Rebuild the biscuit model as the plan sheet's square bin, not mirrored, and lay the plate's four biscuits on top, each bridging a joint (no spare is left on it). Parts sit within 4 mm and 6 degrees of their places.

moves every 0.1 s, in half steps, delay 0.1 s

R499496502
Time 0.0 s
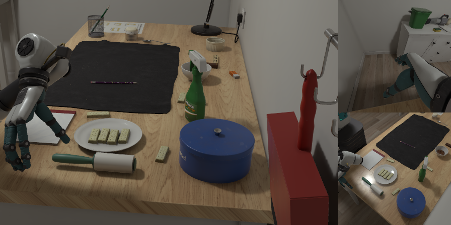C527 R440620441543587475449500414096t515488623i521606624m504606625r487607622l472604602e371629489

Rm500498500
Ri498500500m500481499r500489501l500498501
Ri496500500m500456485r500458494l502476507
Ri495500500m502444462r502436467l506446496
R497496503m502458456r503448447l507438468
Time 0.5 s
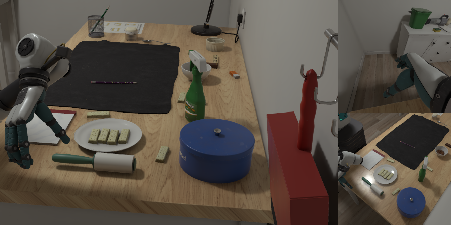C527 R440620441543587475449500414087t515488623i518605624m504573618r487578620l473590608e371629489

Ri498500500m502481468r502475456l504461454
Rl502488462
Rm500499494
Rt500501500i499499500m500500495r500501495l501501494
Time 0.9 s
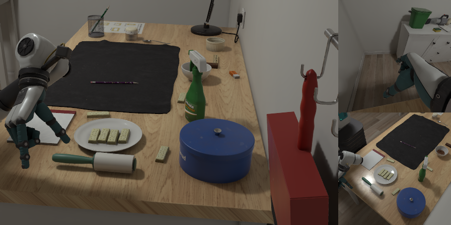C527 R440620441543587475449500414072t515488623i516605624m506543579r490539571l478539563e371629489

R508498506500498500500t500505501i499496501
R520502514502494501500t500506501l500500499
R542508525502488504500t500507502i500493502
R564512536503482508500t500516503i501483503m500500498r500500497l500500498
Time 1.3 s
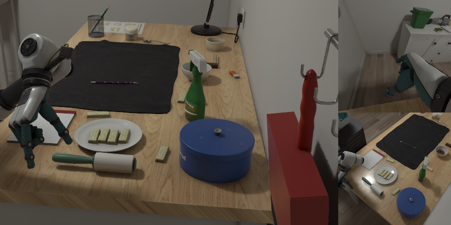C527 R443621443543587477451500413065t515493624i515602625m506544574r490540567l479539560e372628490

R580516545503480508500t500507502i501493502m500500499r500500499l500500499
R589518550503480508500t500515501i500487502m500500498r500501498l500500498
R591520551503480508500t501521499i501480500m500500497r500500497l501500497
R593518551502480507500t501525499i501475500
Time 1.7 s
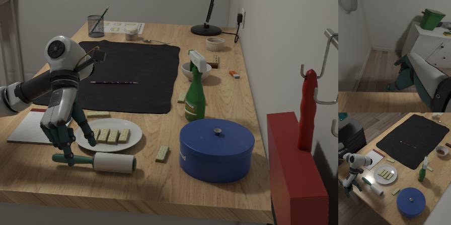C527 R461626453539591485465500406037t515511627i515583628m506544572r490540564l479539557e382621501

R593520551503482505500t501518498i501482498m500500497r500500497
R593520551502486504500t499491498i499509497m500499503r500500502l500500503
R586518547502488504500t499474499i499527498r500500502
R574516542500490503500t499472499i499528499
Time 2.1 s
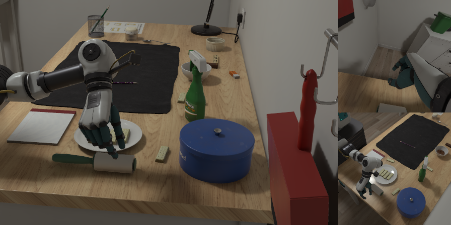C527 R477630462537592490474500404022t516521625i516573626m506543571r490540563l479539557e390613507

R554512533502494501500m500501502r500500502l500500502
R539508525500496500500
R522502514
R509498508t500499500i500501500
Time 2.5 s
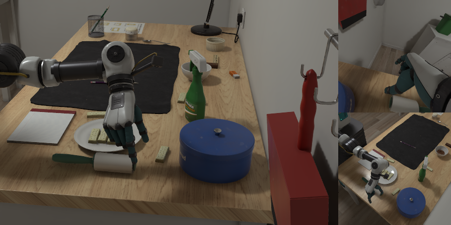C527 R488633468536593492478500402057t515498624i515596626m506543574r490540566l478539560e397599511

hold
hold
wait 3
R496494502
R495492503
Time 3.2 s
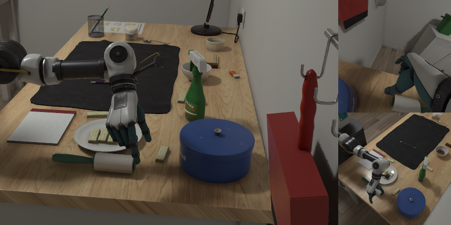C527 R489633468536593492478500402058t515497624i515597626m506544574r490540566l478539560e398597511

hold
R496494502
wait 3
R496494502
Re504508498
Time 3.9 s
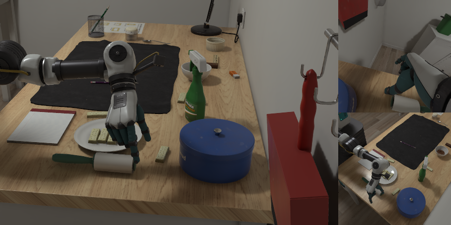C527 R489632468536593492478500402058t515497624i515597626m506544574r490540566l478539560e397598511

R497494503e504518498
Re507526498
R499490502e508528499
Re510534498
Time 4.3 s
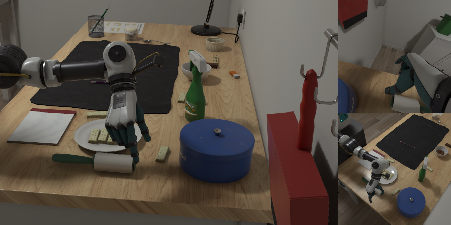C527 R488633468536593492478500402058t515497624i515597626m506544574r490540566l478539560e398601511

Re510538498
Re513542498
Re515542497
Re518544497
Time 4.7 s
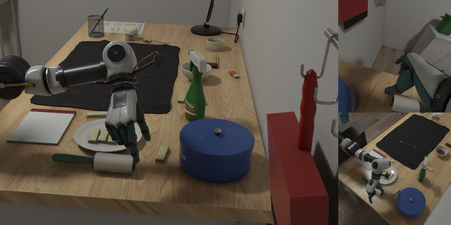C527 R488632468536593492478500402058t515497624i515597626m506544574r490540566l478539560e400611511

Re520544498
Re521542497
Re521540497
Re521538497
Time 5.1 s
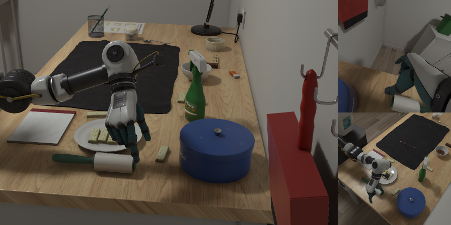C527 R489632468536593492478500402058t515497624i515597626m506544574r490540566l478539560e403618511

Re523536498
Re524536497
Re524534497
R497496503e523530498
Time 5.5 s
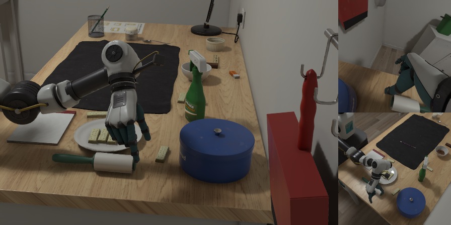C527 R488632468536593492478500402058t515497624i515597626m506544574r490540566l478539560e407626511

Re520524498
R496496502e515522497
R496498502e513518498
R499500502e510512498
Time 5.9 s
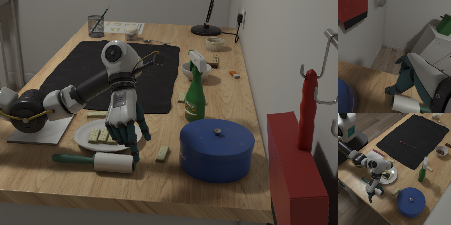C527 R488632468536593492478500402058t515497624i515597626m506544574r490540566l478539560e412633511

Re507508498
hold
hold
hold
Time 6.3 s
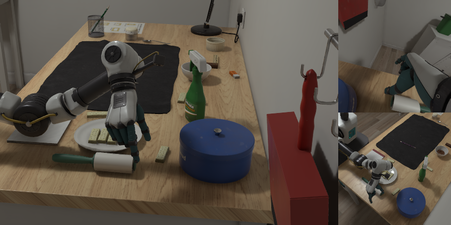C527 R488632468536593492478500402058t515497624i515597626m506544574r490540566l478539560e413635511

hold
hold
hold
R499500517
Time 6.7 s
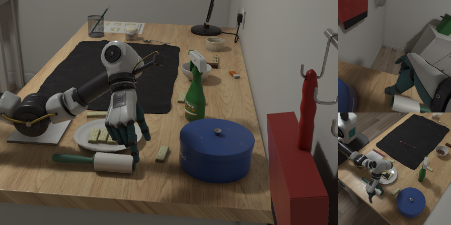C527 R488632468536593492478500402058t515497624i515597626m506544574r490540566l478539560e413635511

R499502538
R503506568
R506510589
R507516603
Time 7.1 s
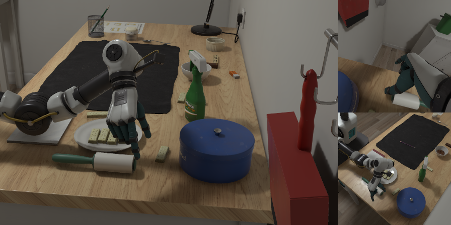C527 R489633477536593492478500402058t515497624i515597626m506544574r490540566l478539560e412635518

R504520606502500501500
R502520602
R502516593
R502512575
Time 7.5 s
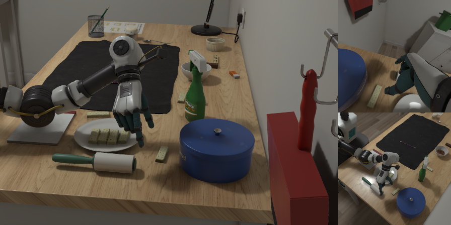C527 R490637497536593492478500402058t515497624i515597626m506544574r490540566l478539560e410635530

R502510559
R500506537
R499502523
hold
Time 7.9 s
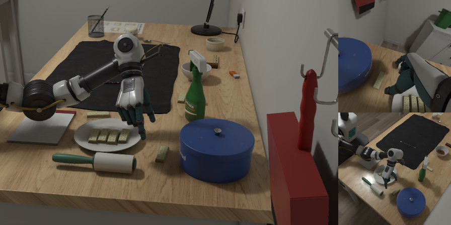C527 R490639507535593492478500402058t515497624i515597626m506544574r490540566l478539560e409635535

hold
hold
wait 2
R502506501
R508516499500498500500
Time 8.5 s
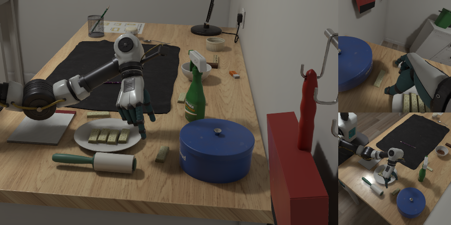C527 R490640508535593492478500402058t515497624i515597626m506544574r490540566l478539560e409635535

R517534499500498503500
R523542498500498503500
R521542497500498503500
R517532499
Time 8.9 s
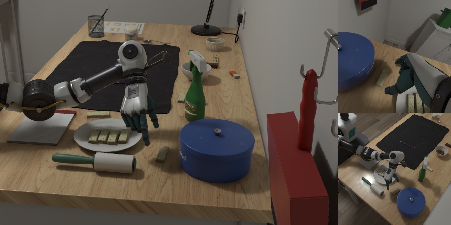C527 R494646507534594493479500402058t515497624i515597626m506544574r490540566l478539560e410635534

R511520499500498500500
R507512501
hold
hold
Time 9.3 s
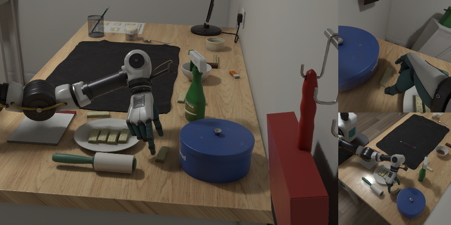C527 R497651507534594493480500402058t515497624i515597626m506544574r490540566l478539560e410634533

hold
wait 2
R504504501
R511510499
R515520497
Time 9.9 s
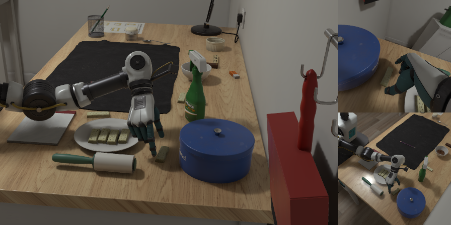C527 R498653507534594493480500402058t515497624i515597626m506544574r490540566l478539560e410633533

R515526497
R508530499
R503524500
R499514502
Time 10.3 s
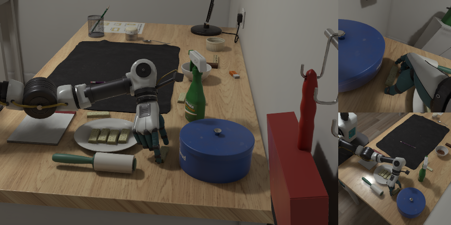C527 R501658506534594493480500402058t515497624i515597626m506544574r490540566l478539560e411632532

R499506502
hold
R496502502499500502500
hold
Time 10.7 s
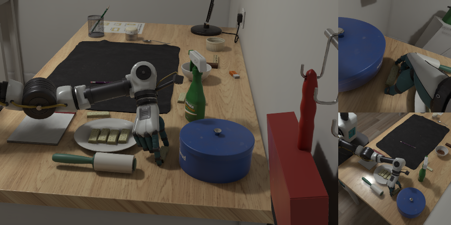C527 R501659506534594493480500402059t515497624i515597626m506544574r490540566l478539560e411632532

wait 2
R497500503
R499498502t500507501i500495500
Rt500512501i500489500
R496498502t500506500i500495500
Rt500506500i500497500m500500499r500500499l500500499
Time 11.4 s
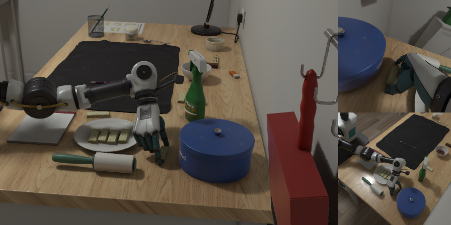C527 R501659506534594494480500402053t515500625i515592626m506544574r490540566l478539560e411631532

Rt500510500i500494500m500500497r500500497l501500497
hold
Rt499511500i500492500m500500497r500500497
Ri500492500m500500497r500500497l501500497
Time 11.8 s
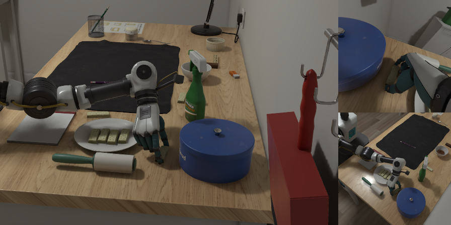C527 R501659506534594493480500402047t516504624i515589625m506544572r490540563l479539557e411632532

Rt499511500m500500497
Rm500500497r500500497
Rm500500497r500501497l500500498
hold
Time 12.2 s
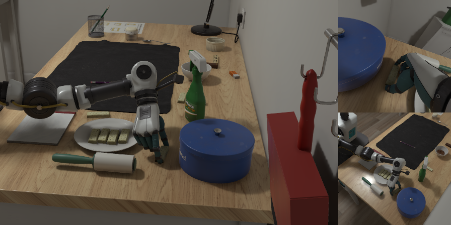C527 R501659506534594493480500402047t516504624i515588625m506544568r490540559l479539554e411632532

R497492500m500500497r500501498l500501498
R497482500
R494464500500496500500m500500497r500501498
R490446499500488500500i500491500m500501498l500501499
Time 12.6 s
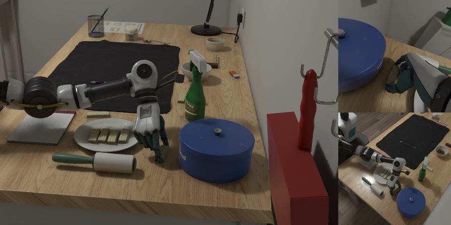C527 R501658506533594493480500402046t515505624i515589625m506544565r490541558l479540552e411631532

R484436500500478500500
R480430499498470499500r499501499l500501499
R476430498500464500500
R476430498500460500500
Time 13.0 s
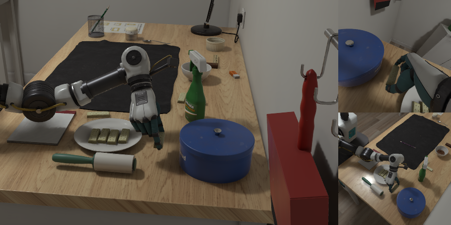C527 R498644506534594500500500400047t515505624i515589625m506545563r490542556l478541551e410636532

R477434499500460500500
R479440500497460500500
R480446502497462500500
R482452500500464500500
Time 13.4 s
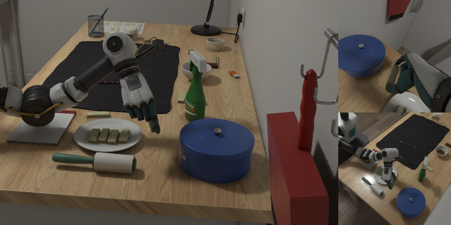C527 R494633506533594509527500404047t515505624i515589625m506545563r490542556l478541551e409638531

R483458501500468500500
R486464501500474500500
R490472502500478500500
R493478502500482500500
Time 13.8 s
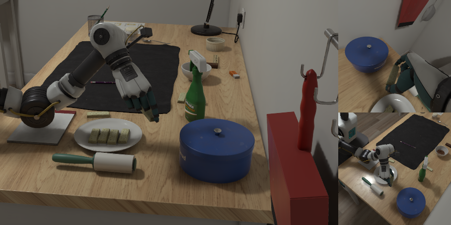C527 R492627506531594514543500410047t515505624i515589625m506545563r490542556l478541551e410638529

R493486502500488500500
hold
R497494503
hold
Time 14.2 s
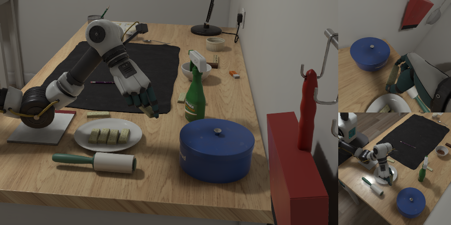C527 R491625506530594517549500413047t515505624i515589625m506545563r490542556l478541551e410638528

hold
B500501501
B501508505
B503520513
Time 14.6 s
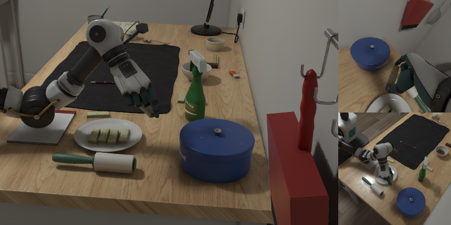C527 R491624507530594517550500413047t515505624i515589625m506545563r490542556l478541551e410637530

B505535522
B506548529
B507557535
B508561538
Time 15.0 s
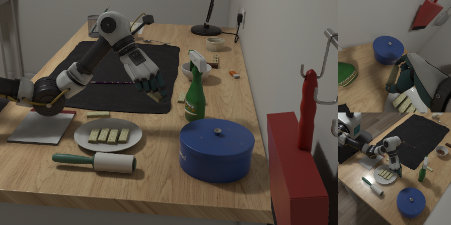C527 R496625535528594519555500417047t515505624i515589625m506545563r490542556l478541551e413637548

B508561539
B507556535
B506549531
R495496496 B504538524
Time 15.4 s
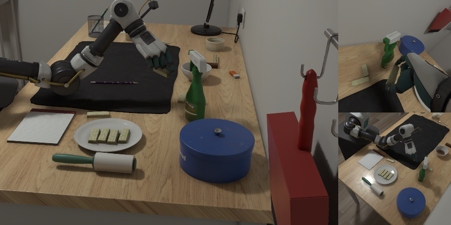C527 R500624585526594522565500424047t515505624i515589625m506545563r490542556l478541551e416637591

B503524516
hold
hold
hold
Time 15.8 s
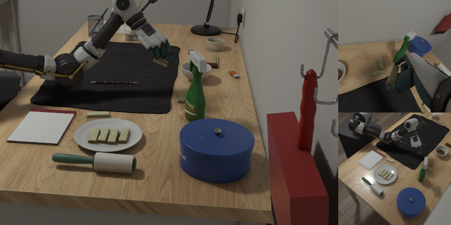C527 R500624596525594523567500425047t515505624i515589625m506545563r490542556l478541551e416638600

hold
hold
hold
hold
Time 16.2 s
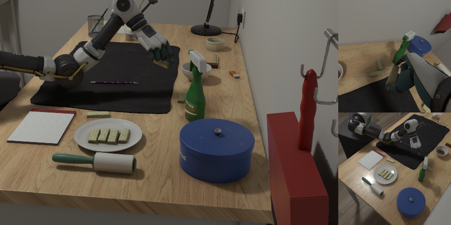C527 R500624596525594523567500426047t515505624i515589625m506545563r490542556l478541551e416638600

hold
R499498502
R506504505500494500500
R518514510500488500500
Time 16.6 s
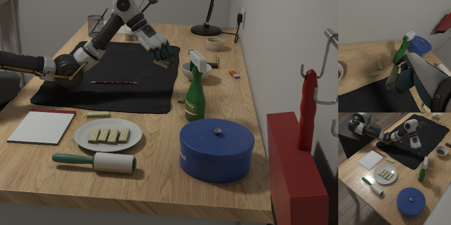C527 R500625596525594523567500426047t515505624i515589625m506545563r490542556l478541551e416638600

R532528512500480500500
R544538516500472500500
R551544517500466500500
R554544517501464498500
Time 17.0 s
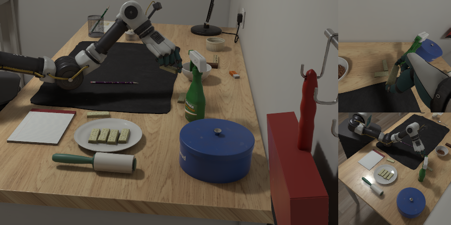C527 R507631598521594526577500437047t515505624i515589625m506545563r490542556l478541551e417638598

R554544514501462498500
R552544513500462497500
R550542509500464497500
R550540506501464498500
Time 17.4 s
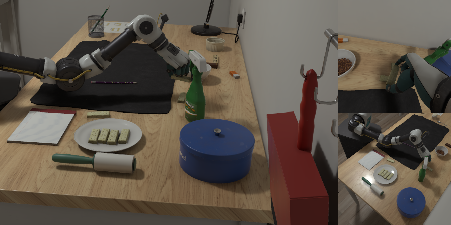C527 R518641601514594531591500458047t515505624i515589625m506545563r490542556l478541551e419637592

R547534501501466498500
R541530501501468498500
R533524499500474497500
R524516497500480497500
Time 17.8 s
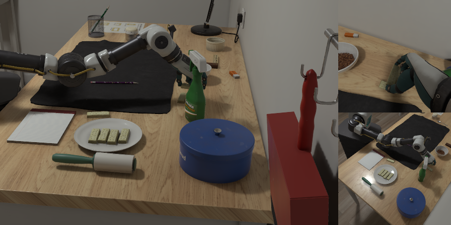C527 R527649602506594534598501482047t515505624i515589625m506545563r490542556l478541551e423629586

R511508496500488497500
R504502498500494500500
hold
hold
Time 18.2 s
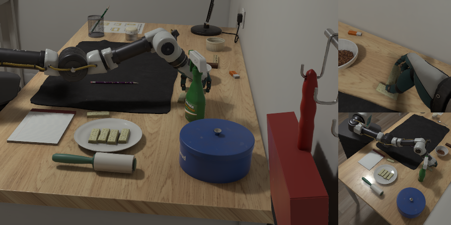C527 R530651601504594534599501488047t515505624i515589625m506545563r490542556l478541551e425624584

hold
hold
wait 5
R493496502
hold
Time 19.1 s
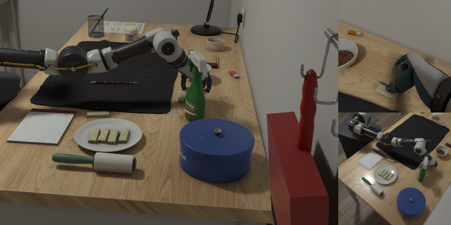C527 R530651601504594534599500487047t515505624i515589625m506545563r490542556l478541551e425624584

hold
R496494502
hold
hold
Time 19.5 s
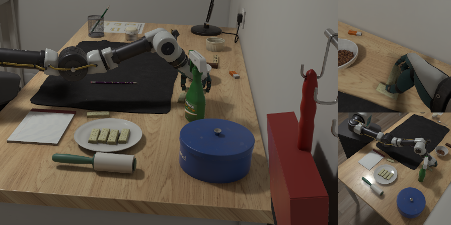C527 R529651601504594534599500487047t515505624i515589625m506545563r490542556l478541551e425624585

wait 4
R494496508
R491496516500502500500
R488498532500504500500
R488498542500506497500
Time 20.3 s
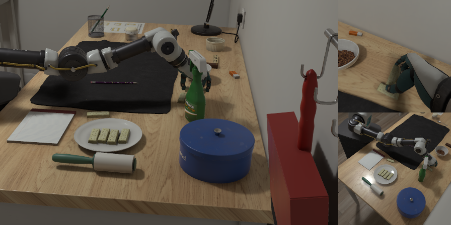C527 R529651603504594534599501487047t515505624i515589625m506545563r490542556l478541551e424625585

R484504549498506499500
R484510547500506500500
R487520536
R490528521
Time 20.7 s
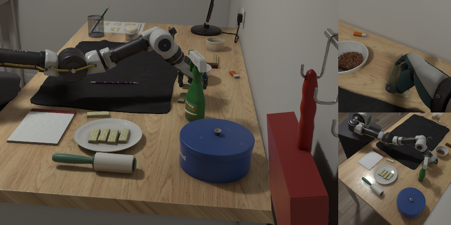C527 R527652611506594534599500483047t515505624i515589625m506545563r490542556l478541551e422628591

R492528506
R496520499
R495512496
R495504496
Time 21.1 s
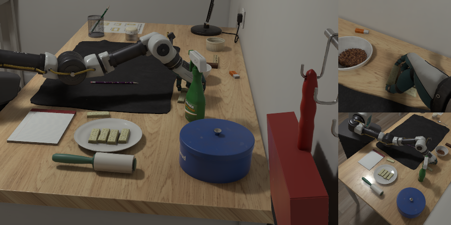C527 R526658614506594534598500483047t515505624i515589625m506545563r490542556l478541551e421632592

hold
R496498499
hold
hold
R497498500
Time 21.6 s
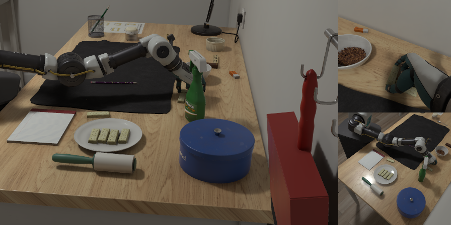C527 R526659613506594534598500483047t515505624i515589625m506545563r490542556l478541551e421633592

Rt500507500i501493501r500501500
Rt500502500i500498500
Rt500499500i500501500r500499500
Rt500497500i500503500r500499500
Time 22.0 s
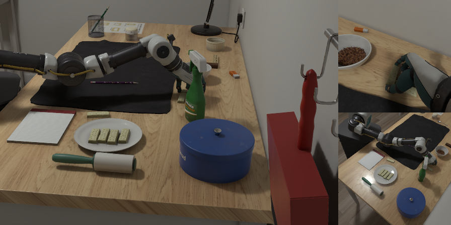C527 R526659613506594534598500483048t516505624i515589625m506545563r490543556l478541551e421632592

Rt500495500i500505500
Rt499494500i500505500m500499505r500500503l500500503
Rt499494500i500504500m500498507r500499504l500499503
Rm500498508r500499507l501498506
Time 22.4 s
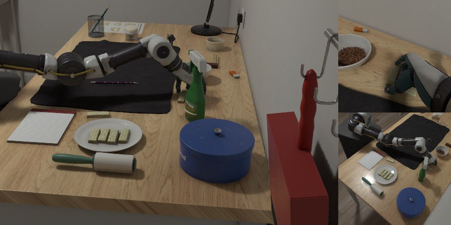C527 R526659613506594534598500483056t516499624i515595625m506543567r490541558l478541553e421632591

Rt498497500i501500500m500500506
Rt499499500m500501505r500500506l501499505
Rt500505501i500495501m500501502r500500503l500500502
Rt500511501i500491501m500500498r500500499l500500499
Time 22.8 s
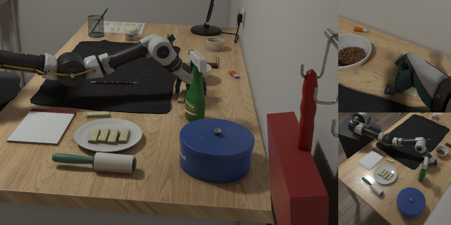C527 R526659613506594534598500483058t515496625i516595625m506543574r490540565l479539559e421632592

Rr500500497
Rm500500497l501500497
R497492500t500502500i500499500m500500497r500500497
R497480500t500497499i500504499m500500497l501501498
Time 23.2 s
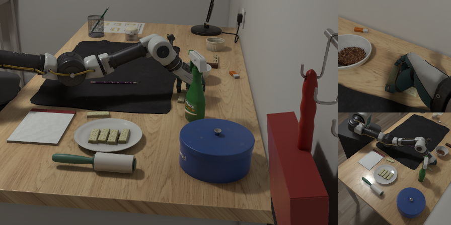C527 R526659613506594534598500483048t515503625i515589626m506543571r490540562l479539556e421632592

R497466500498496499500t500501500i500499500r500501499l500501499
R496456502496488499500t500506500i500495500m500501498r500501499l500501499
R494452500492478501500t500508500i500492500m500501498r500501498l500501498
R490448499489470501500t500501499i500498499m500500506r500499505l500499505
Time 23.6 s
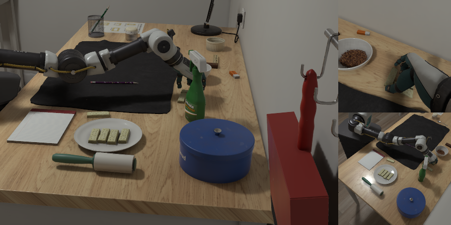C527 R526654613504595532599500488045t515506625i515587626m506544568r490541561l479540555e422629591

R484442494487464500500t500508499i500490499
R477442491486462498500t499509500i499489500
R467446483486460498500t500511500
R460454473486460498500t500504500i500495500m500500501
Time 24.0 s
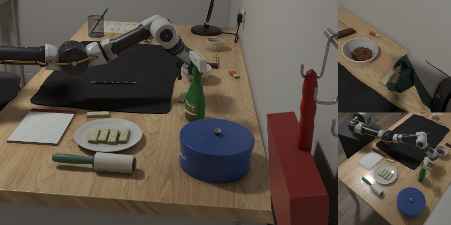C527 R523643611498597524599500512030t515514625i515576625m506543574r490540566l479539560e424621590

R458466466487464497500t500502500
R471482478491478498500t499502500
Rt500501500i500498500
Rt500505499i500493499m500500498r500501499l500500498
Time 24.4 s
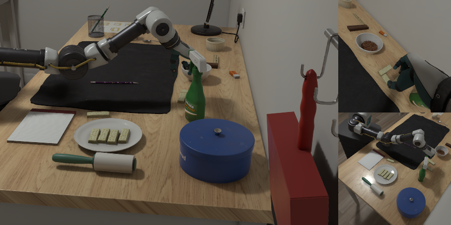C527 R517638606495599516595500531025t515519625i515573625m506543574r490540566l479539560e424624586

Rt500502500i500498500m500501500r500501500l500499500
R488496495498498499500i500502500r500500501
R476496485497492497500m500500501l500500501
R459494468494486498500
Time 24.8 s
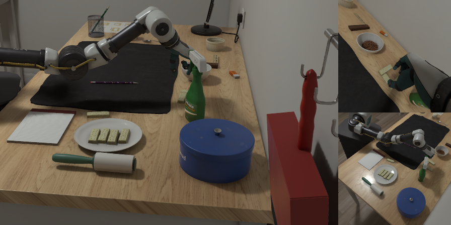C527 R515638605496599515594499534023t515521624i515573625m506544574r490540566l478538560e424626585

R443490446493478499500
R433490424490472497500
R435490407488466495500
R442492395490464494500
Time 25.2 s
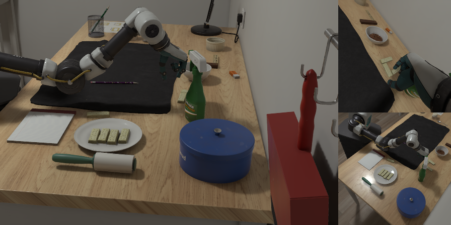C527 R506637593496600509588499547023t515520625i515573625m506543574r490540566l478539560e423634580

R453492389491464495500
R461494385491464495500
R468494383490464494500
R471496380491466492500
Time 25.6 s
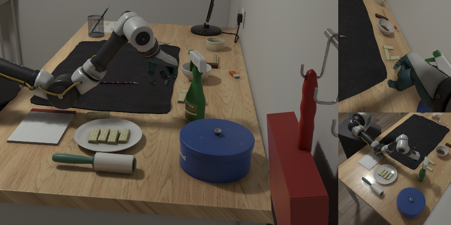C527 R498637571499600502574499567023t515520625i515573625m506543574r490540566l478539560e422639562

R471498383492466491500
R468498383492466491500
R464502385492466491500
R454506390492466491500
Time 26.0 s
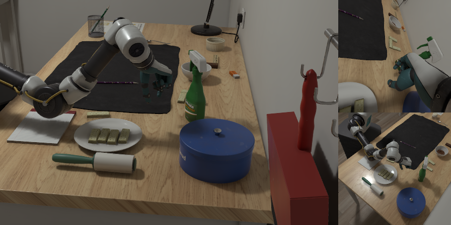C527 R493637547506600496557500582023t515520625i515573625m506543574r490540566l478539560e418638542

R438512400493466489500
R418516430495466488500
R400520475496466489500
R393522524496466489500
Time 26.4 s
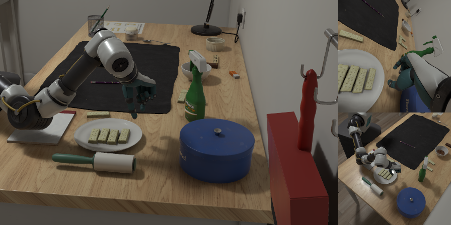C527 R480640530515599494536500593023t515520625i515573625m506543574r490540566l478539560e407638521

R397520562498466490500
R405520584499466489500
R412518593501466490500
R421518593501468490500
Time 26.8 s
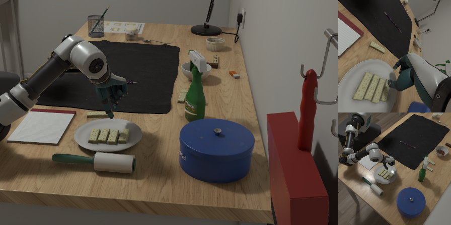C527 R461645541524597496514501599023t515520625i515573625m506543574r490540566l478539560e384635499

R429514589502470491500
R442510577502474491500
R455506565504478493500
R468504546502484494500
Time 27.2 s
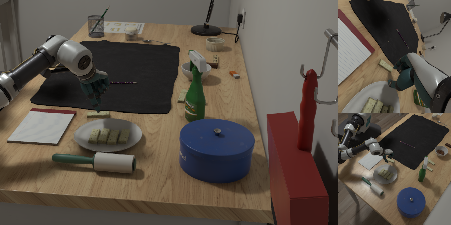C527 R448648557530595501494501600023t515520625i515573625m506543574r490540566l478539560e375624491

R480502530
R489498517501496498500
hold
hold
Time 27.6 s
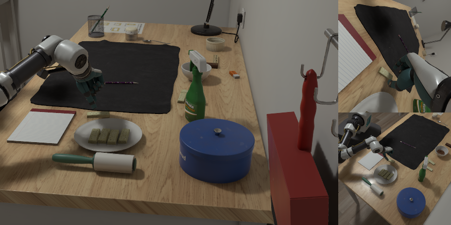C527 R445649562532595504488500599023t515520625i515573625m506543574r490540566l478539560e374623491

hold
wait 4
R500498503
hold
hold
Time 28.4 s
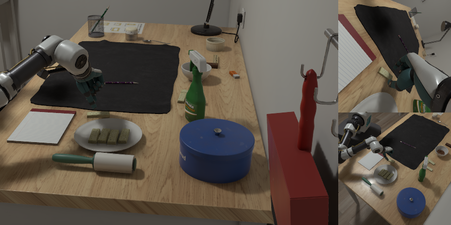C527 R445649562532595504488500599023t515520625i515573625m506543574r490540566l478539560e374624492

hold
R499496502
hold
hold
R499496502
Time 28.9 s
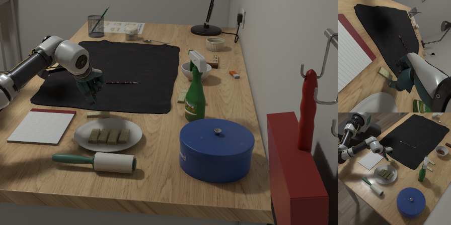C527 R445649562532595504488500599023t515520625i515573625m506543574r490540566l478539560e375625492

hold
hold
R502512504
R505530507
R505544510
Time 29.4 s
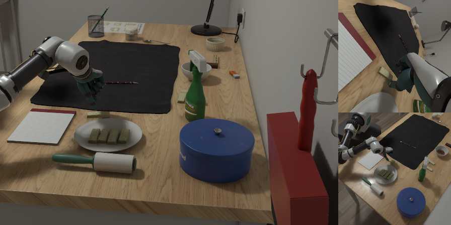C527 R446650563532595504488500599023t515520625i515573625m506543574r490540566l478539560e375626492

R505544507498502499500
R500532506
R497518503
hold
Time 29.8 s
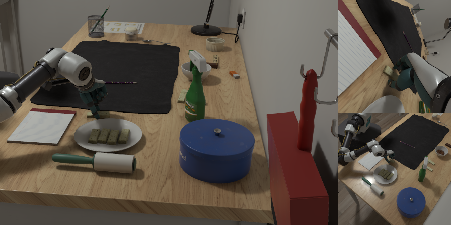C527 R447659564532595503489500599023t515520625i515573625m506543574r490540566l478539560e375634494

hold
hold
Rt500507500i500495500
Rt500513500i500489500
Ri500489500
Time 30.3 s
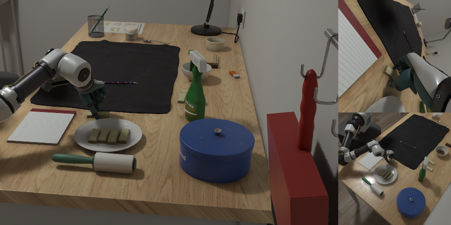C527 R447659564532595503489500599020t514523625i515572625m506543574r490540566l478539560e374634494

Rt501505500i500495500
Ri500498499
Rt501505498i501494498m500500499r500500499l501500499
Rt501509497i501490497m500500497r500500497l501500497
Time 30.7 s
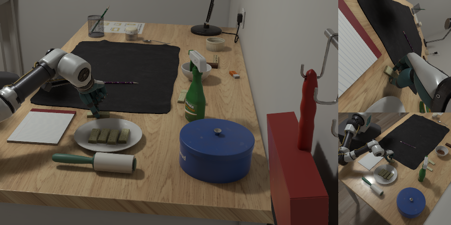C527 R447659564532595503489500599010t514530625i515566625m506543574r490540566l478539560e374634494

hold
R499498502i501491498m500500497r500500497l501500497
Rt501505499i501494499m500500497r500500497l501500497
Rt501504499i501495499m500500497r500500497
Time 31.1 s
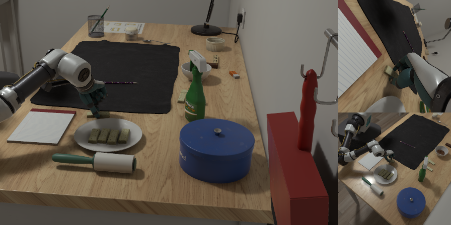C527 R447659564532595503489500599009t514530624i515565625m506543570r490540562l479539556e374634494

Rt501505499i501494499m500500497r500500497l500501498
Rt501507499i501493499m500500497
Rt501508498m500500497r499501498l500501499
R497492500t501509498i501492498r499501498l500501498
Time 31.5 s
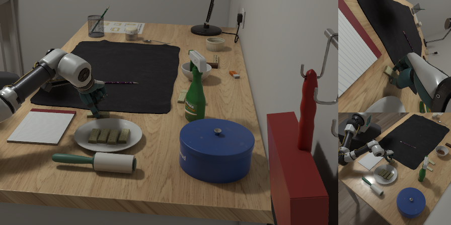C527 R447659564532595503489500599009t515530624i515565625m506544567r491540560l479540554e374634494

R497480500m500501498
R504464495500502500500t501507498i501493498m500501498r500501498
R512450486500506500500t500504499i500496499m500501499
R524442468500510500500m500500502r500501500l500500501
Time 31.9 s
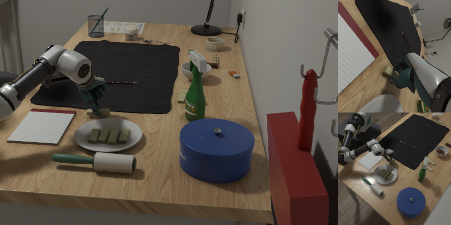C527 R447655563532595503490500599010t515530624i515565625m506544564r490541558l479541552e375632494

R540438447500516500500r500501502
R554440430500520500500i501496499m500499503r500500502l500499502
R563446423500522500500
R570448421498524499500
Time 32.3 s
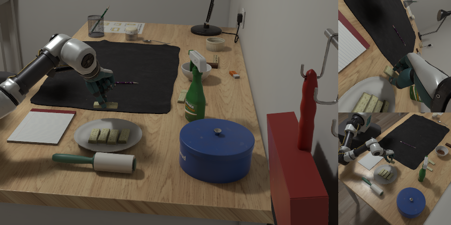C527 R456644552532595500501500600010t515530624i515565625m507544567r490541559l478540554e378630495

R575450425498524499500
R583452437498526499500t501506499i501494499
R594456454498528499500t501507498i501493498m500501499r500501499l500501499
R597462491498530499500t501508498i501492498m500501498
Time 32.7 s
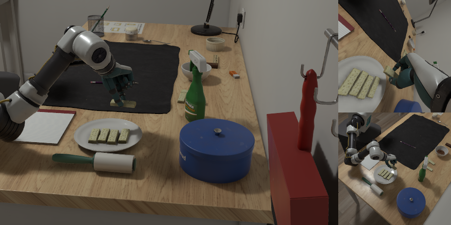C527 R472635537532595495517499598009t515530624i516565625m507543567r490541560l478540554e392637505

R592468537497530500500i501491498r500501498l500501498
R583472576497532500500m500501498r500501498
R570478599497534500500m500501498l500501498
R560482609497536497500r499501498
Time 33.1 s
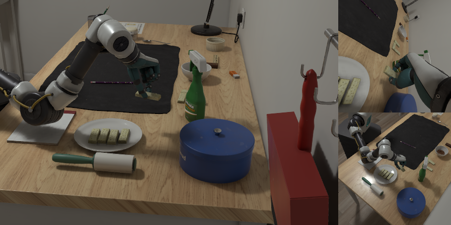C527 R490630545529595489537500593010t515530624i516565625m507545565r490543557l478541552e413639530

R553484611497536497500
R547484608498536499500
R543484600498534499500
R537486586500530497500
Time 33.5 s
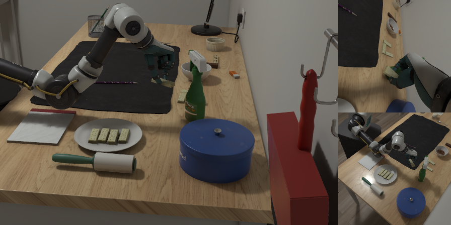C527 R501627567525595481560501580010t515530624i516565626m507545563r489543556l478542551e423636563

R531488574498526496500
R525490560498522499500
R518492550498518499500t500506499i500494499
R511492533498512499500t500504499i500496499m500499502r500499502l501499502
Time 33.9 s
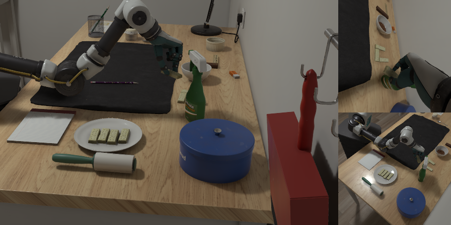C527 R506626579522595477571501571010t515530624i516565626m507545563r489543556l478542551e424633575

R504494517m500499503r500499503
Rm500499503l501499503
R497496500r500499502
hold
hold
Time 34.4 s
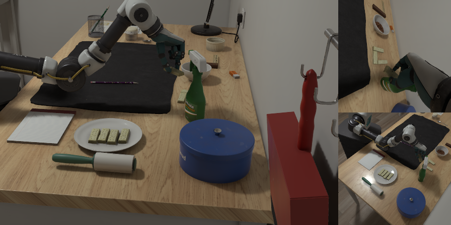C527 R508625582522595476574501568010t515530624i515565626m507544566r490542559l478541554e424632579

R496496499
R497496495 B501501501
R495496490m500500502r500500501 B501503502
R496496489 B502504502
R493496486500502500500 B502504502
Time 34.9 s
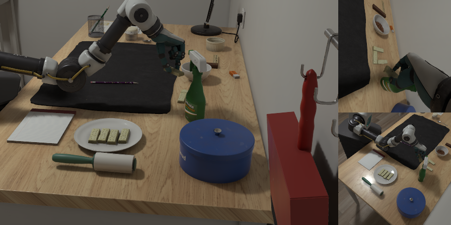C527 R508625582522595476573501568010t515530624i515565626m507544567r490541560l478541554e424632579

R493496481 B502505503
R492498475 B503506504
R492496472500502500500 B504507504
R492496469 B504508505
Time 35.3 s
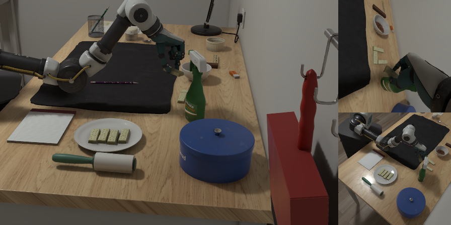C527 R508625581522595476573500568010t515530624i515565626m507544568r490541561l478541554e425633580

R492498467500502500500 B504509505
R487494463 B504510506
R487494460500504500500 B505510506
R488496456500504500500 B505511507
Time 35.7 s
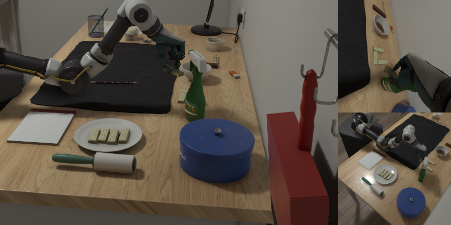C527 R507625582522595476573500568010t515530624i515565626m507544568r490541561l478541554e427635580

R489496454500504500500 B506512507
R489498451 B506512508
R488494450500504500500 B506513508
R487496444500504500500 B506514508
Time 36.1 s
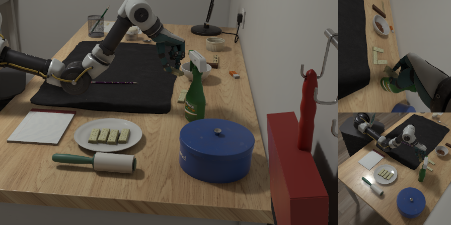C527 R508625582522595476573500568010t515530624i515565626m507544568r490541561l478541554e428636581

R484494444500504500500 B507514508
R486496443500504500500 B507514509
R485498440500504500500 B507515509
R485498440500504500500 B507516509
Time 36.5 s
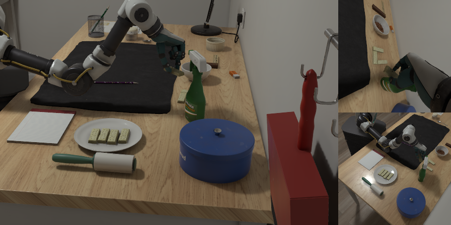C527 R508626582521595476574500568010t515530624i515565626m507544568r490541561l478541554e429637581

R484494439498504499500 B507516510
R484496436500504500500 B507516510
R484496436500504500500 B507515510
R483496433500504500500 B508516509
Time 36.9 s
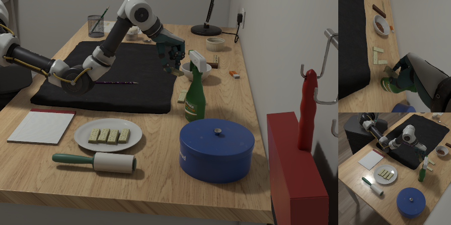C527 R508625582522595476573500568010t515530624i515565626m507544568r490541561l478541554e429637580

R485496437500504500500 B508516510
R485496437500504500500 B508516510
R484494439500504500500 B507516510
R483496433500504500500 B507516509
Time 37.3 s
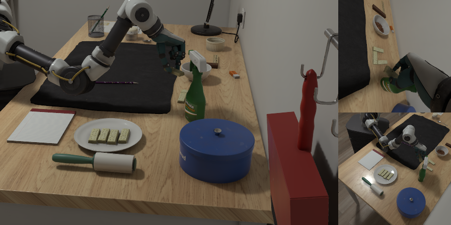C527 R508625582522595476573500568010t515530624i515565626m507544568r490541561l478541554e429637579

R484494439500504500500 B507516509
R485496437500504500500 B508516509
R485498440500504500500 B508515509
R484496442498504499500 B507515509
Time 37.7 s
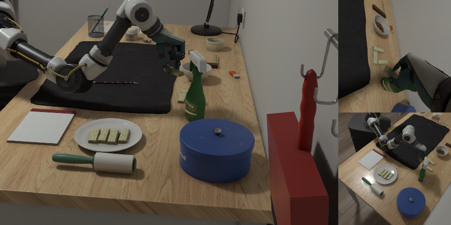C527 R508625581521595476573501568010t515530624i515565626m507544568r490541561l478541554e426635578

R486496443501504498500 B506514509
R486494446501504498500 B506514509
R486494446500504500500 B506513508
R488498450 B506513508
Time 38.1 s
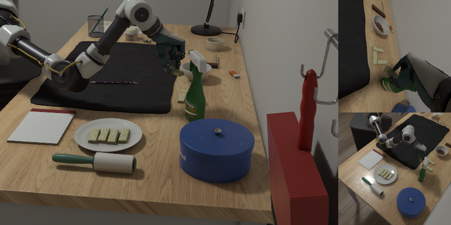C527 R508625581522595476574500568010t515530624i515565626m507544568r490541561l478541554e423632577

R488496453500504500500 B506512507
R486496454 B506512507
R487494457 B505511506
R487496460498502499500 B505510506
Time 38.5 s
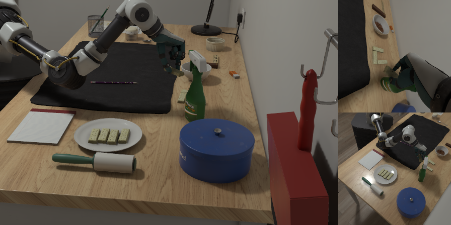C527 R508625582522595476573500568010t515530624i515565626m507544568r490541561l478541554e421629578

R489496464 B504509506
R492496467500504500500 B504508505
R491496471 B503507505
R491496474 B503507504
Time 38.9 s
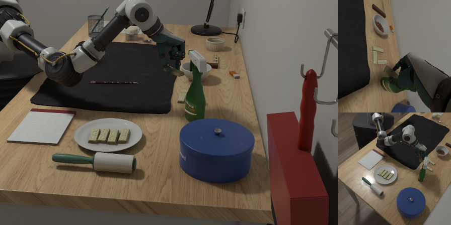C527 R508625581521595476574500568010t515530624i515565626m507544568r490541561l478541554e419627579

R493496478 B503506504
R493496481 B503505503
R493496486500502500500 B502504502
R493498489 B501503501
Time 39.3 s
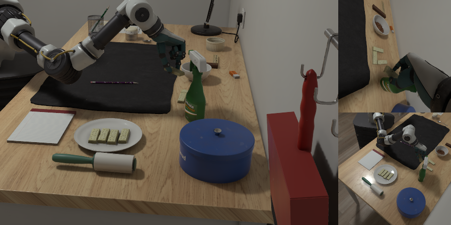C527 R508625582522595476573500568010t515530624i515565626m507544568r490541561l478541554e418626580

R492496494
hold
hold
hold
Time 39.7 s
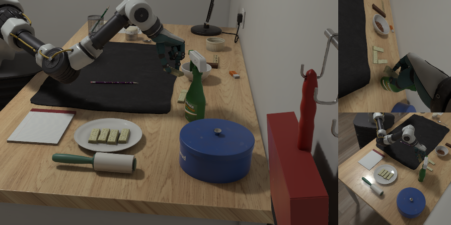C527 R508625581521595476574500568010t515530624i515565626m507544568r490541561l478541554e417625579

hold
hold
R497496500
R497496500
hold
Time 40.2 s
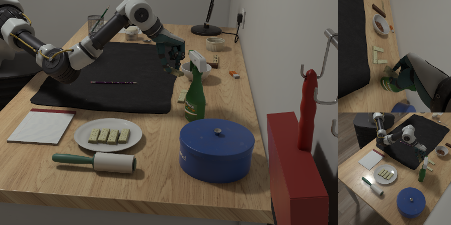C527 R508625581521595476574500568010t515530624i515565626m507544568r490541561l478541554e417625579

hold
R504502511500506500500
R513512522500514500500
R527524536500524500500
R536532544498532499500
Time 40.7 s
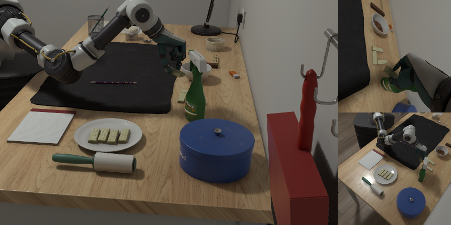C527 R509627583520595476576500565010t515530624i515565626m507544568r490541561l478541554e419627582

R544534550498536499500
R548534549498540499500i501494499
R549534547500542500500t500505499i501493498m500500499r500500499
R549534542500542500500t500506499i501492498m500500498r500500498l500500499
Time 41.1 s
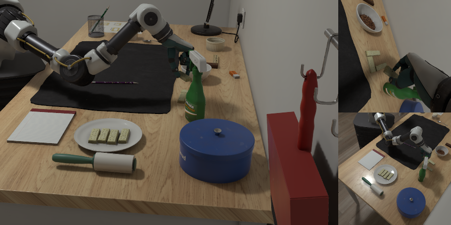C527 R518634591514595471589500545010t515530624i515565626m507544568r490541561l478541554e428635597

R547534537498542499500t500507498m500500497r500501498
R548534536498542499500t500509498i501492498r500501498l500501498
R547532535498542499500m500501497r500501498
R545530533497540500500t501509498r500501498l500501498
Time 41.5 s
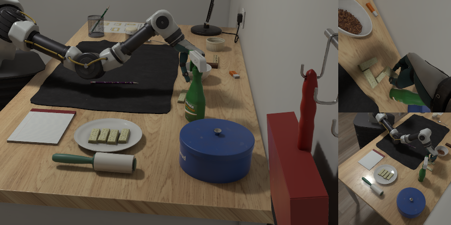C527 R527641599505595469598500518010t514530624i515564625m507544566r490542559l478541553e435637617

R541528529497538500500r500501498
R535524527498534499500
R526518519498528499500
R518514516498522499500
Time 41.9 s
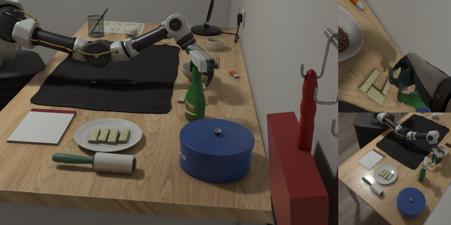C527 R536647605497595468600501492010t514530624i515564625m507545563r490543556l478542551e440630631

R511508509498514499500t501507498i501493498
R505502507t501504499i501496499m500500501r500499501l501499501
Rm500499502r500499502l501499502
Ri500496499m500499503r500499503
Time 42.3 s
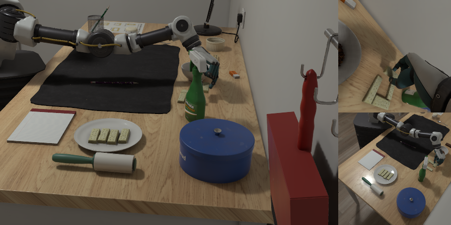C527 R539650608493595468598501481011t515529624i515565625m507545564r490543557l478541552e441622637

R494496500500502500500m500499503l501499502
hold
hold
hold
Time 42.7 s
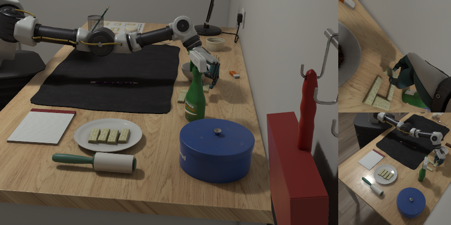C527 R539650608493595468598501480010t515529624i515565625m507544567r490542559l479540554e441621637

hold
hold
R490496499
hold
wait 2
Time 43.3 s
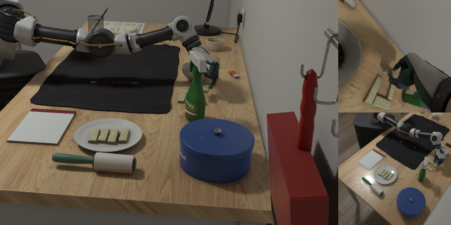C527 R539650607493595468598501480010t515529624i515565625m507544567r490542559l479540554e441623636

hold
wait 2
R496502499
R498510499
R503520497500500497500
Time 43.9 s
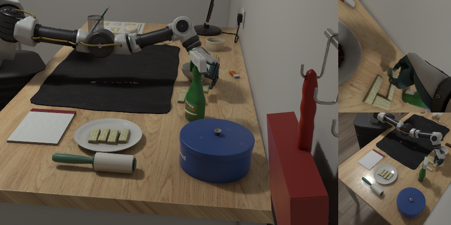C527 R539651607493595468598501480010t515529624i515565625m507544567r490542559l479540554e441623636

R503526497
R498530496
R490528497
R481518494
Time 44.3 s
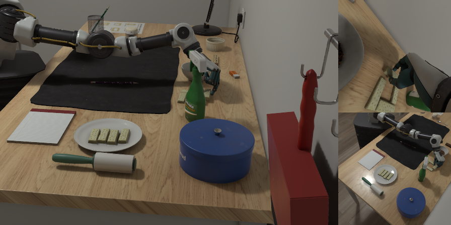C527 R540658606494595468598500480010t515529624i515565625m507544567r490542559l479540554e441626636

R478506495
R481498494
hold
hold
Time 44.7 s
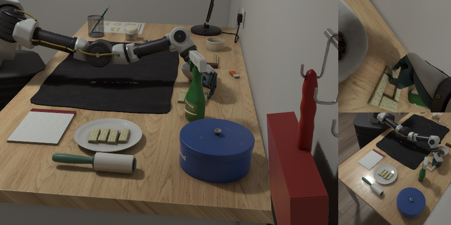C527 R538659605494595468598499480010t515530624i515565625m507544567r490542559l479540554e439632634

R494496500
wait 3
Rt500502500i501498500
Rt500499500i500499500
Rt500498500i500502500
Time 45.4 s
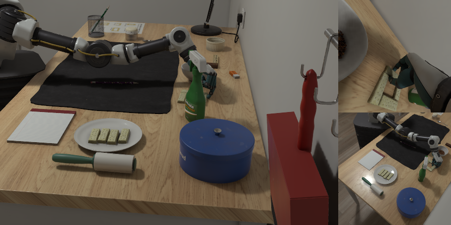C527 R537659605494595468598500480010t515530624i515565625m507544567r490542559l479540554e439632633

Rt500496500i500504500
Rt500496500i500505500
Rt500496500
hold
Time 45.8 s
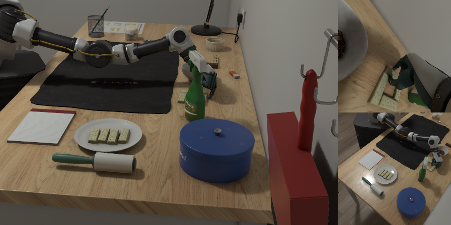C527 R537659605494595468598500480017t514525624i515570626m507544567r490542559l479540554e439632633

hold
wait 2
R494486500
R493472502t501494500i500506499m500500501r500500501l500500501
R486452504500502500500t501483500i500517500m500500504r500500502l500500502
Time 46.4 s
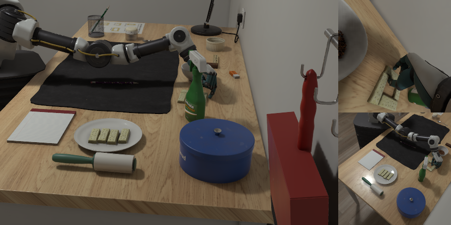C527 R537657605494595468598499480020t514523624i515572625m507544567r490542560l479540554e439632633

R476438506500508500500t501474500i500525500m500500505r500500503
R464422506500512500500t500479500m499500505l500500502
R451408502500516500500r500500502
R444400494500518500500r500500502l500500502
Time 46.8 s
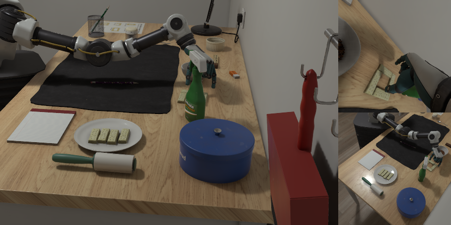C527 R533646606492595469597499475055t515499625i515595626m506543573r490542562l478540556e439631634

R441398486500522500500m500500501
R440398478499522502500r500500502l500500502
R439400469499524502500r500499501
R440404459499524502500r500499501
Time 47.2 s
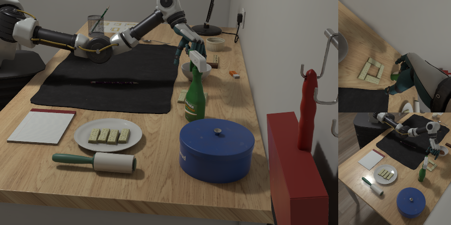C527 R520625602488594470592499460058t515497625i515597625m506543574r490542565l478540559e441626633

R439408451500524500500r500499501l501499501
R440414441502524501500
R441420434502526501500
R442428427499528502500
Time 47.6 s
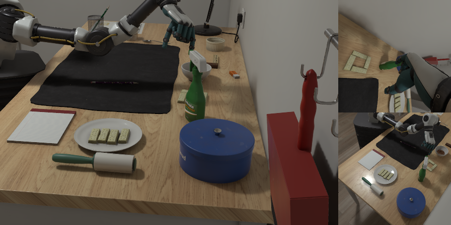C527 R510610592483595473585500447058t515497625i515597625m506543574r490541566l479539560e441619630

R443436419499528502500
R443450412499528502500
R446462406499528502500
R447478399497530500500
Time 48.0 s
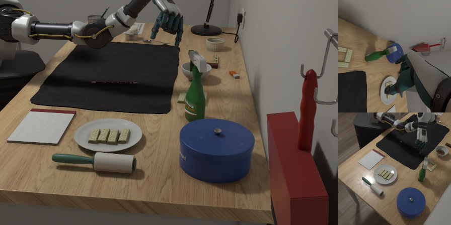C527 R499599576477594476573500432058t515497625i515597625m506543574r490541566l479539560e441610623

R448492398498530499500
R451512397500532500500
R453528402500532500500
R457548408499532502500
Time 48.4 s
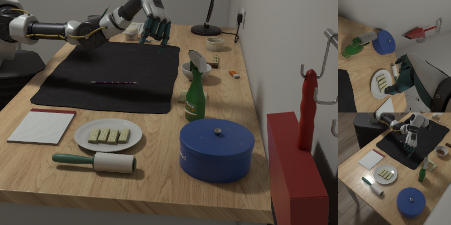C527 R490599556473594481557500418058t515497625i515597625m506543574r490541566l479539560e438606612

R458562414499532502500
R461574422500534500500
R463582432498536499500
R467590443498536499500
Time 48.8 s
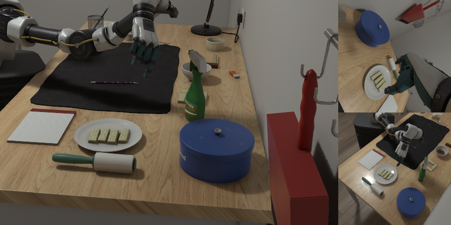C527 R483613539469594488537500407058t515497625i515597625m506543574r490541566l479539560e434612601

R468594451499536502500
R471592460500534500500
R475584471500532500500
R478574479500528500500
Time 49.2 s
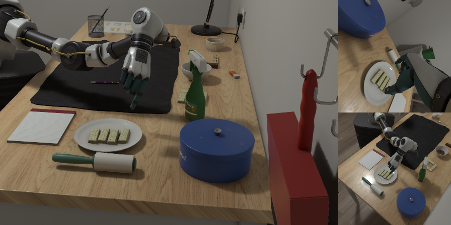C527 R478632530466594495514500401058t515497625i515597625m506543574r490541566l479539560e429621593

R480562486500524500500
R485550490500518500500
R487538494500514500500
R490526499500510500500
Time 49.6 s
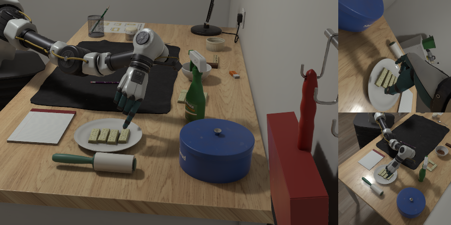C527 R475645526466594501497500400058t515497625i515597625m506543574r490541566l479539560e427625591

R492514501500506500500
R493506502
hold
hold
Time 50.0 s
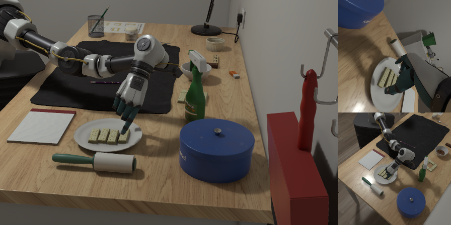C527 R474647526466594502494500400058t515497625i515597625m506543574r490541566l479539560e426625591

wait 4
R496496505
hold
hold
hold
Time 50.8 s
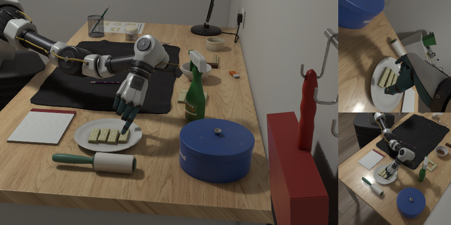C527 R475647526466594502495500400058t515497625i515597625m506543574r490541566l479539560e427625591

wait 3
R489512507
R487530510498502499500
R485542508
R488542505
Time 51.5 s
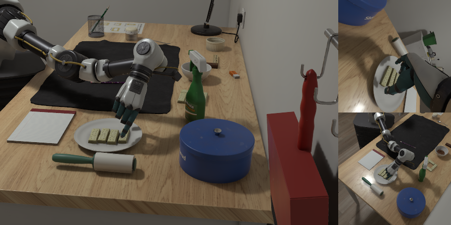C527 R474653527466594502494500400058t515497625i515597625m506543574r490541566l479539560e423631588

R490532505
R493518502
hold
R496504502
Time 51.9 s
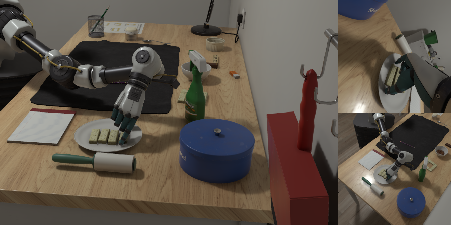C527 R473657527466594502493500400059t513497624i515597625m506543574r490541566l479539560e420633586

Rt503501500
hold
Rt504501500
Rt505501500
R499498504
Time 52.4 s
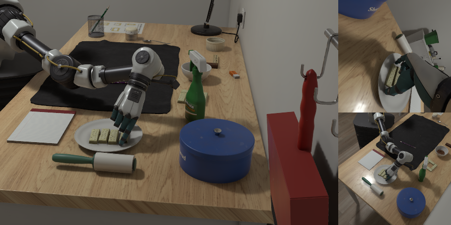C527 R473657527466594503493500400059t513496624i515597625m506543574r490541566l479539560e421633586

Rt504510501i500492500
R500496503t503505501i500497500
Rt502510501i500493501m500500498r500500498l500500498
Rt502511501i501492501m500500497r500500497
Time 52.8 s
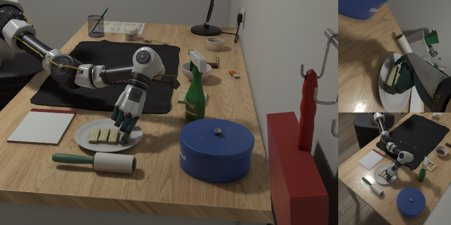C527 R473657528466594502494500400051t514502624i515592626m506544574r490541565l479539559e421633587

R495498503m500500497l501500497
Rt501507500i500494500m500500497r500500497
Ri500494500m500500497r500500497l501501497
Ri500493500m500500497
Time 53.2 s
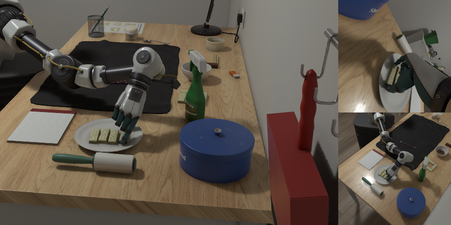C527 R473657528466594502494500400046t514506625i515589626m506544570r490540562l479539556e421633587

Rt500507500m500500497r500500497l500500498
Rt501508500i500492500m500500497l500500498
Rm500500497r500501497l500500498
hold
R496488502m500501497l500501498
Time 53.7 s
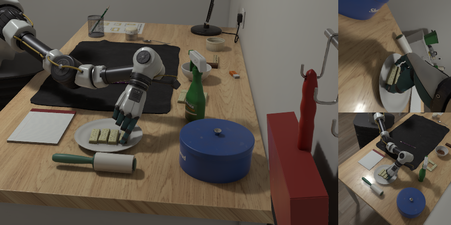C527 R473657528466594502494500400046t514506625i515589626m506544565r490541558l479540553e421633587

R496476502r499501498
R496458502500498500500
R495440503500496500500
R496420502498492499500
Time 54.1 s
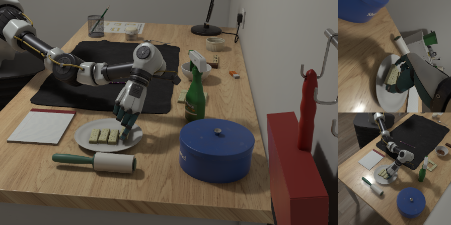C527 R474652528466594502494500400046t515506625i515589626m506545563r490542556l478541551e422631588

R499404502498488499500
R505392504500486500500
R509386511500484500500
R517386520500482500500t499508500r500501499l500501500
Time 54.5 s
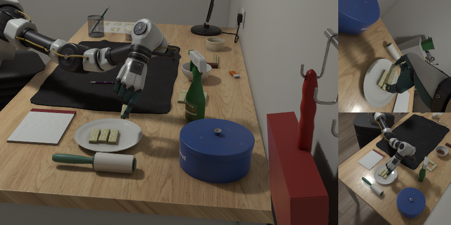C527 R475631528466594499504500400046t515506625i515589626m506545563r490542556l478541551e429618593

R524388531500482500500
R531400550500480500500
R536412565498478499500
R542432580498476499500
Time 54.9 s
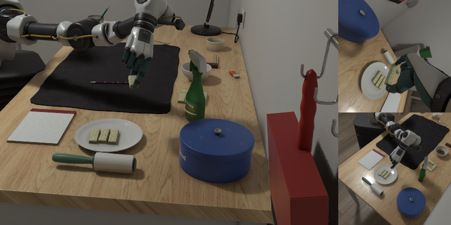C527 R481613535466594495516500401046t514506625i515589626m506545563r490543556l478542551e433604600

R544450593500476500500
R545468601500476500500
R547482606500474500500
R544496606500472500500
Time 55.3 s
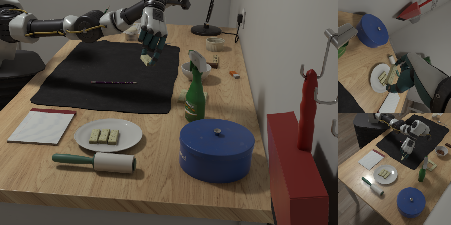C527 R490605552468594489532500405046t514506625i515589626m506545563r490543556l478542551e437600611

R544506609500470500500
R544516606500470500500
R545522604500470500500
R542528602500468500500
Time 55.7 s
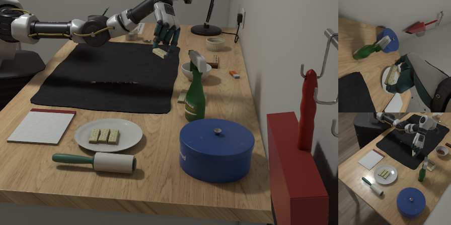C527 R501607575471594481552499415046t514506625i515589626m506545563r490543556l478542551e441609624

R543534600501466498500
R543540597501466498500
R544544593501464498500
R547550590500462500500
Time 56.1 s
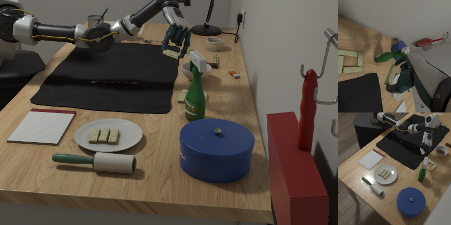C527 R510616595477594475571499430046t514506625i515589626m506545563r490543556l478542551e442618633

R546556584500460500500
R549564576500460500500
R549568566501460498500
R548568552501462498500
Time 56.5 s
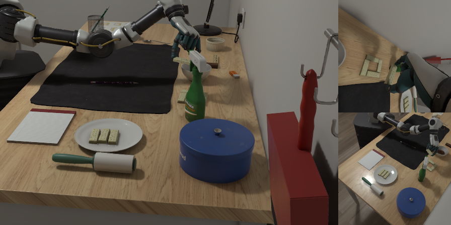C527 R521629610484594470587500451046t514506625i515589626m506545563r490543556l478542551e441626639

R543564539501466498500
R536558523500470500500
R529550512500474500500
R524540502501480498500
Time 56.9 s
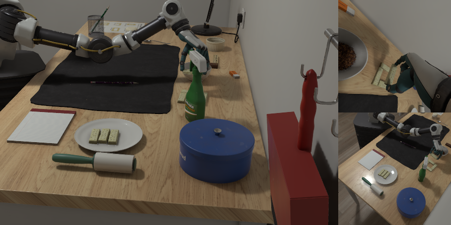C527 R528640615489594467595500469046t514506625i515589626m506545563r490543556l478542551e440630640

R518530497501484498500
R511520496501488498500
R505510497498492499500
R500502497500496500500
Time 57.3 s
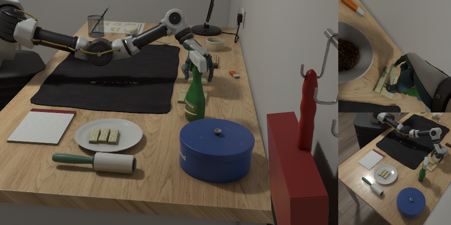C527 R532646615493594467598500479046t514506625i515589626m506545563r490543556l478542551e439632638

R498498499
hold
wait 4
R497494500
hold
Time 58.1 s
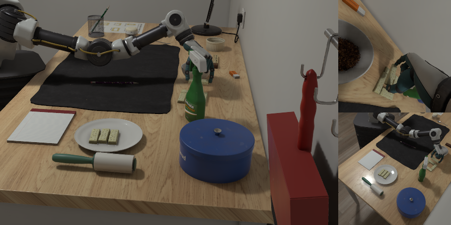C527 R533647614493594467598500480046t514506625i515589626m506545563r490543556l478542551e439632638

hold
hold
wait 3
R495504496
R494512495498500499500
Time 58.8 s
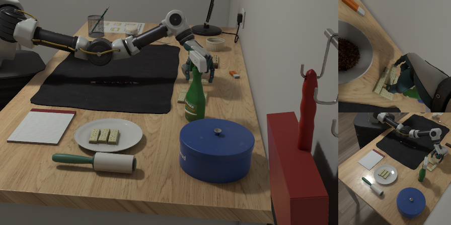C527 R533647614493594467598500480046t514506625i515589626m506545563r490543556l478542551e439632638

R494524492
R494532492
R494530495
R496524499
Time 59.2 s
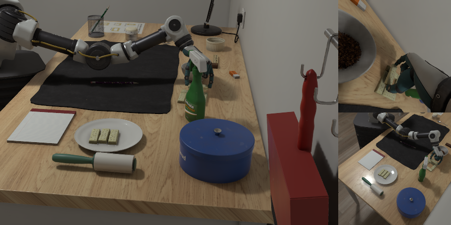C527 R532653613493594467598500480046t514506625i515589626m506545563r490543556l478542551e438637636

R497512500
R497506500
hold
hold
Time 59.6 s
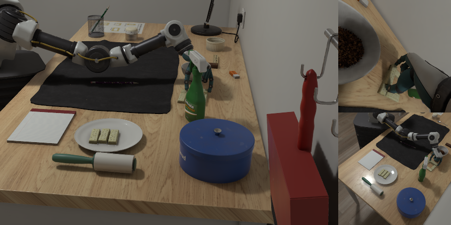C527 R533656613494594467598500480046t514506625i515589626m506545563r490543556l478542551e437638636

Rt500506500i501494500
Rt500502500i500498500
Rt500499500i500501500
Rt500497500i500503500
Rt500496500i500504500
hold
Rt501497500i500501500m500499503r500499502l500499502
Rt501498500i500501500m500499507r500499503l501498503
Rt501498500m500499508r500498507l501498506
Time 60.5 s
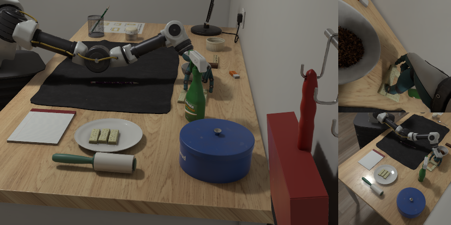C527 R533656612494594467598500480053t514501624i515594626m506544563r490542556l478542551e437638636

Rm500500506r500500505l500500504
Rm500500505r500499503l500500503
Rr500500502l500500502
Rr500500502
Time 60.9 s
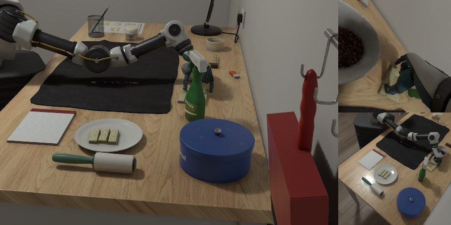C527 R533656612494594467598500480055t515500624i515594626m506543572r490541562l478540557e437638636

Rr500500502
R496490502r500500502l501500501
R496478502
R490464505500504500500t500498500i500502500
R482452508498512499500r500500501l500499501
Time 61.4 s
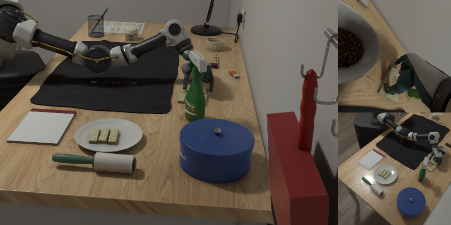C527 R533654613494594467598500480055t515499624i515594626m506543574r490541565l479540559e438638636

R468446520498520499500
R456440530499530502500
R446442538499534502500
R445448540499534502500
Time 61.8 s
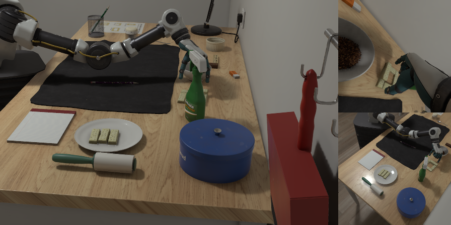C527 R527645616490594467595499468058t515497624i515596625m506543574r490541566l478539560e438635640

R449460538499530502500
R457464535499528502500
R465472528499522502500
R473476522499518502500
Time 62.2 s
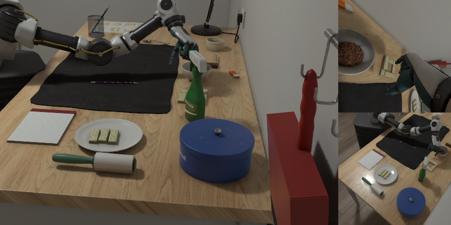C527 R518637623482594469586499449058t515497624i515596625m506543574r490541566l478539560e438634646

R480484514500512500500
R488488508500506500500
hold
R497496500
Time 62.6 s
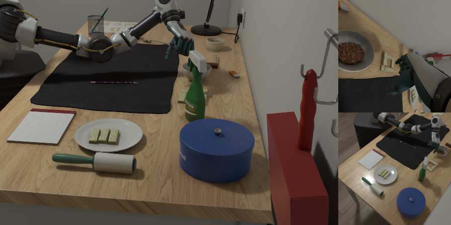C527 R514634626480593471581499441058t515497624i515596625m506543574r490541566l478539560e438633649

hold
hold
hold
B500500497
B502501487
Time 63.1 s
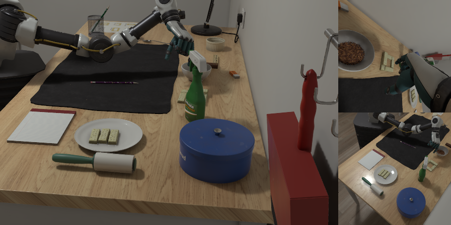C527 R514634626479593471581500441058t515497624i515596625m506543574r490541566l478539560e438633649

B504503472
B506504458
B507505446
B508506437
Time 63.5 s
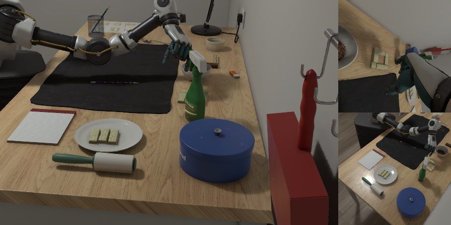C527 R509634606476593473574500432058t515497624i515596625m506543574r490541566l478539560e437633638

B509507430
B510507425
B511507424
B510507426
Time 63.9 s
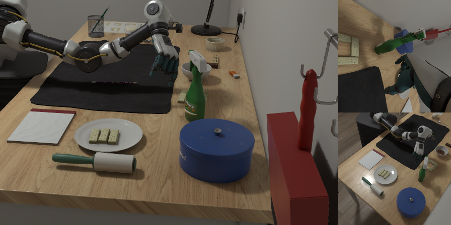C527 R494634572471593479558500418058t515497624i515596625m506543574r490541566l478539560e430633618

B509506431
B508505440
B507505451
B505504464
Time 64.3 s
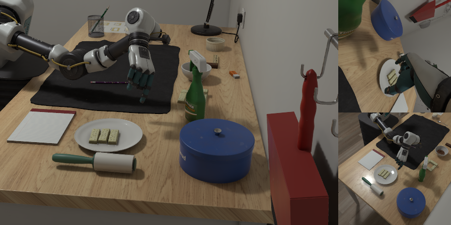C527 R478634547468593484543500410058t515497624i515596625m506543574r490541566l478539560e423633605

B503502478
hold
hold
hold
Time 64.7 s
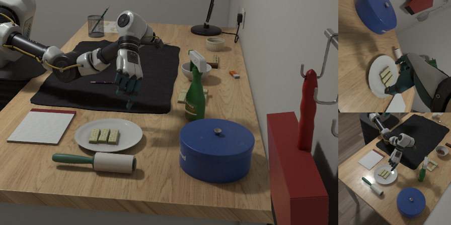C527 R472634540467593486538500408058t515497624i515596625m506543574r490541566l478539560e419633599

hold
R496500499500504500500
R492506494500510500500
R486514488500520500500
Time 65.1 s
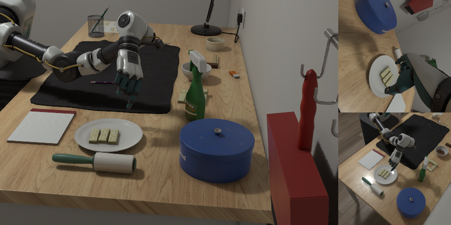C527 R471635539467593487536500407058t515497624i515596625m506543574r490541566l478539560e419633599

R483520483500526500500
R477524478499530502500
R475528474499532502500
R474530472499532502500
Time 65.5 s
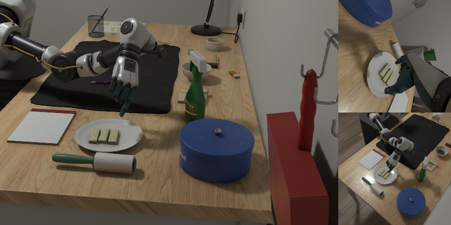C527 R468639536464593492520500402058t515497624i515596625m506543574r490541566l478539560e419632598

R475528471500528500500
R475524474500522500500
R477520478500516500500
R483512486500512500500
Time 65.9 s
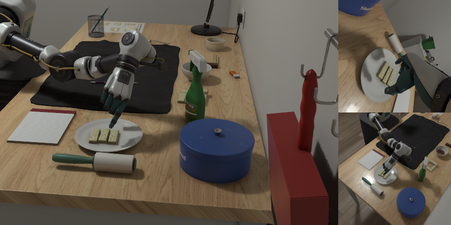C527 R464645530463593499502500400058t515497624i515596625m506543574r490541566l478539560e418630594

R488506492
R493500499500502500500
R496498502
hold
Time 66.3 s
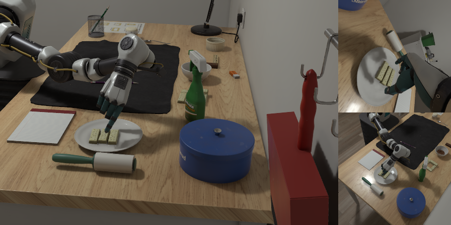C527 R462648528463593501498500400058t515497624i515596625m506543574r490541566l478539560e417630593

hold
hold
R492504501
R486514498500502500500
R478528495
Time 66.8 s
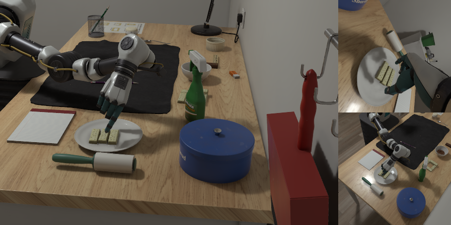C527 R462648528463593501498500400058t515497624i515596625m506543574r490541566l478539560e416632592

R477534493
R480536496500502500500
R488528498
R496518502
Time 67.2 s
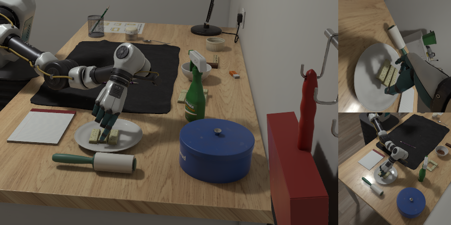C527 R459655527463593501497500400058t515497624i515596625m506543574r490541566l478539560e414638591

R497508503
hold
hold
hold
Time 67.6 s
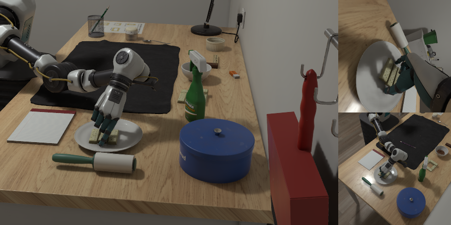C527 R458658527463593502496500400058t515497624i515596625m506543574r490541566l478539560e413639591

Rt500511500i500489500
Rt500504501i500496501
Rt500503500i500498500
Ri500501500
Rt501504500i501495500m500500499r500500499l500500499
Rt501508500i501491500m500500497r500500497l501500497
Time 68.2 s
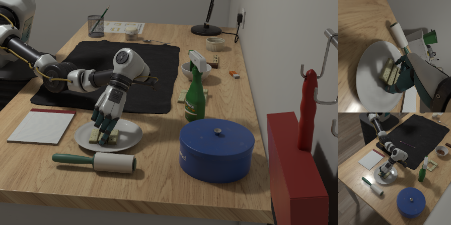C527 R458658527463593502496500400050t515502625i515592626m506543574r490541566l478539560e413639591

hold
Rt500507500i500492500m500500497r500500497l501501497
Rt500508500i500492500m500500497r500500497l501501497
Rm500500497
Rt500509500m500500497r500500497l500500498
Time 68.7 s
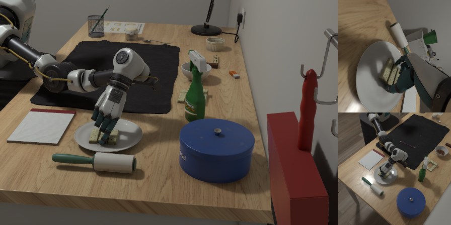C527 R458658527463593502496500400047t515505625i515589626m506543569r490541561l479540555e413639591

Rm500500497r500500497l500500498
hold
Rm500500497r500501497l500501498
hold
hold
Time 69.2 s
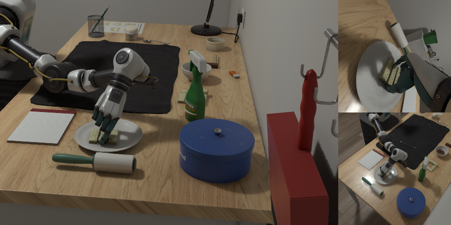C527 R458658527463593502496500400046t515505625i515589625m506544565r490541557l479540552e413639591

R497498500m500501498r499501499l500501499
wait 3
R497486503
R499474504500498500500
R505460512498492499500
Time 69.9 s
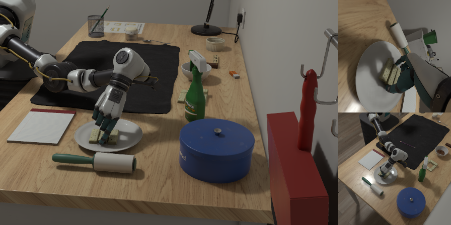C527 R458657527463593502496500400047t515505625i515589625m506545563r490542556l478541551e413639591

R516454524498484499500
R532452543500474500500
R544454556500466500500
R551458567500462500500
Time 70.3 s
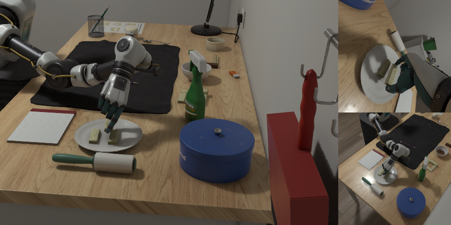C527 R463649532463593497509500400047t515505625i515589625m506545563r490542556l478541551e415637593

R554460572500462500500
R554466578500460500500
R555470581500460500500
R553478582500460500500
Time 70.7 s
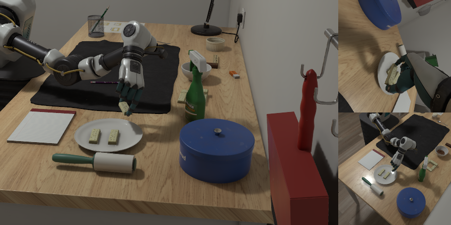C527 R474642546465593487536500407047t515505625i515589625m506545563r490542556l478541551e419637602

R555480584500460500500
R555486584500460500500
R556490585500460500500
R556498582501460498500
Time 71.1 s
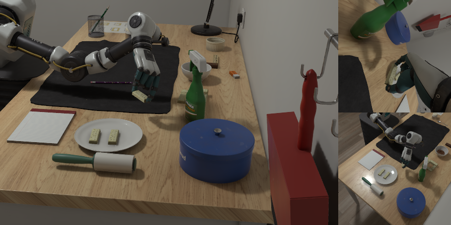C527 R485639561470593478559500420047t515505625i515589625m506545563r490542556l478541551e422637612

R559502582501458498500
R560506578498460499500
R563508577498460499500
R565512574500460500500
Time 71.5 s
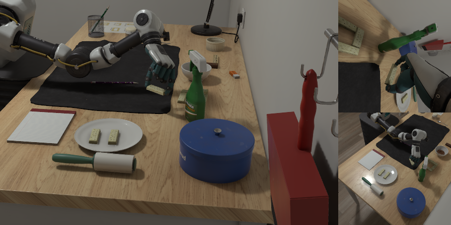C527 R497641577477593470579500439047t515505625i515589625m506545563r490542556l478541551e424637622

R569514570501460498500
R566516561501462498500
R561516552501466498500
R554512541501470498500
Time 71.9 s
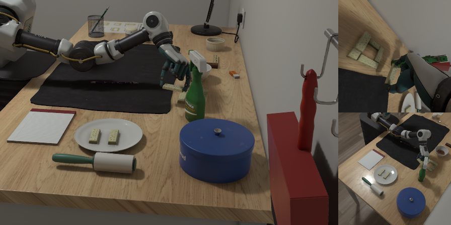C527 R513645591486593465593500464047t515505625i515589625m506545563r490542556l478541551e426632630

R548510533501476498500
R539508525498480499500
R530506520498484499500
R520502514498490499500
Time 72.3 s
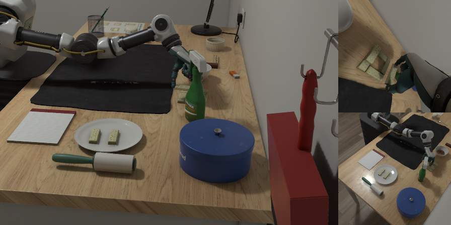C527 R521647596491593463597500477047t515505625i515589625m506545563r490542556l478541551e427627631

R511498509501494498500
R503498505
hold
R496496502
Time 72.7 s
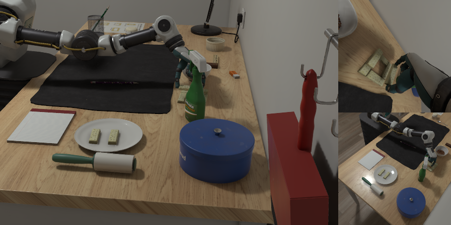C527 R524648597493593464598500481047t515505625i515589625m506545563r490542556l478541551e428624631

hold
hold
R496504499
R495512496
R495524493
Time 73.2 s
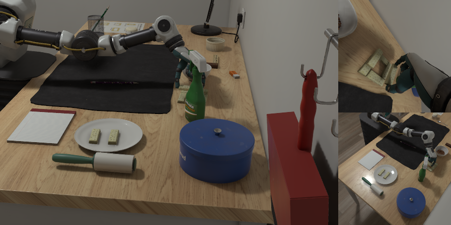C527 R524648597493593464598500481047t515505625i515589625m506545563r490542556l478541551e428624631

R494530492
R494530495
R496524499
R496512502
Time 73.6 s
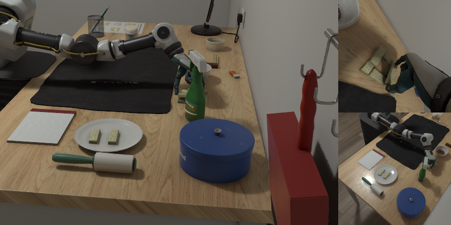C527 R523654595493593464598500481047t515505625i515589625m506545563r490542556l478541551e427628630

R496506502
hold
hold
R496498502t501506500i500494500r500501499
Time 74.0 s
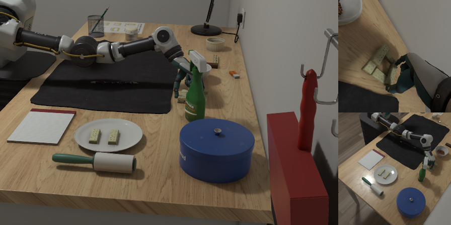C527 R523656595493593464598500481047t515505625i515589625m506545563r490542556l478541551e427629630

Rt500502500i500498500r500501500
Rt500499500i500501500r500499500
Rt500497500i500503500r500499500
Rt500496500i500504500
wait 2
Ri501501500
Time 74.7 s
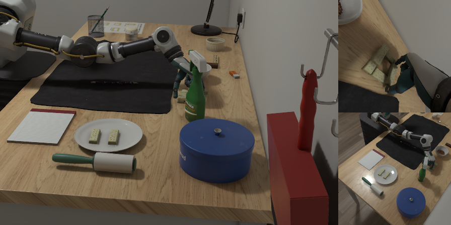C527 R523656595493593464598500481053t515501624i514593625m506545563r490541556l478541551e426630630

Ri501501500
hold
hold
R497484503
R496472502t500505500i500494500m500499512r500499510l501498509
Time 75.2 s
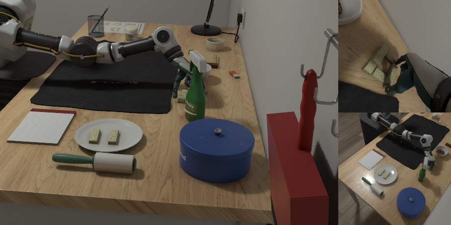C527 R523656595493593464598500481054t515500624i515594625m506545563r490541556l478541551e426630630

R484454497506498500500t500512500i500488500
R469448487513496498500i500488500
R448442471520494496500t500511500i500488500
R431440457524494497500t500510500i500490500
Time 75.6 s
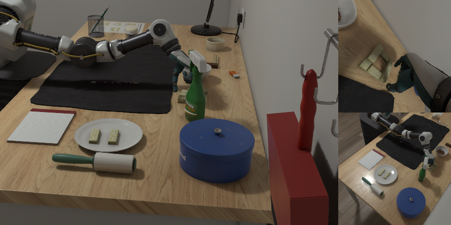C527 R520649594495595469598500482037t515511625i515582625m506543574r490540566l479539560e426630629

R422444444527494496500t500509500i500495500
R418450433529494496500t500502500i500496500
R422460423528492498500t500502500
R424470417528492498500i500496500m500500499l500500499
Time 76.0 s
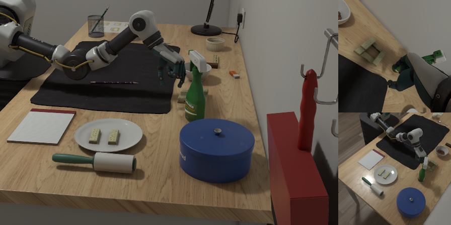C527 R505639582499599486599500487026t515519625i515575625m506543574r490540566l479539560e423637616

R429480411527494496500t501507499i501492499m500500497r500500497l500500497
R430490406525494498500t500503500i500497500m500500499r500499500l500499500
R436496403525494498500t500500499i500502500m500500501r500500501l500500501
R438506403525494498500t500498500
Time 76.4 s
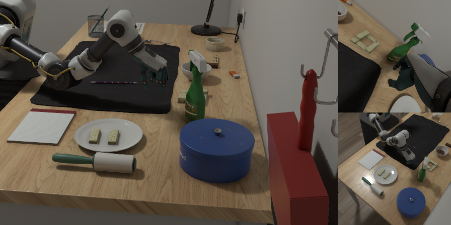C527 R490637563500600505600500492020t515522624i516570625m506543573r490540566l479539559e412638590

R443512401524496500500t500498500
R445518401523494498500
R448522403521494497500
R449526406520496498500
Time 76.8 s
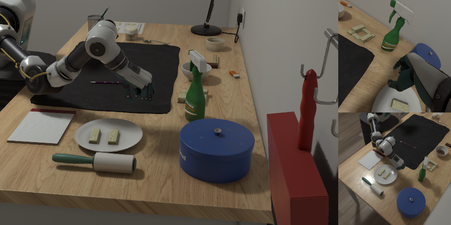C527 R480640543501598521600500496023t515521624i515573625m506543574r490540566l478539560e401634573

R449526415517496499500
R451524422516496500500
R455520435513496498500
R459516449511498499500
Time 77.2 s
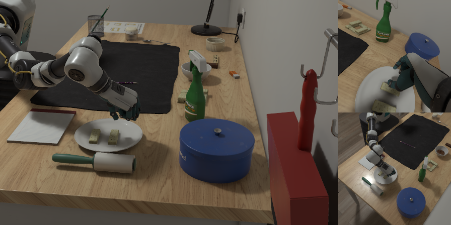C527 R472645528500595532600500499023t515520624i515573625m506543574r490540566l478539560e397628567

R464512462
R471506473504500501500
R478504486503498500500
R484500494
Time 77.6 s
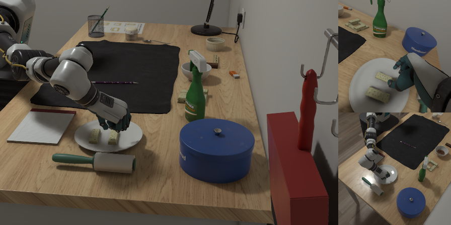C527 R466648520500593537600500499023t515520624i515573625m506543574r490540566l478539560e396619565

R489498501500500500500
hold
hold
hold
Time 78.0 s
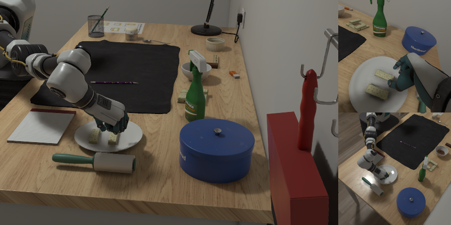C527 R465648519500593537600500500023t515520624i515573625m506543574r490540566l478539560e397615565

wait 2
R495502512
R495512522
R493524533
R490530539500502500500
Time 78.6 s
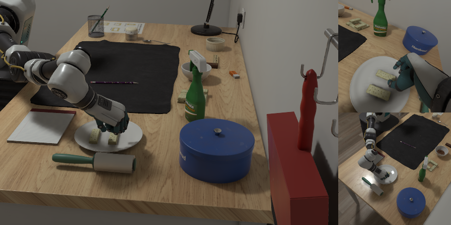C527 R465651522500593537600500500023t515520624i515573625m506543574r490540566l478539560e393625563

R493530533
R494524519
R498516509
R497508503
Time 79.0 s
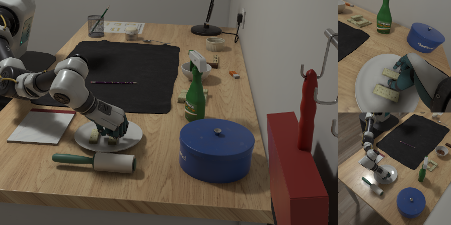C527 R464657526500593537600500499023t515520624i515573625m506543574r490540566l478539560e386634562

hold
hold
Rt500506500i500495500
Rt500512500i500489500
Ri500489500
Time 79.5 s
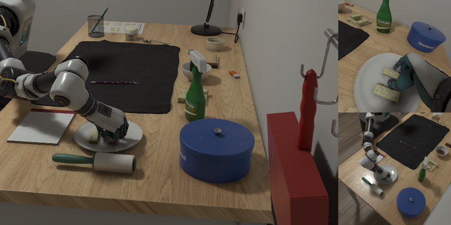C527 R464657526500593537600500499022t515521624i515572625m506543574r490540566l478539560e386634562

Rt500503499i500497499r500500499
Rt500506498i501494498m500500497r500500497l501500497
Rt500507498i501492498
Rt500505499i500496499m500500497r500500497
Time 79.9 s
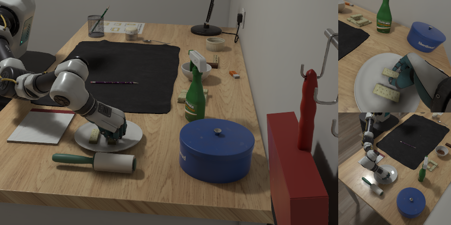C527 R464658526500593537600500499010t516529624i516565625m506544573r490540565l479539558e386634562

Rt500503500i500498500m500500497r500500497l500500498
Rm500500497l500500498
Rm500500497r500501498
Ri500497499l500501499
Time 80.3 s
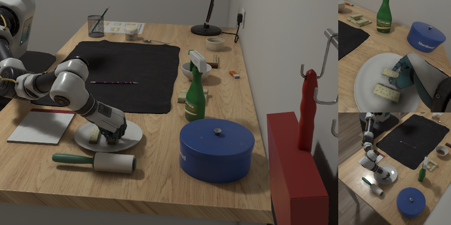C527 R464658526500593537600500499010t516529624i515565625m506544569r490540562l479539556e386634562

hold
R497492503
R497480503
R502466513
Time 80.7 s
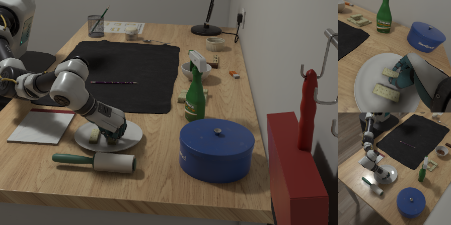C527 R464657526500593537600500499010t516529624i515565625m506544568r490541561l478540555e386634562

R511452528
R521448549500502500500
R532444570500504500500
R541446585500506500500
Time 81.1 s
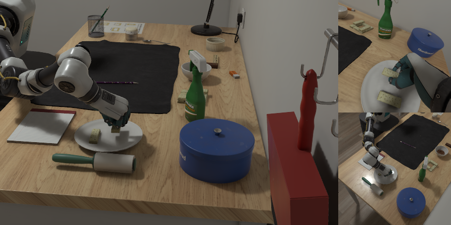C527 R468649532500593537600500498011t516529624i515565625m506544568r490541561l478540555e388633562

R547446593501506498500t500505499i501496499
R549450597501506498500i501495499r500500499
R550452598500506500500t500506499i501494499m500500499l500500499
R552458599500506500500t500505499i500495499
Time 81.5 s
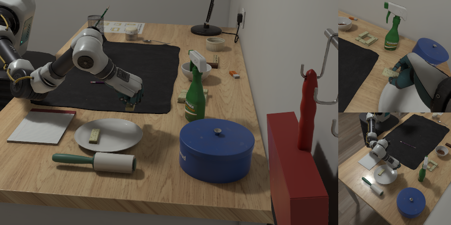C527 R478638552502593537600500493010t515529624i516565625m506544568r490541560l478540555e396638570

R555462602500506500500t500506499i500494499r500501499
R555468602500506500500t500504499i500497499
R556472603
R556480603500504500500m500500501r500500501
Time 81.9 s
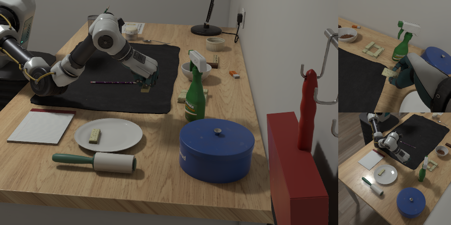C527 R489632572504593537599500489010t515529624i515565625m506544567r490542559l478540554e409639584

R559488603500506500500l501500501
R561500602500506500500
R563510599498506499500
R561524589498506499500
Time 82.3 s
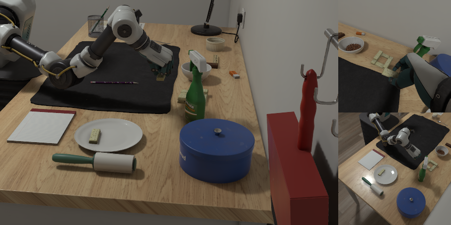C527 R500632589505593537599500486010t515530624i515565625m507544568r490542560l479540555e416638597

R557536575
R550544556500504500500
R543546539
R532544524501504498500
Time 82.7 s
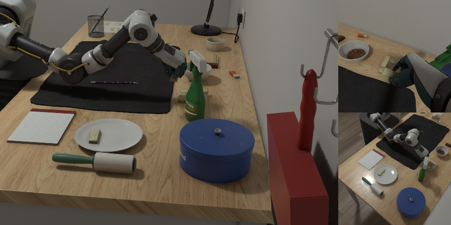C527 R511640603506593537599501483010t515530624i515565625m507544568r490542560l479540555e421639611

R525538514
R518528507498502499500
R510516503498502499500
R503506503
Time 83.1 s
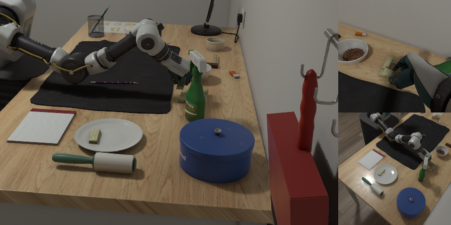C527 R517648605507593537598500482010t515530624i515565625m507544568r490542560l479540555e422639615

hold
hold
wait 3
R501502508
R503510515
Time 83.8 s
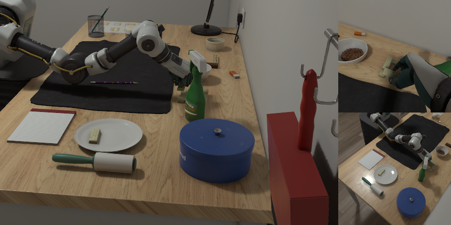C527 R517648605507593537598500481010t515530624i515565625m507544568r490542560l479540555e422640615

R505522522
R505528522
R504528514
R503520503
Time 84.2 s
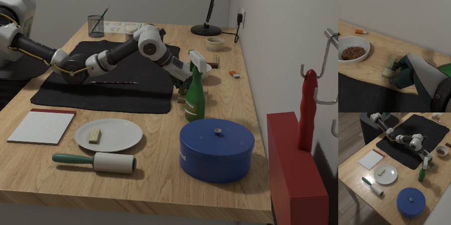C527 R518653609507593537598500481010t515530624i515565625m507544568r490542560l479540555e421642617

R501512496
R501506496
hold
hold
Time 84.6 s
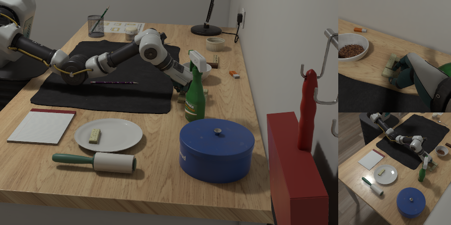C527 R519656608507593537598500481010t516530624i515565625m507544568r490542560l479540555e421642617

hold
Rt500502500i500498500
Rt500501500i500500501
Rt500498500i500502500
Rt500496500i500504500
hold
Rt500496500i500502500m500500501r500500501l500500501
Rm500500502r500499503l500500502
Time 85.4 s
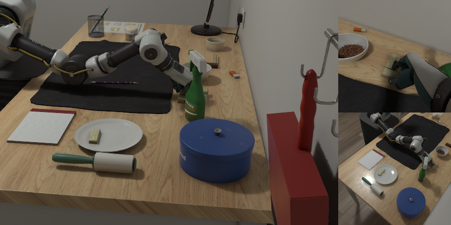C527 R519656608507593537598500481016t515526625i515569626m507544568r490542561l479540555e421643617

Rm500499504r500498503
Ri500501500r500499503l500500502
Rm500499503r500500502l500500502
Rm500500502r500500502
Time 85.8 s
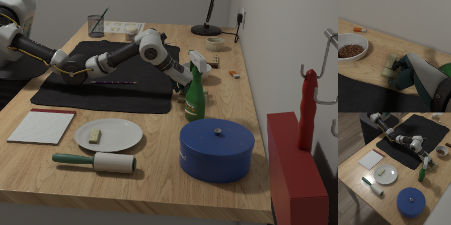C527 R519656608507593537598500481017t515524624i515570626m507543571r490540564l479540557e421643617

hold
Rm500501501l500499501
Rm500501501
hold
R499494502
R499484502
R494470500499500502500t500497500i500503500
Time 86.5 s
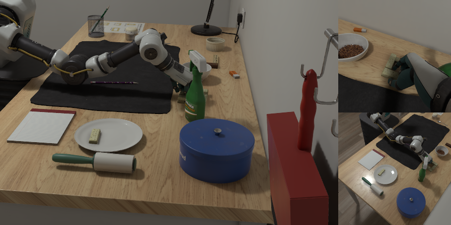C527 R519656608507593537598500481018t515524624i515571626m507543574r490540566l478539559e421642617

R485450495497500500500
R475436489494498500500i500502500
R458426475492496501500
R443422459489496504500
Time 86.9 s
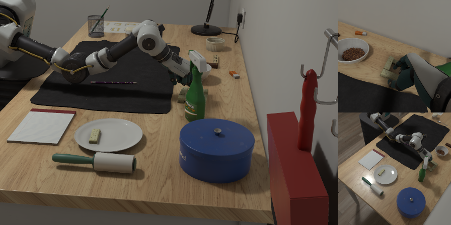C527 R515645605506594534598500482022t515521624i515573626m507543574r490540566l478539559e422639615

R434424441487496502500
R431430430487494502500
R430440419486494504500
R429448413486494504500
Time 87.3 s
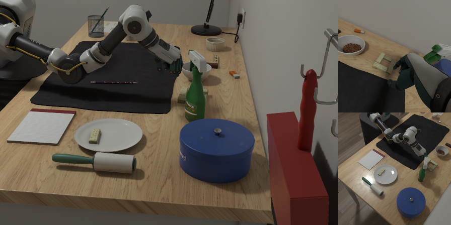C527 R502632591504597525599500485022t515521624i515573626m507543574r490540566l478539559e420637606

R432460408485494503500
R433468406485494503500
R434478402485494503500
R434486399485494503500
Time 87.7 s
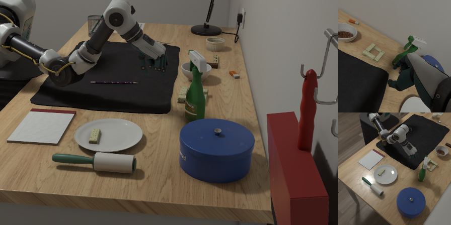C527 R489626572502599515599500489022t515521624i515573626m507543574r490540566l478539559e415635592

R435496397483494501500
R437504399483496501500
R435512400483496501500
R436518403483494501500
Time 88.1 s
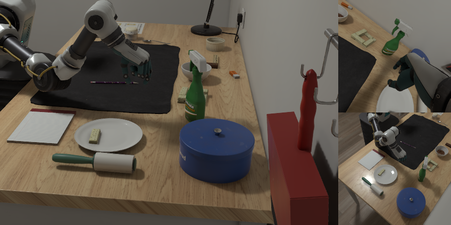C527 R477627551500600504600500493022t515521624i515573626m507543574r490540566l478539559e405635578

R433528406482494503500
R433536412480494502500
R435544426482494500500
R436546440484494500500
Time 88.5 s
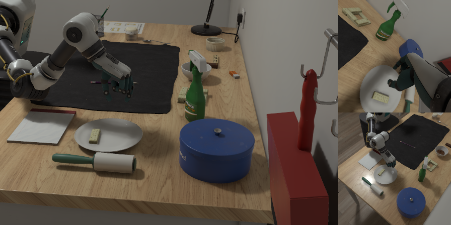C527 R466633534499600493600500496022t515521624i515573626m507543574r490540566l478539559e394637568

R440546459487496500500
R446542477489496501500
R456534494490496499500
R465526504493498499500
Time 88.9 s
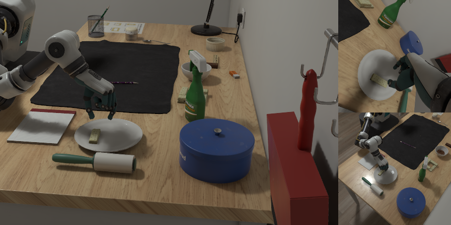C527 R455643526499599484600501500022t515521624i515573626m507543574r490540566l478539559e371638556

R475518508496498499500
R484510510
hold
R496498505500500500500
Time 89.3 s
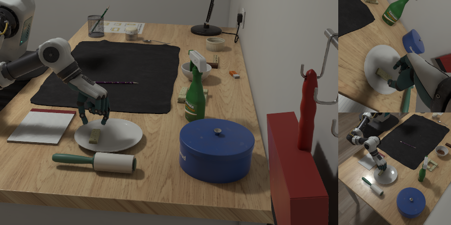C527 R451647527500598481600500501022t515521624i515573626m507543574r490540566l478539559e355630550

hold
hold
hold
R496512502
R496530499
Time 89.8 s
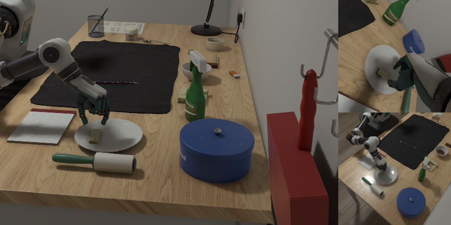C527 R451647527500598481600500501022t515521624i515573626m507543574r490540566l478539559e353629550

R496544499
R497542500
R497532503
R496518502
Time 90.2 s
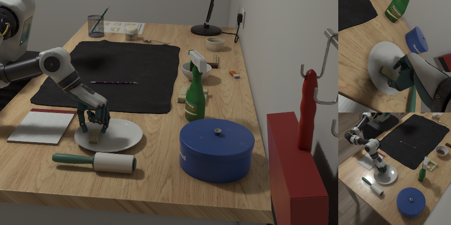C527 R451656526500598481600500501022t515521624i515573626m507543574r490540566l478539559e350628549

hold
hold
Rt500498500
Rt500497500
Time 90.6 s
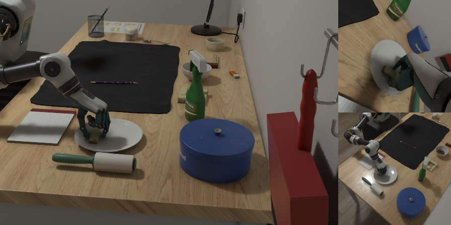C527 R451657526500598481600500501021t515522624i515573626m507543574r490540566l478539559e349627549

hold
Rt499510500i500488500
Rt500503500i500495499l501500500
Rt501508499i501491498m500500497r500500498l501500498
Rt501509498i501491497r500500497
R497496503m500500497l501500497
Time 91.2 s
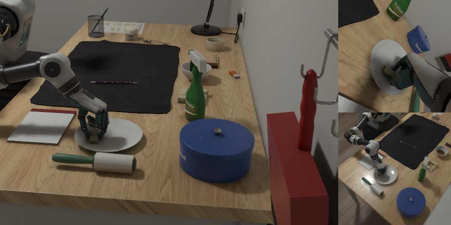C527 R451657526500598481600500501011t515528624i516565624m507543572r490540565l479539558e349627549

Rm500500497r500500497
Ri501494499m500500497r500500497l501500498
Rm500500497l500500498
Rm500500497r500500497l500500498
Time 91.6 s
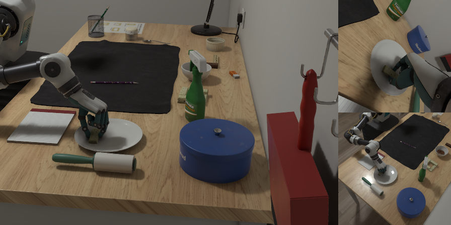C527 R451657526500598481600500501010t515529624i515564625m507544569r490540562l479539556e349627549

hold
Ri501493498m500500497r500501497l500501498
R496494502
R496486502
R496474502m500501498r499501499l500501498
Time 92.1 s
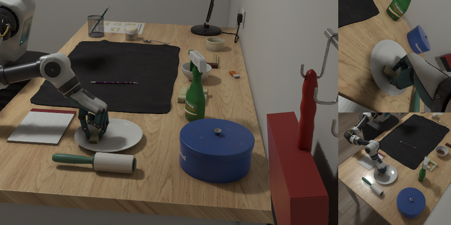C527 R451657526500598481600500501010t515529624i516564625m507544565r491541558l479540553e349627549

R496462499500506500500
R492454494500514500500
R489454482500524500500r500501499
R485456474498530499500
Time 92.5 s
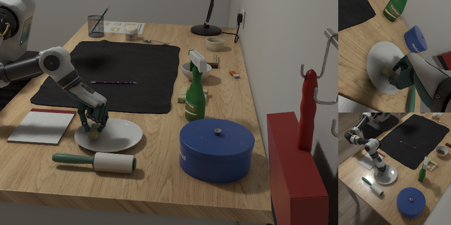C527 R450652526499598482600500497010t515529624i516564625m507545563r490541557l478541551e351627549

R485468474500530500500
R487476476499528502500
R488484480499526502500
R487488484500522500500
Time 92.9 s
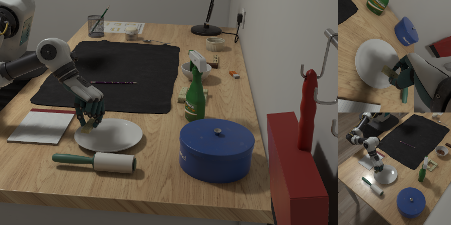C527 R448645520496598482597500477010t515529624i516564625m507545563r490542556l478541551e355630550

R489490488500518500500
R491490492497514500500
hold
hold
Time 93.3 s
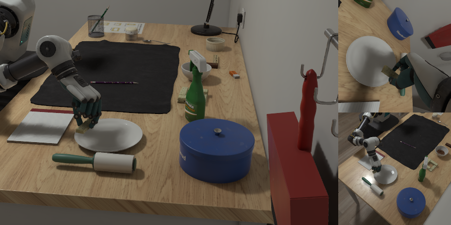C527 R447644517493598482593500464010t515529624i516564625m507545563r490542556l478541551e358633551

R496496502500500500500
hold
hold
B500500503
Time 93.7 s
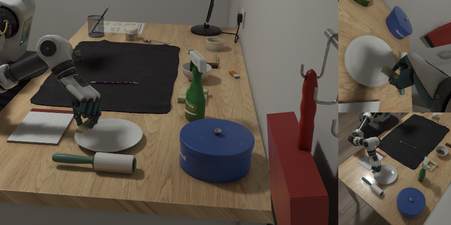C527 R446644517493598482593500464010t515529624i516564625m507545563r490542556l478541551e357633551

B499500512
B497500527
B496501541
B495501553
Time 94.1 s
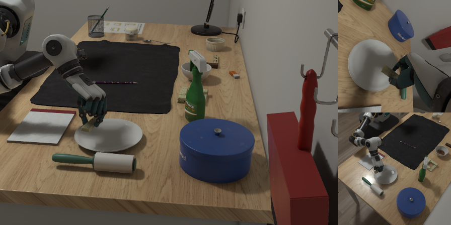C527 R452644521493598482594500467010t515529624i516564625m507545563r490542556l478541551e361633552

B494501563
B493500571
B493500575
B493500576
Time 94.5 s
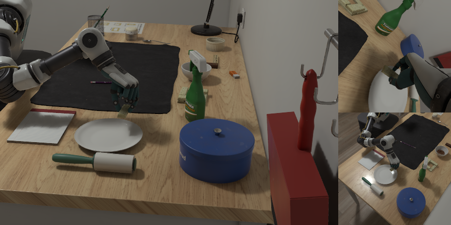C527 R478644550497598481599500487010t515529624i516564625m507545563r490542556l478541551e386633564

B494501575
B494501570
B494501563
B495500553
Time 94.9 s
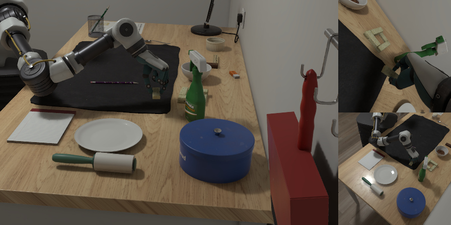C527 R497644581501598481600500506010t515529624i516564625m507545563r490542556l478541551e402633575

B496500541
B498500527
B499500513
hold
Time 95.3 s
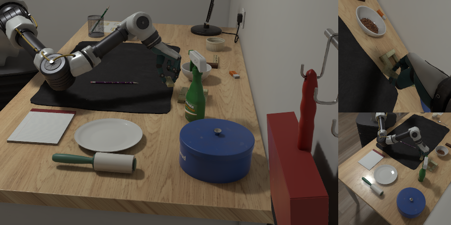C527 R506644605503598481598500519010t515529624i516564625m507545563r490542556l478541551e413633586

hold
hold
hold
R505490491500504500500
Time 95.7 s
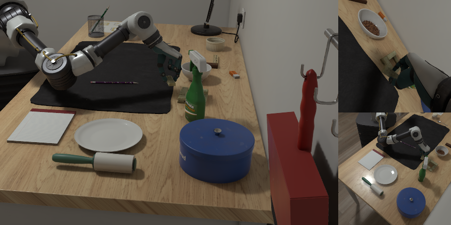C527 R506644605503598481598500519010t515529624i516564625m507545563r490542556l478541551e413633586

R518482479500510500500
R538478464500516500500
R555478457500522500500
R571492463500526500500
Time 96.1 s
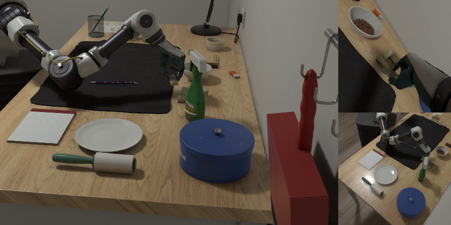C527 R510642601502598481599500513010t515529624i516564625m507545563r490542556l478541551e419637594

R579506478498528499500
R580520492498528499500
R575522498498528499500
R562518501497524500500
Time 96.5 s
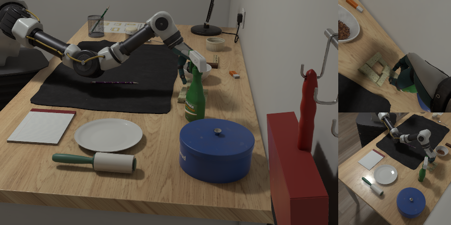C527 R525643596498598483600501495010t515529624i516564625m507545563r490542556l478541551e434635617

R548512502496518499500
R528506501497512497500
R514502499
R504498498
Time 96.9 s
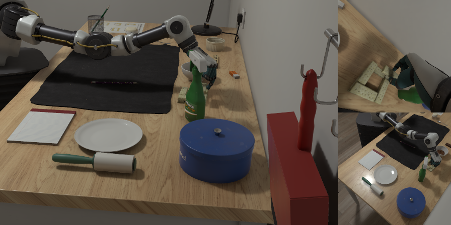C527 R536646596496598482598501482010t515529624i516564625m507545563r490542556l478541551e441622630

R499496502498502499500
hold
hold
hold
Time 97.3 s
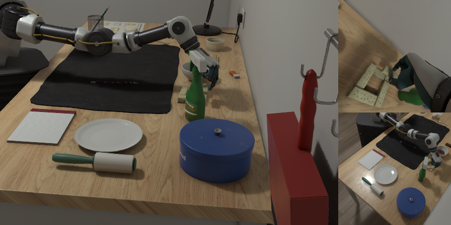C527 R537647596496598482598501481010t515529624i516564625m507545563r490542556l478541551e442620631

hold
hold
R493496502
R492496503
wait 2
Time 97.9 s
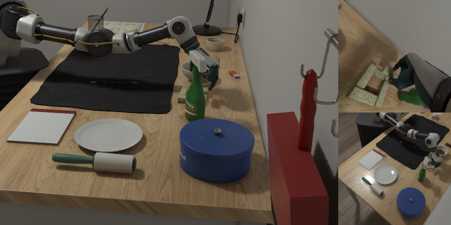C527 R537647596496598482598500481010t515529624i516564625m507545563r490542556l478541551e442621631

hold
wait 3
R493504502
R495514503
R496528505
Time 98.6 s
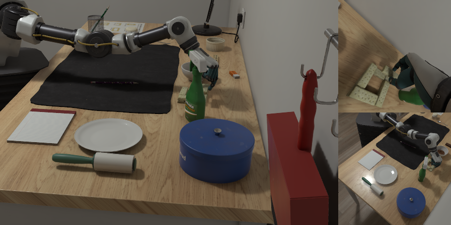C527 R537648596496598482598501481010t515529624i516564625m507545563r490542556l478541551e441622631

R495534506
R492532509
R491522508
R491510508
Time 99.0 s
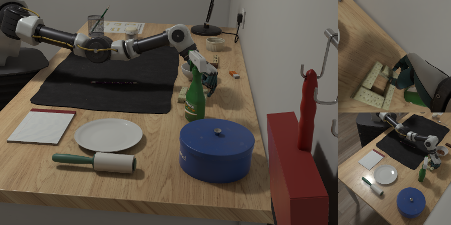C527 R537655598496598482598501481010t515529624i516564625m507545563r490542556l478541551e440628630

R490502505
R493498505
hold
hold
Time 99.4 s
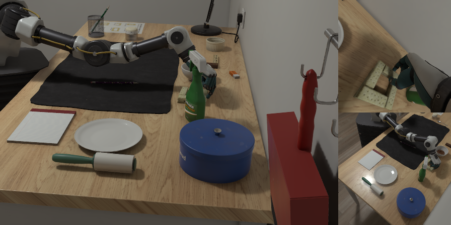C527 R536656598496598482598500481010t515529624i516564625m507545563r490542556l478541551e440630630

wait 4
R496496502
hold
hold
Rt501506499i500495499r500501500
Rt500502500i500498500
Rt500499500i500501500r500499500
Rt500497500i500503500r500499500
Rt500497500
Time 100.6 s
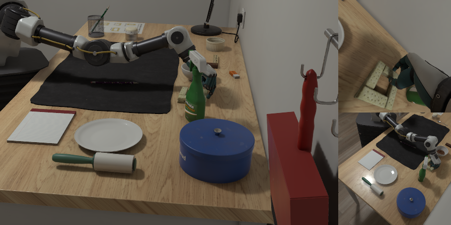C527 R536656598496598482598501481012t515528624i515565625m507545563r490542556l478541551e440630630

hold
Rt500498500i500501500m500499504r500499502l500499502
Rt500498500i500502500m500500506r500499506l500498505
Rm499500507
Ri500502500m499500506
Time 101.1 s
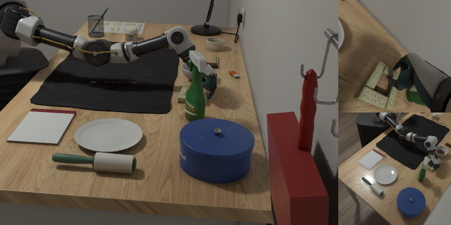C527 R536656598496598482598501481017t515525624i515568625m507544567r490540560l478540554e440630630

Rm500500502r500500502l500500502
Rt500499500m500500502r500500502
Rm500500502l501500502
Rr500500502
R494488500m500500502r500500502l501500502
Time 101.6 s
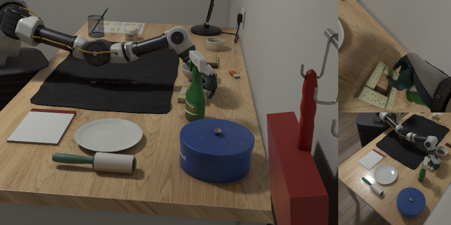C527 R536656598496598482598501481018t515524624i515570625m506544572r490541564l479539557e440630630

R494478500m500500502l500500502
R493460502
R490442505r500500501
R485424508t501487500i500513500
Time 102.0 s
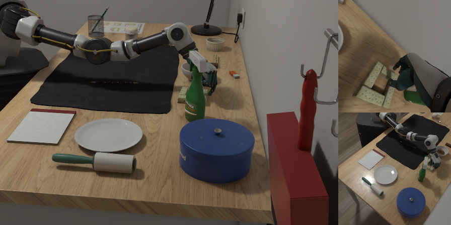C527 R536652598496598482598501481018t515524624i515570625m506543574r490540566l479539559e440628630

R477414512t501476500i500524500
R473414514t500478500
R473422514
R477434512
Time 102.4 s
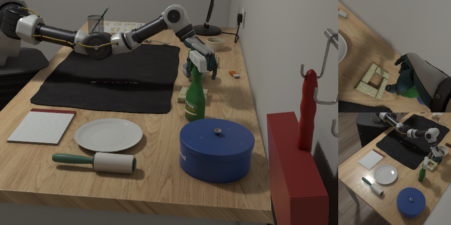C527 R532634601496598482598500481053t515501624i515593625m506544574r490540566l479539560e441623631

R481448510
R485460508
R489474507
R492484503
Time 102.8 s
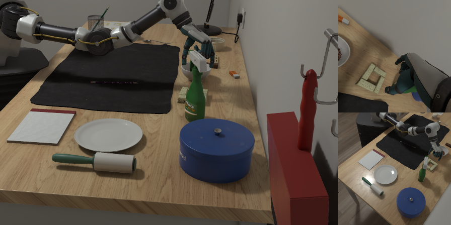C527 R530627602496598482598500481055t515499624i515594625m506544574r490540566l479539560e442620632

hold
hold
hold
hold
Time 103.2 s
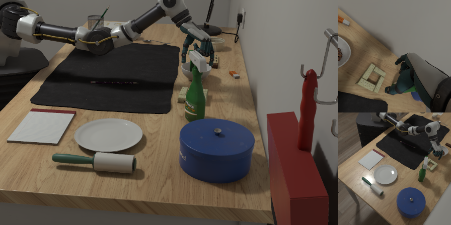C527 R529626602496598482598500481055t515499624i515594625m506544574r490540566l479539560e442619632

hold
hold
hold
hold
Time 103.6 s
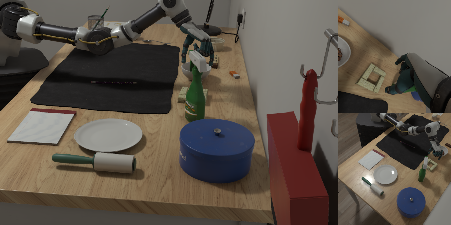C527 R529626602496598482598500481055t515499624i515594625m506544574r490540566l479539560e442619632

hold
hold
hold
hold
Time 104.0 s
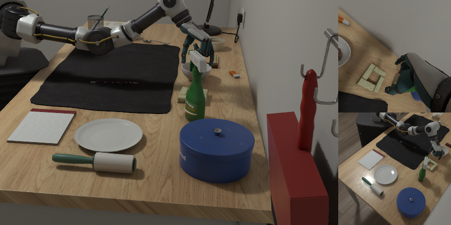C527 R529626602496598482598500481055t515499624i515594625m506544574r490540566l479539560e442619632

done
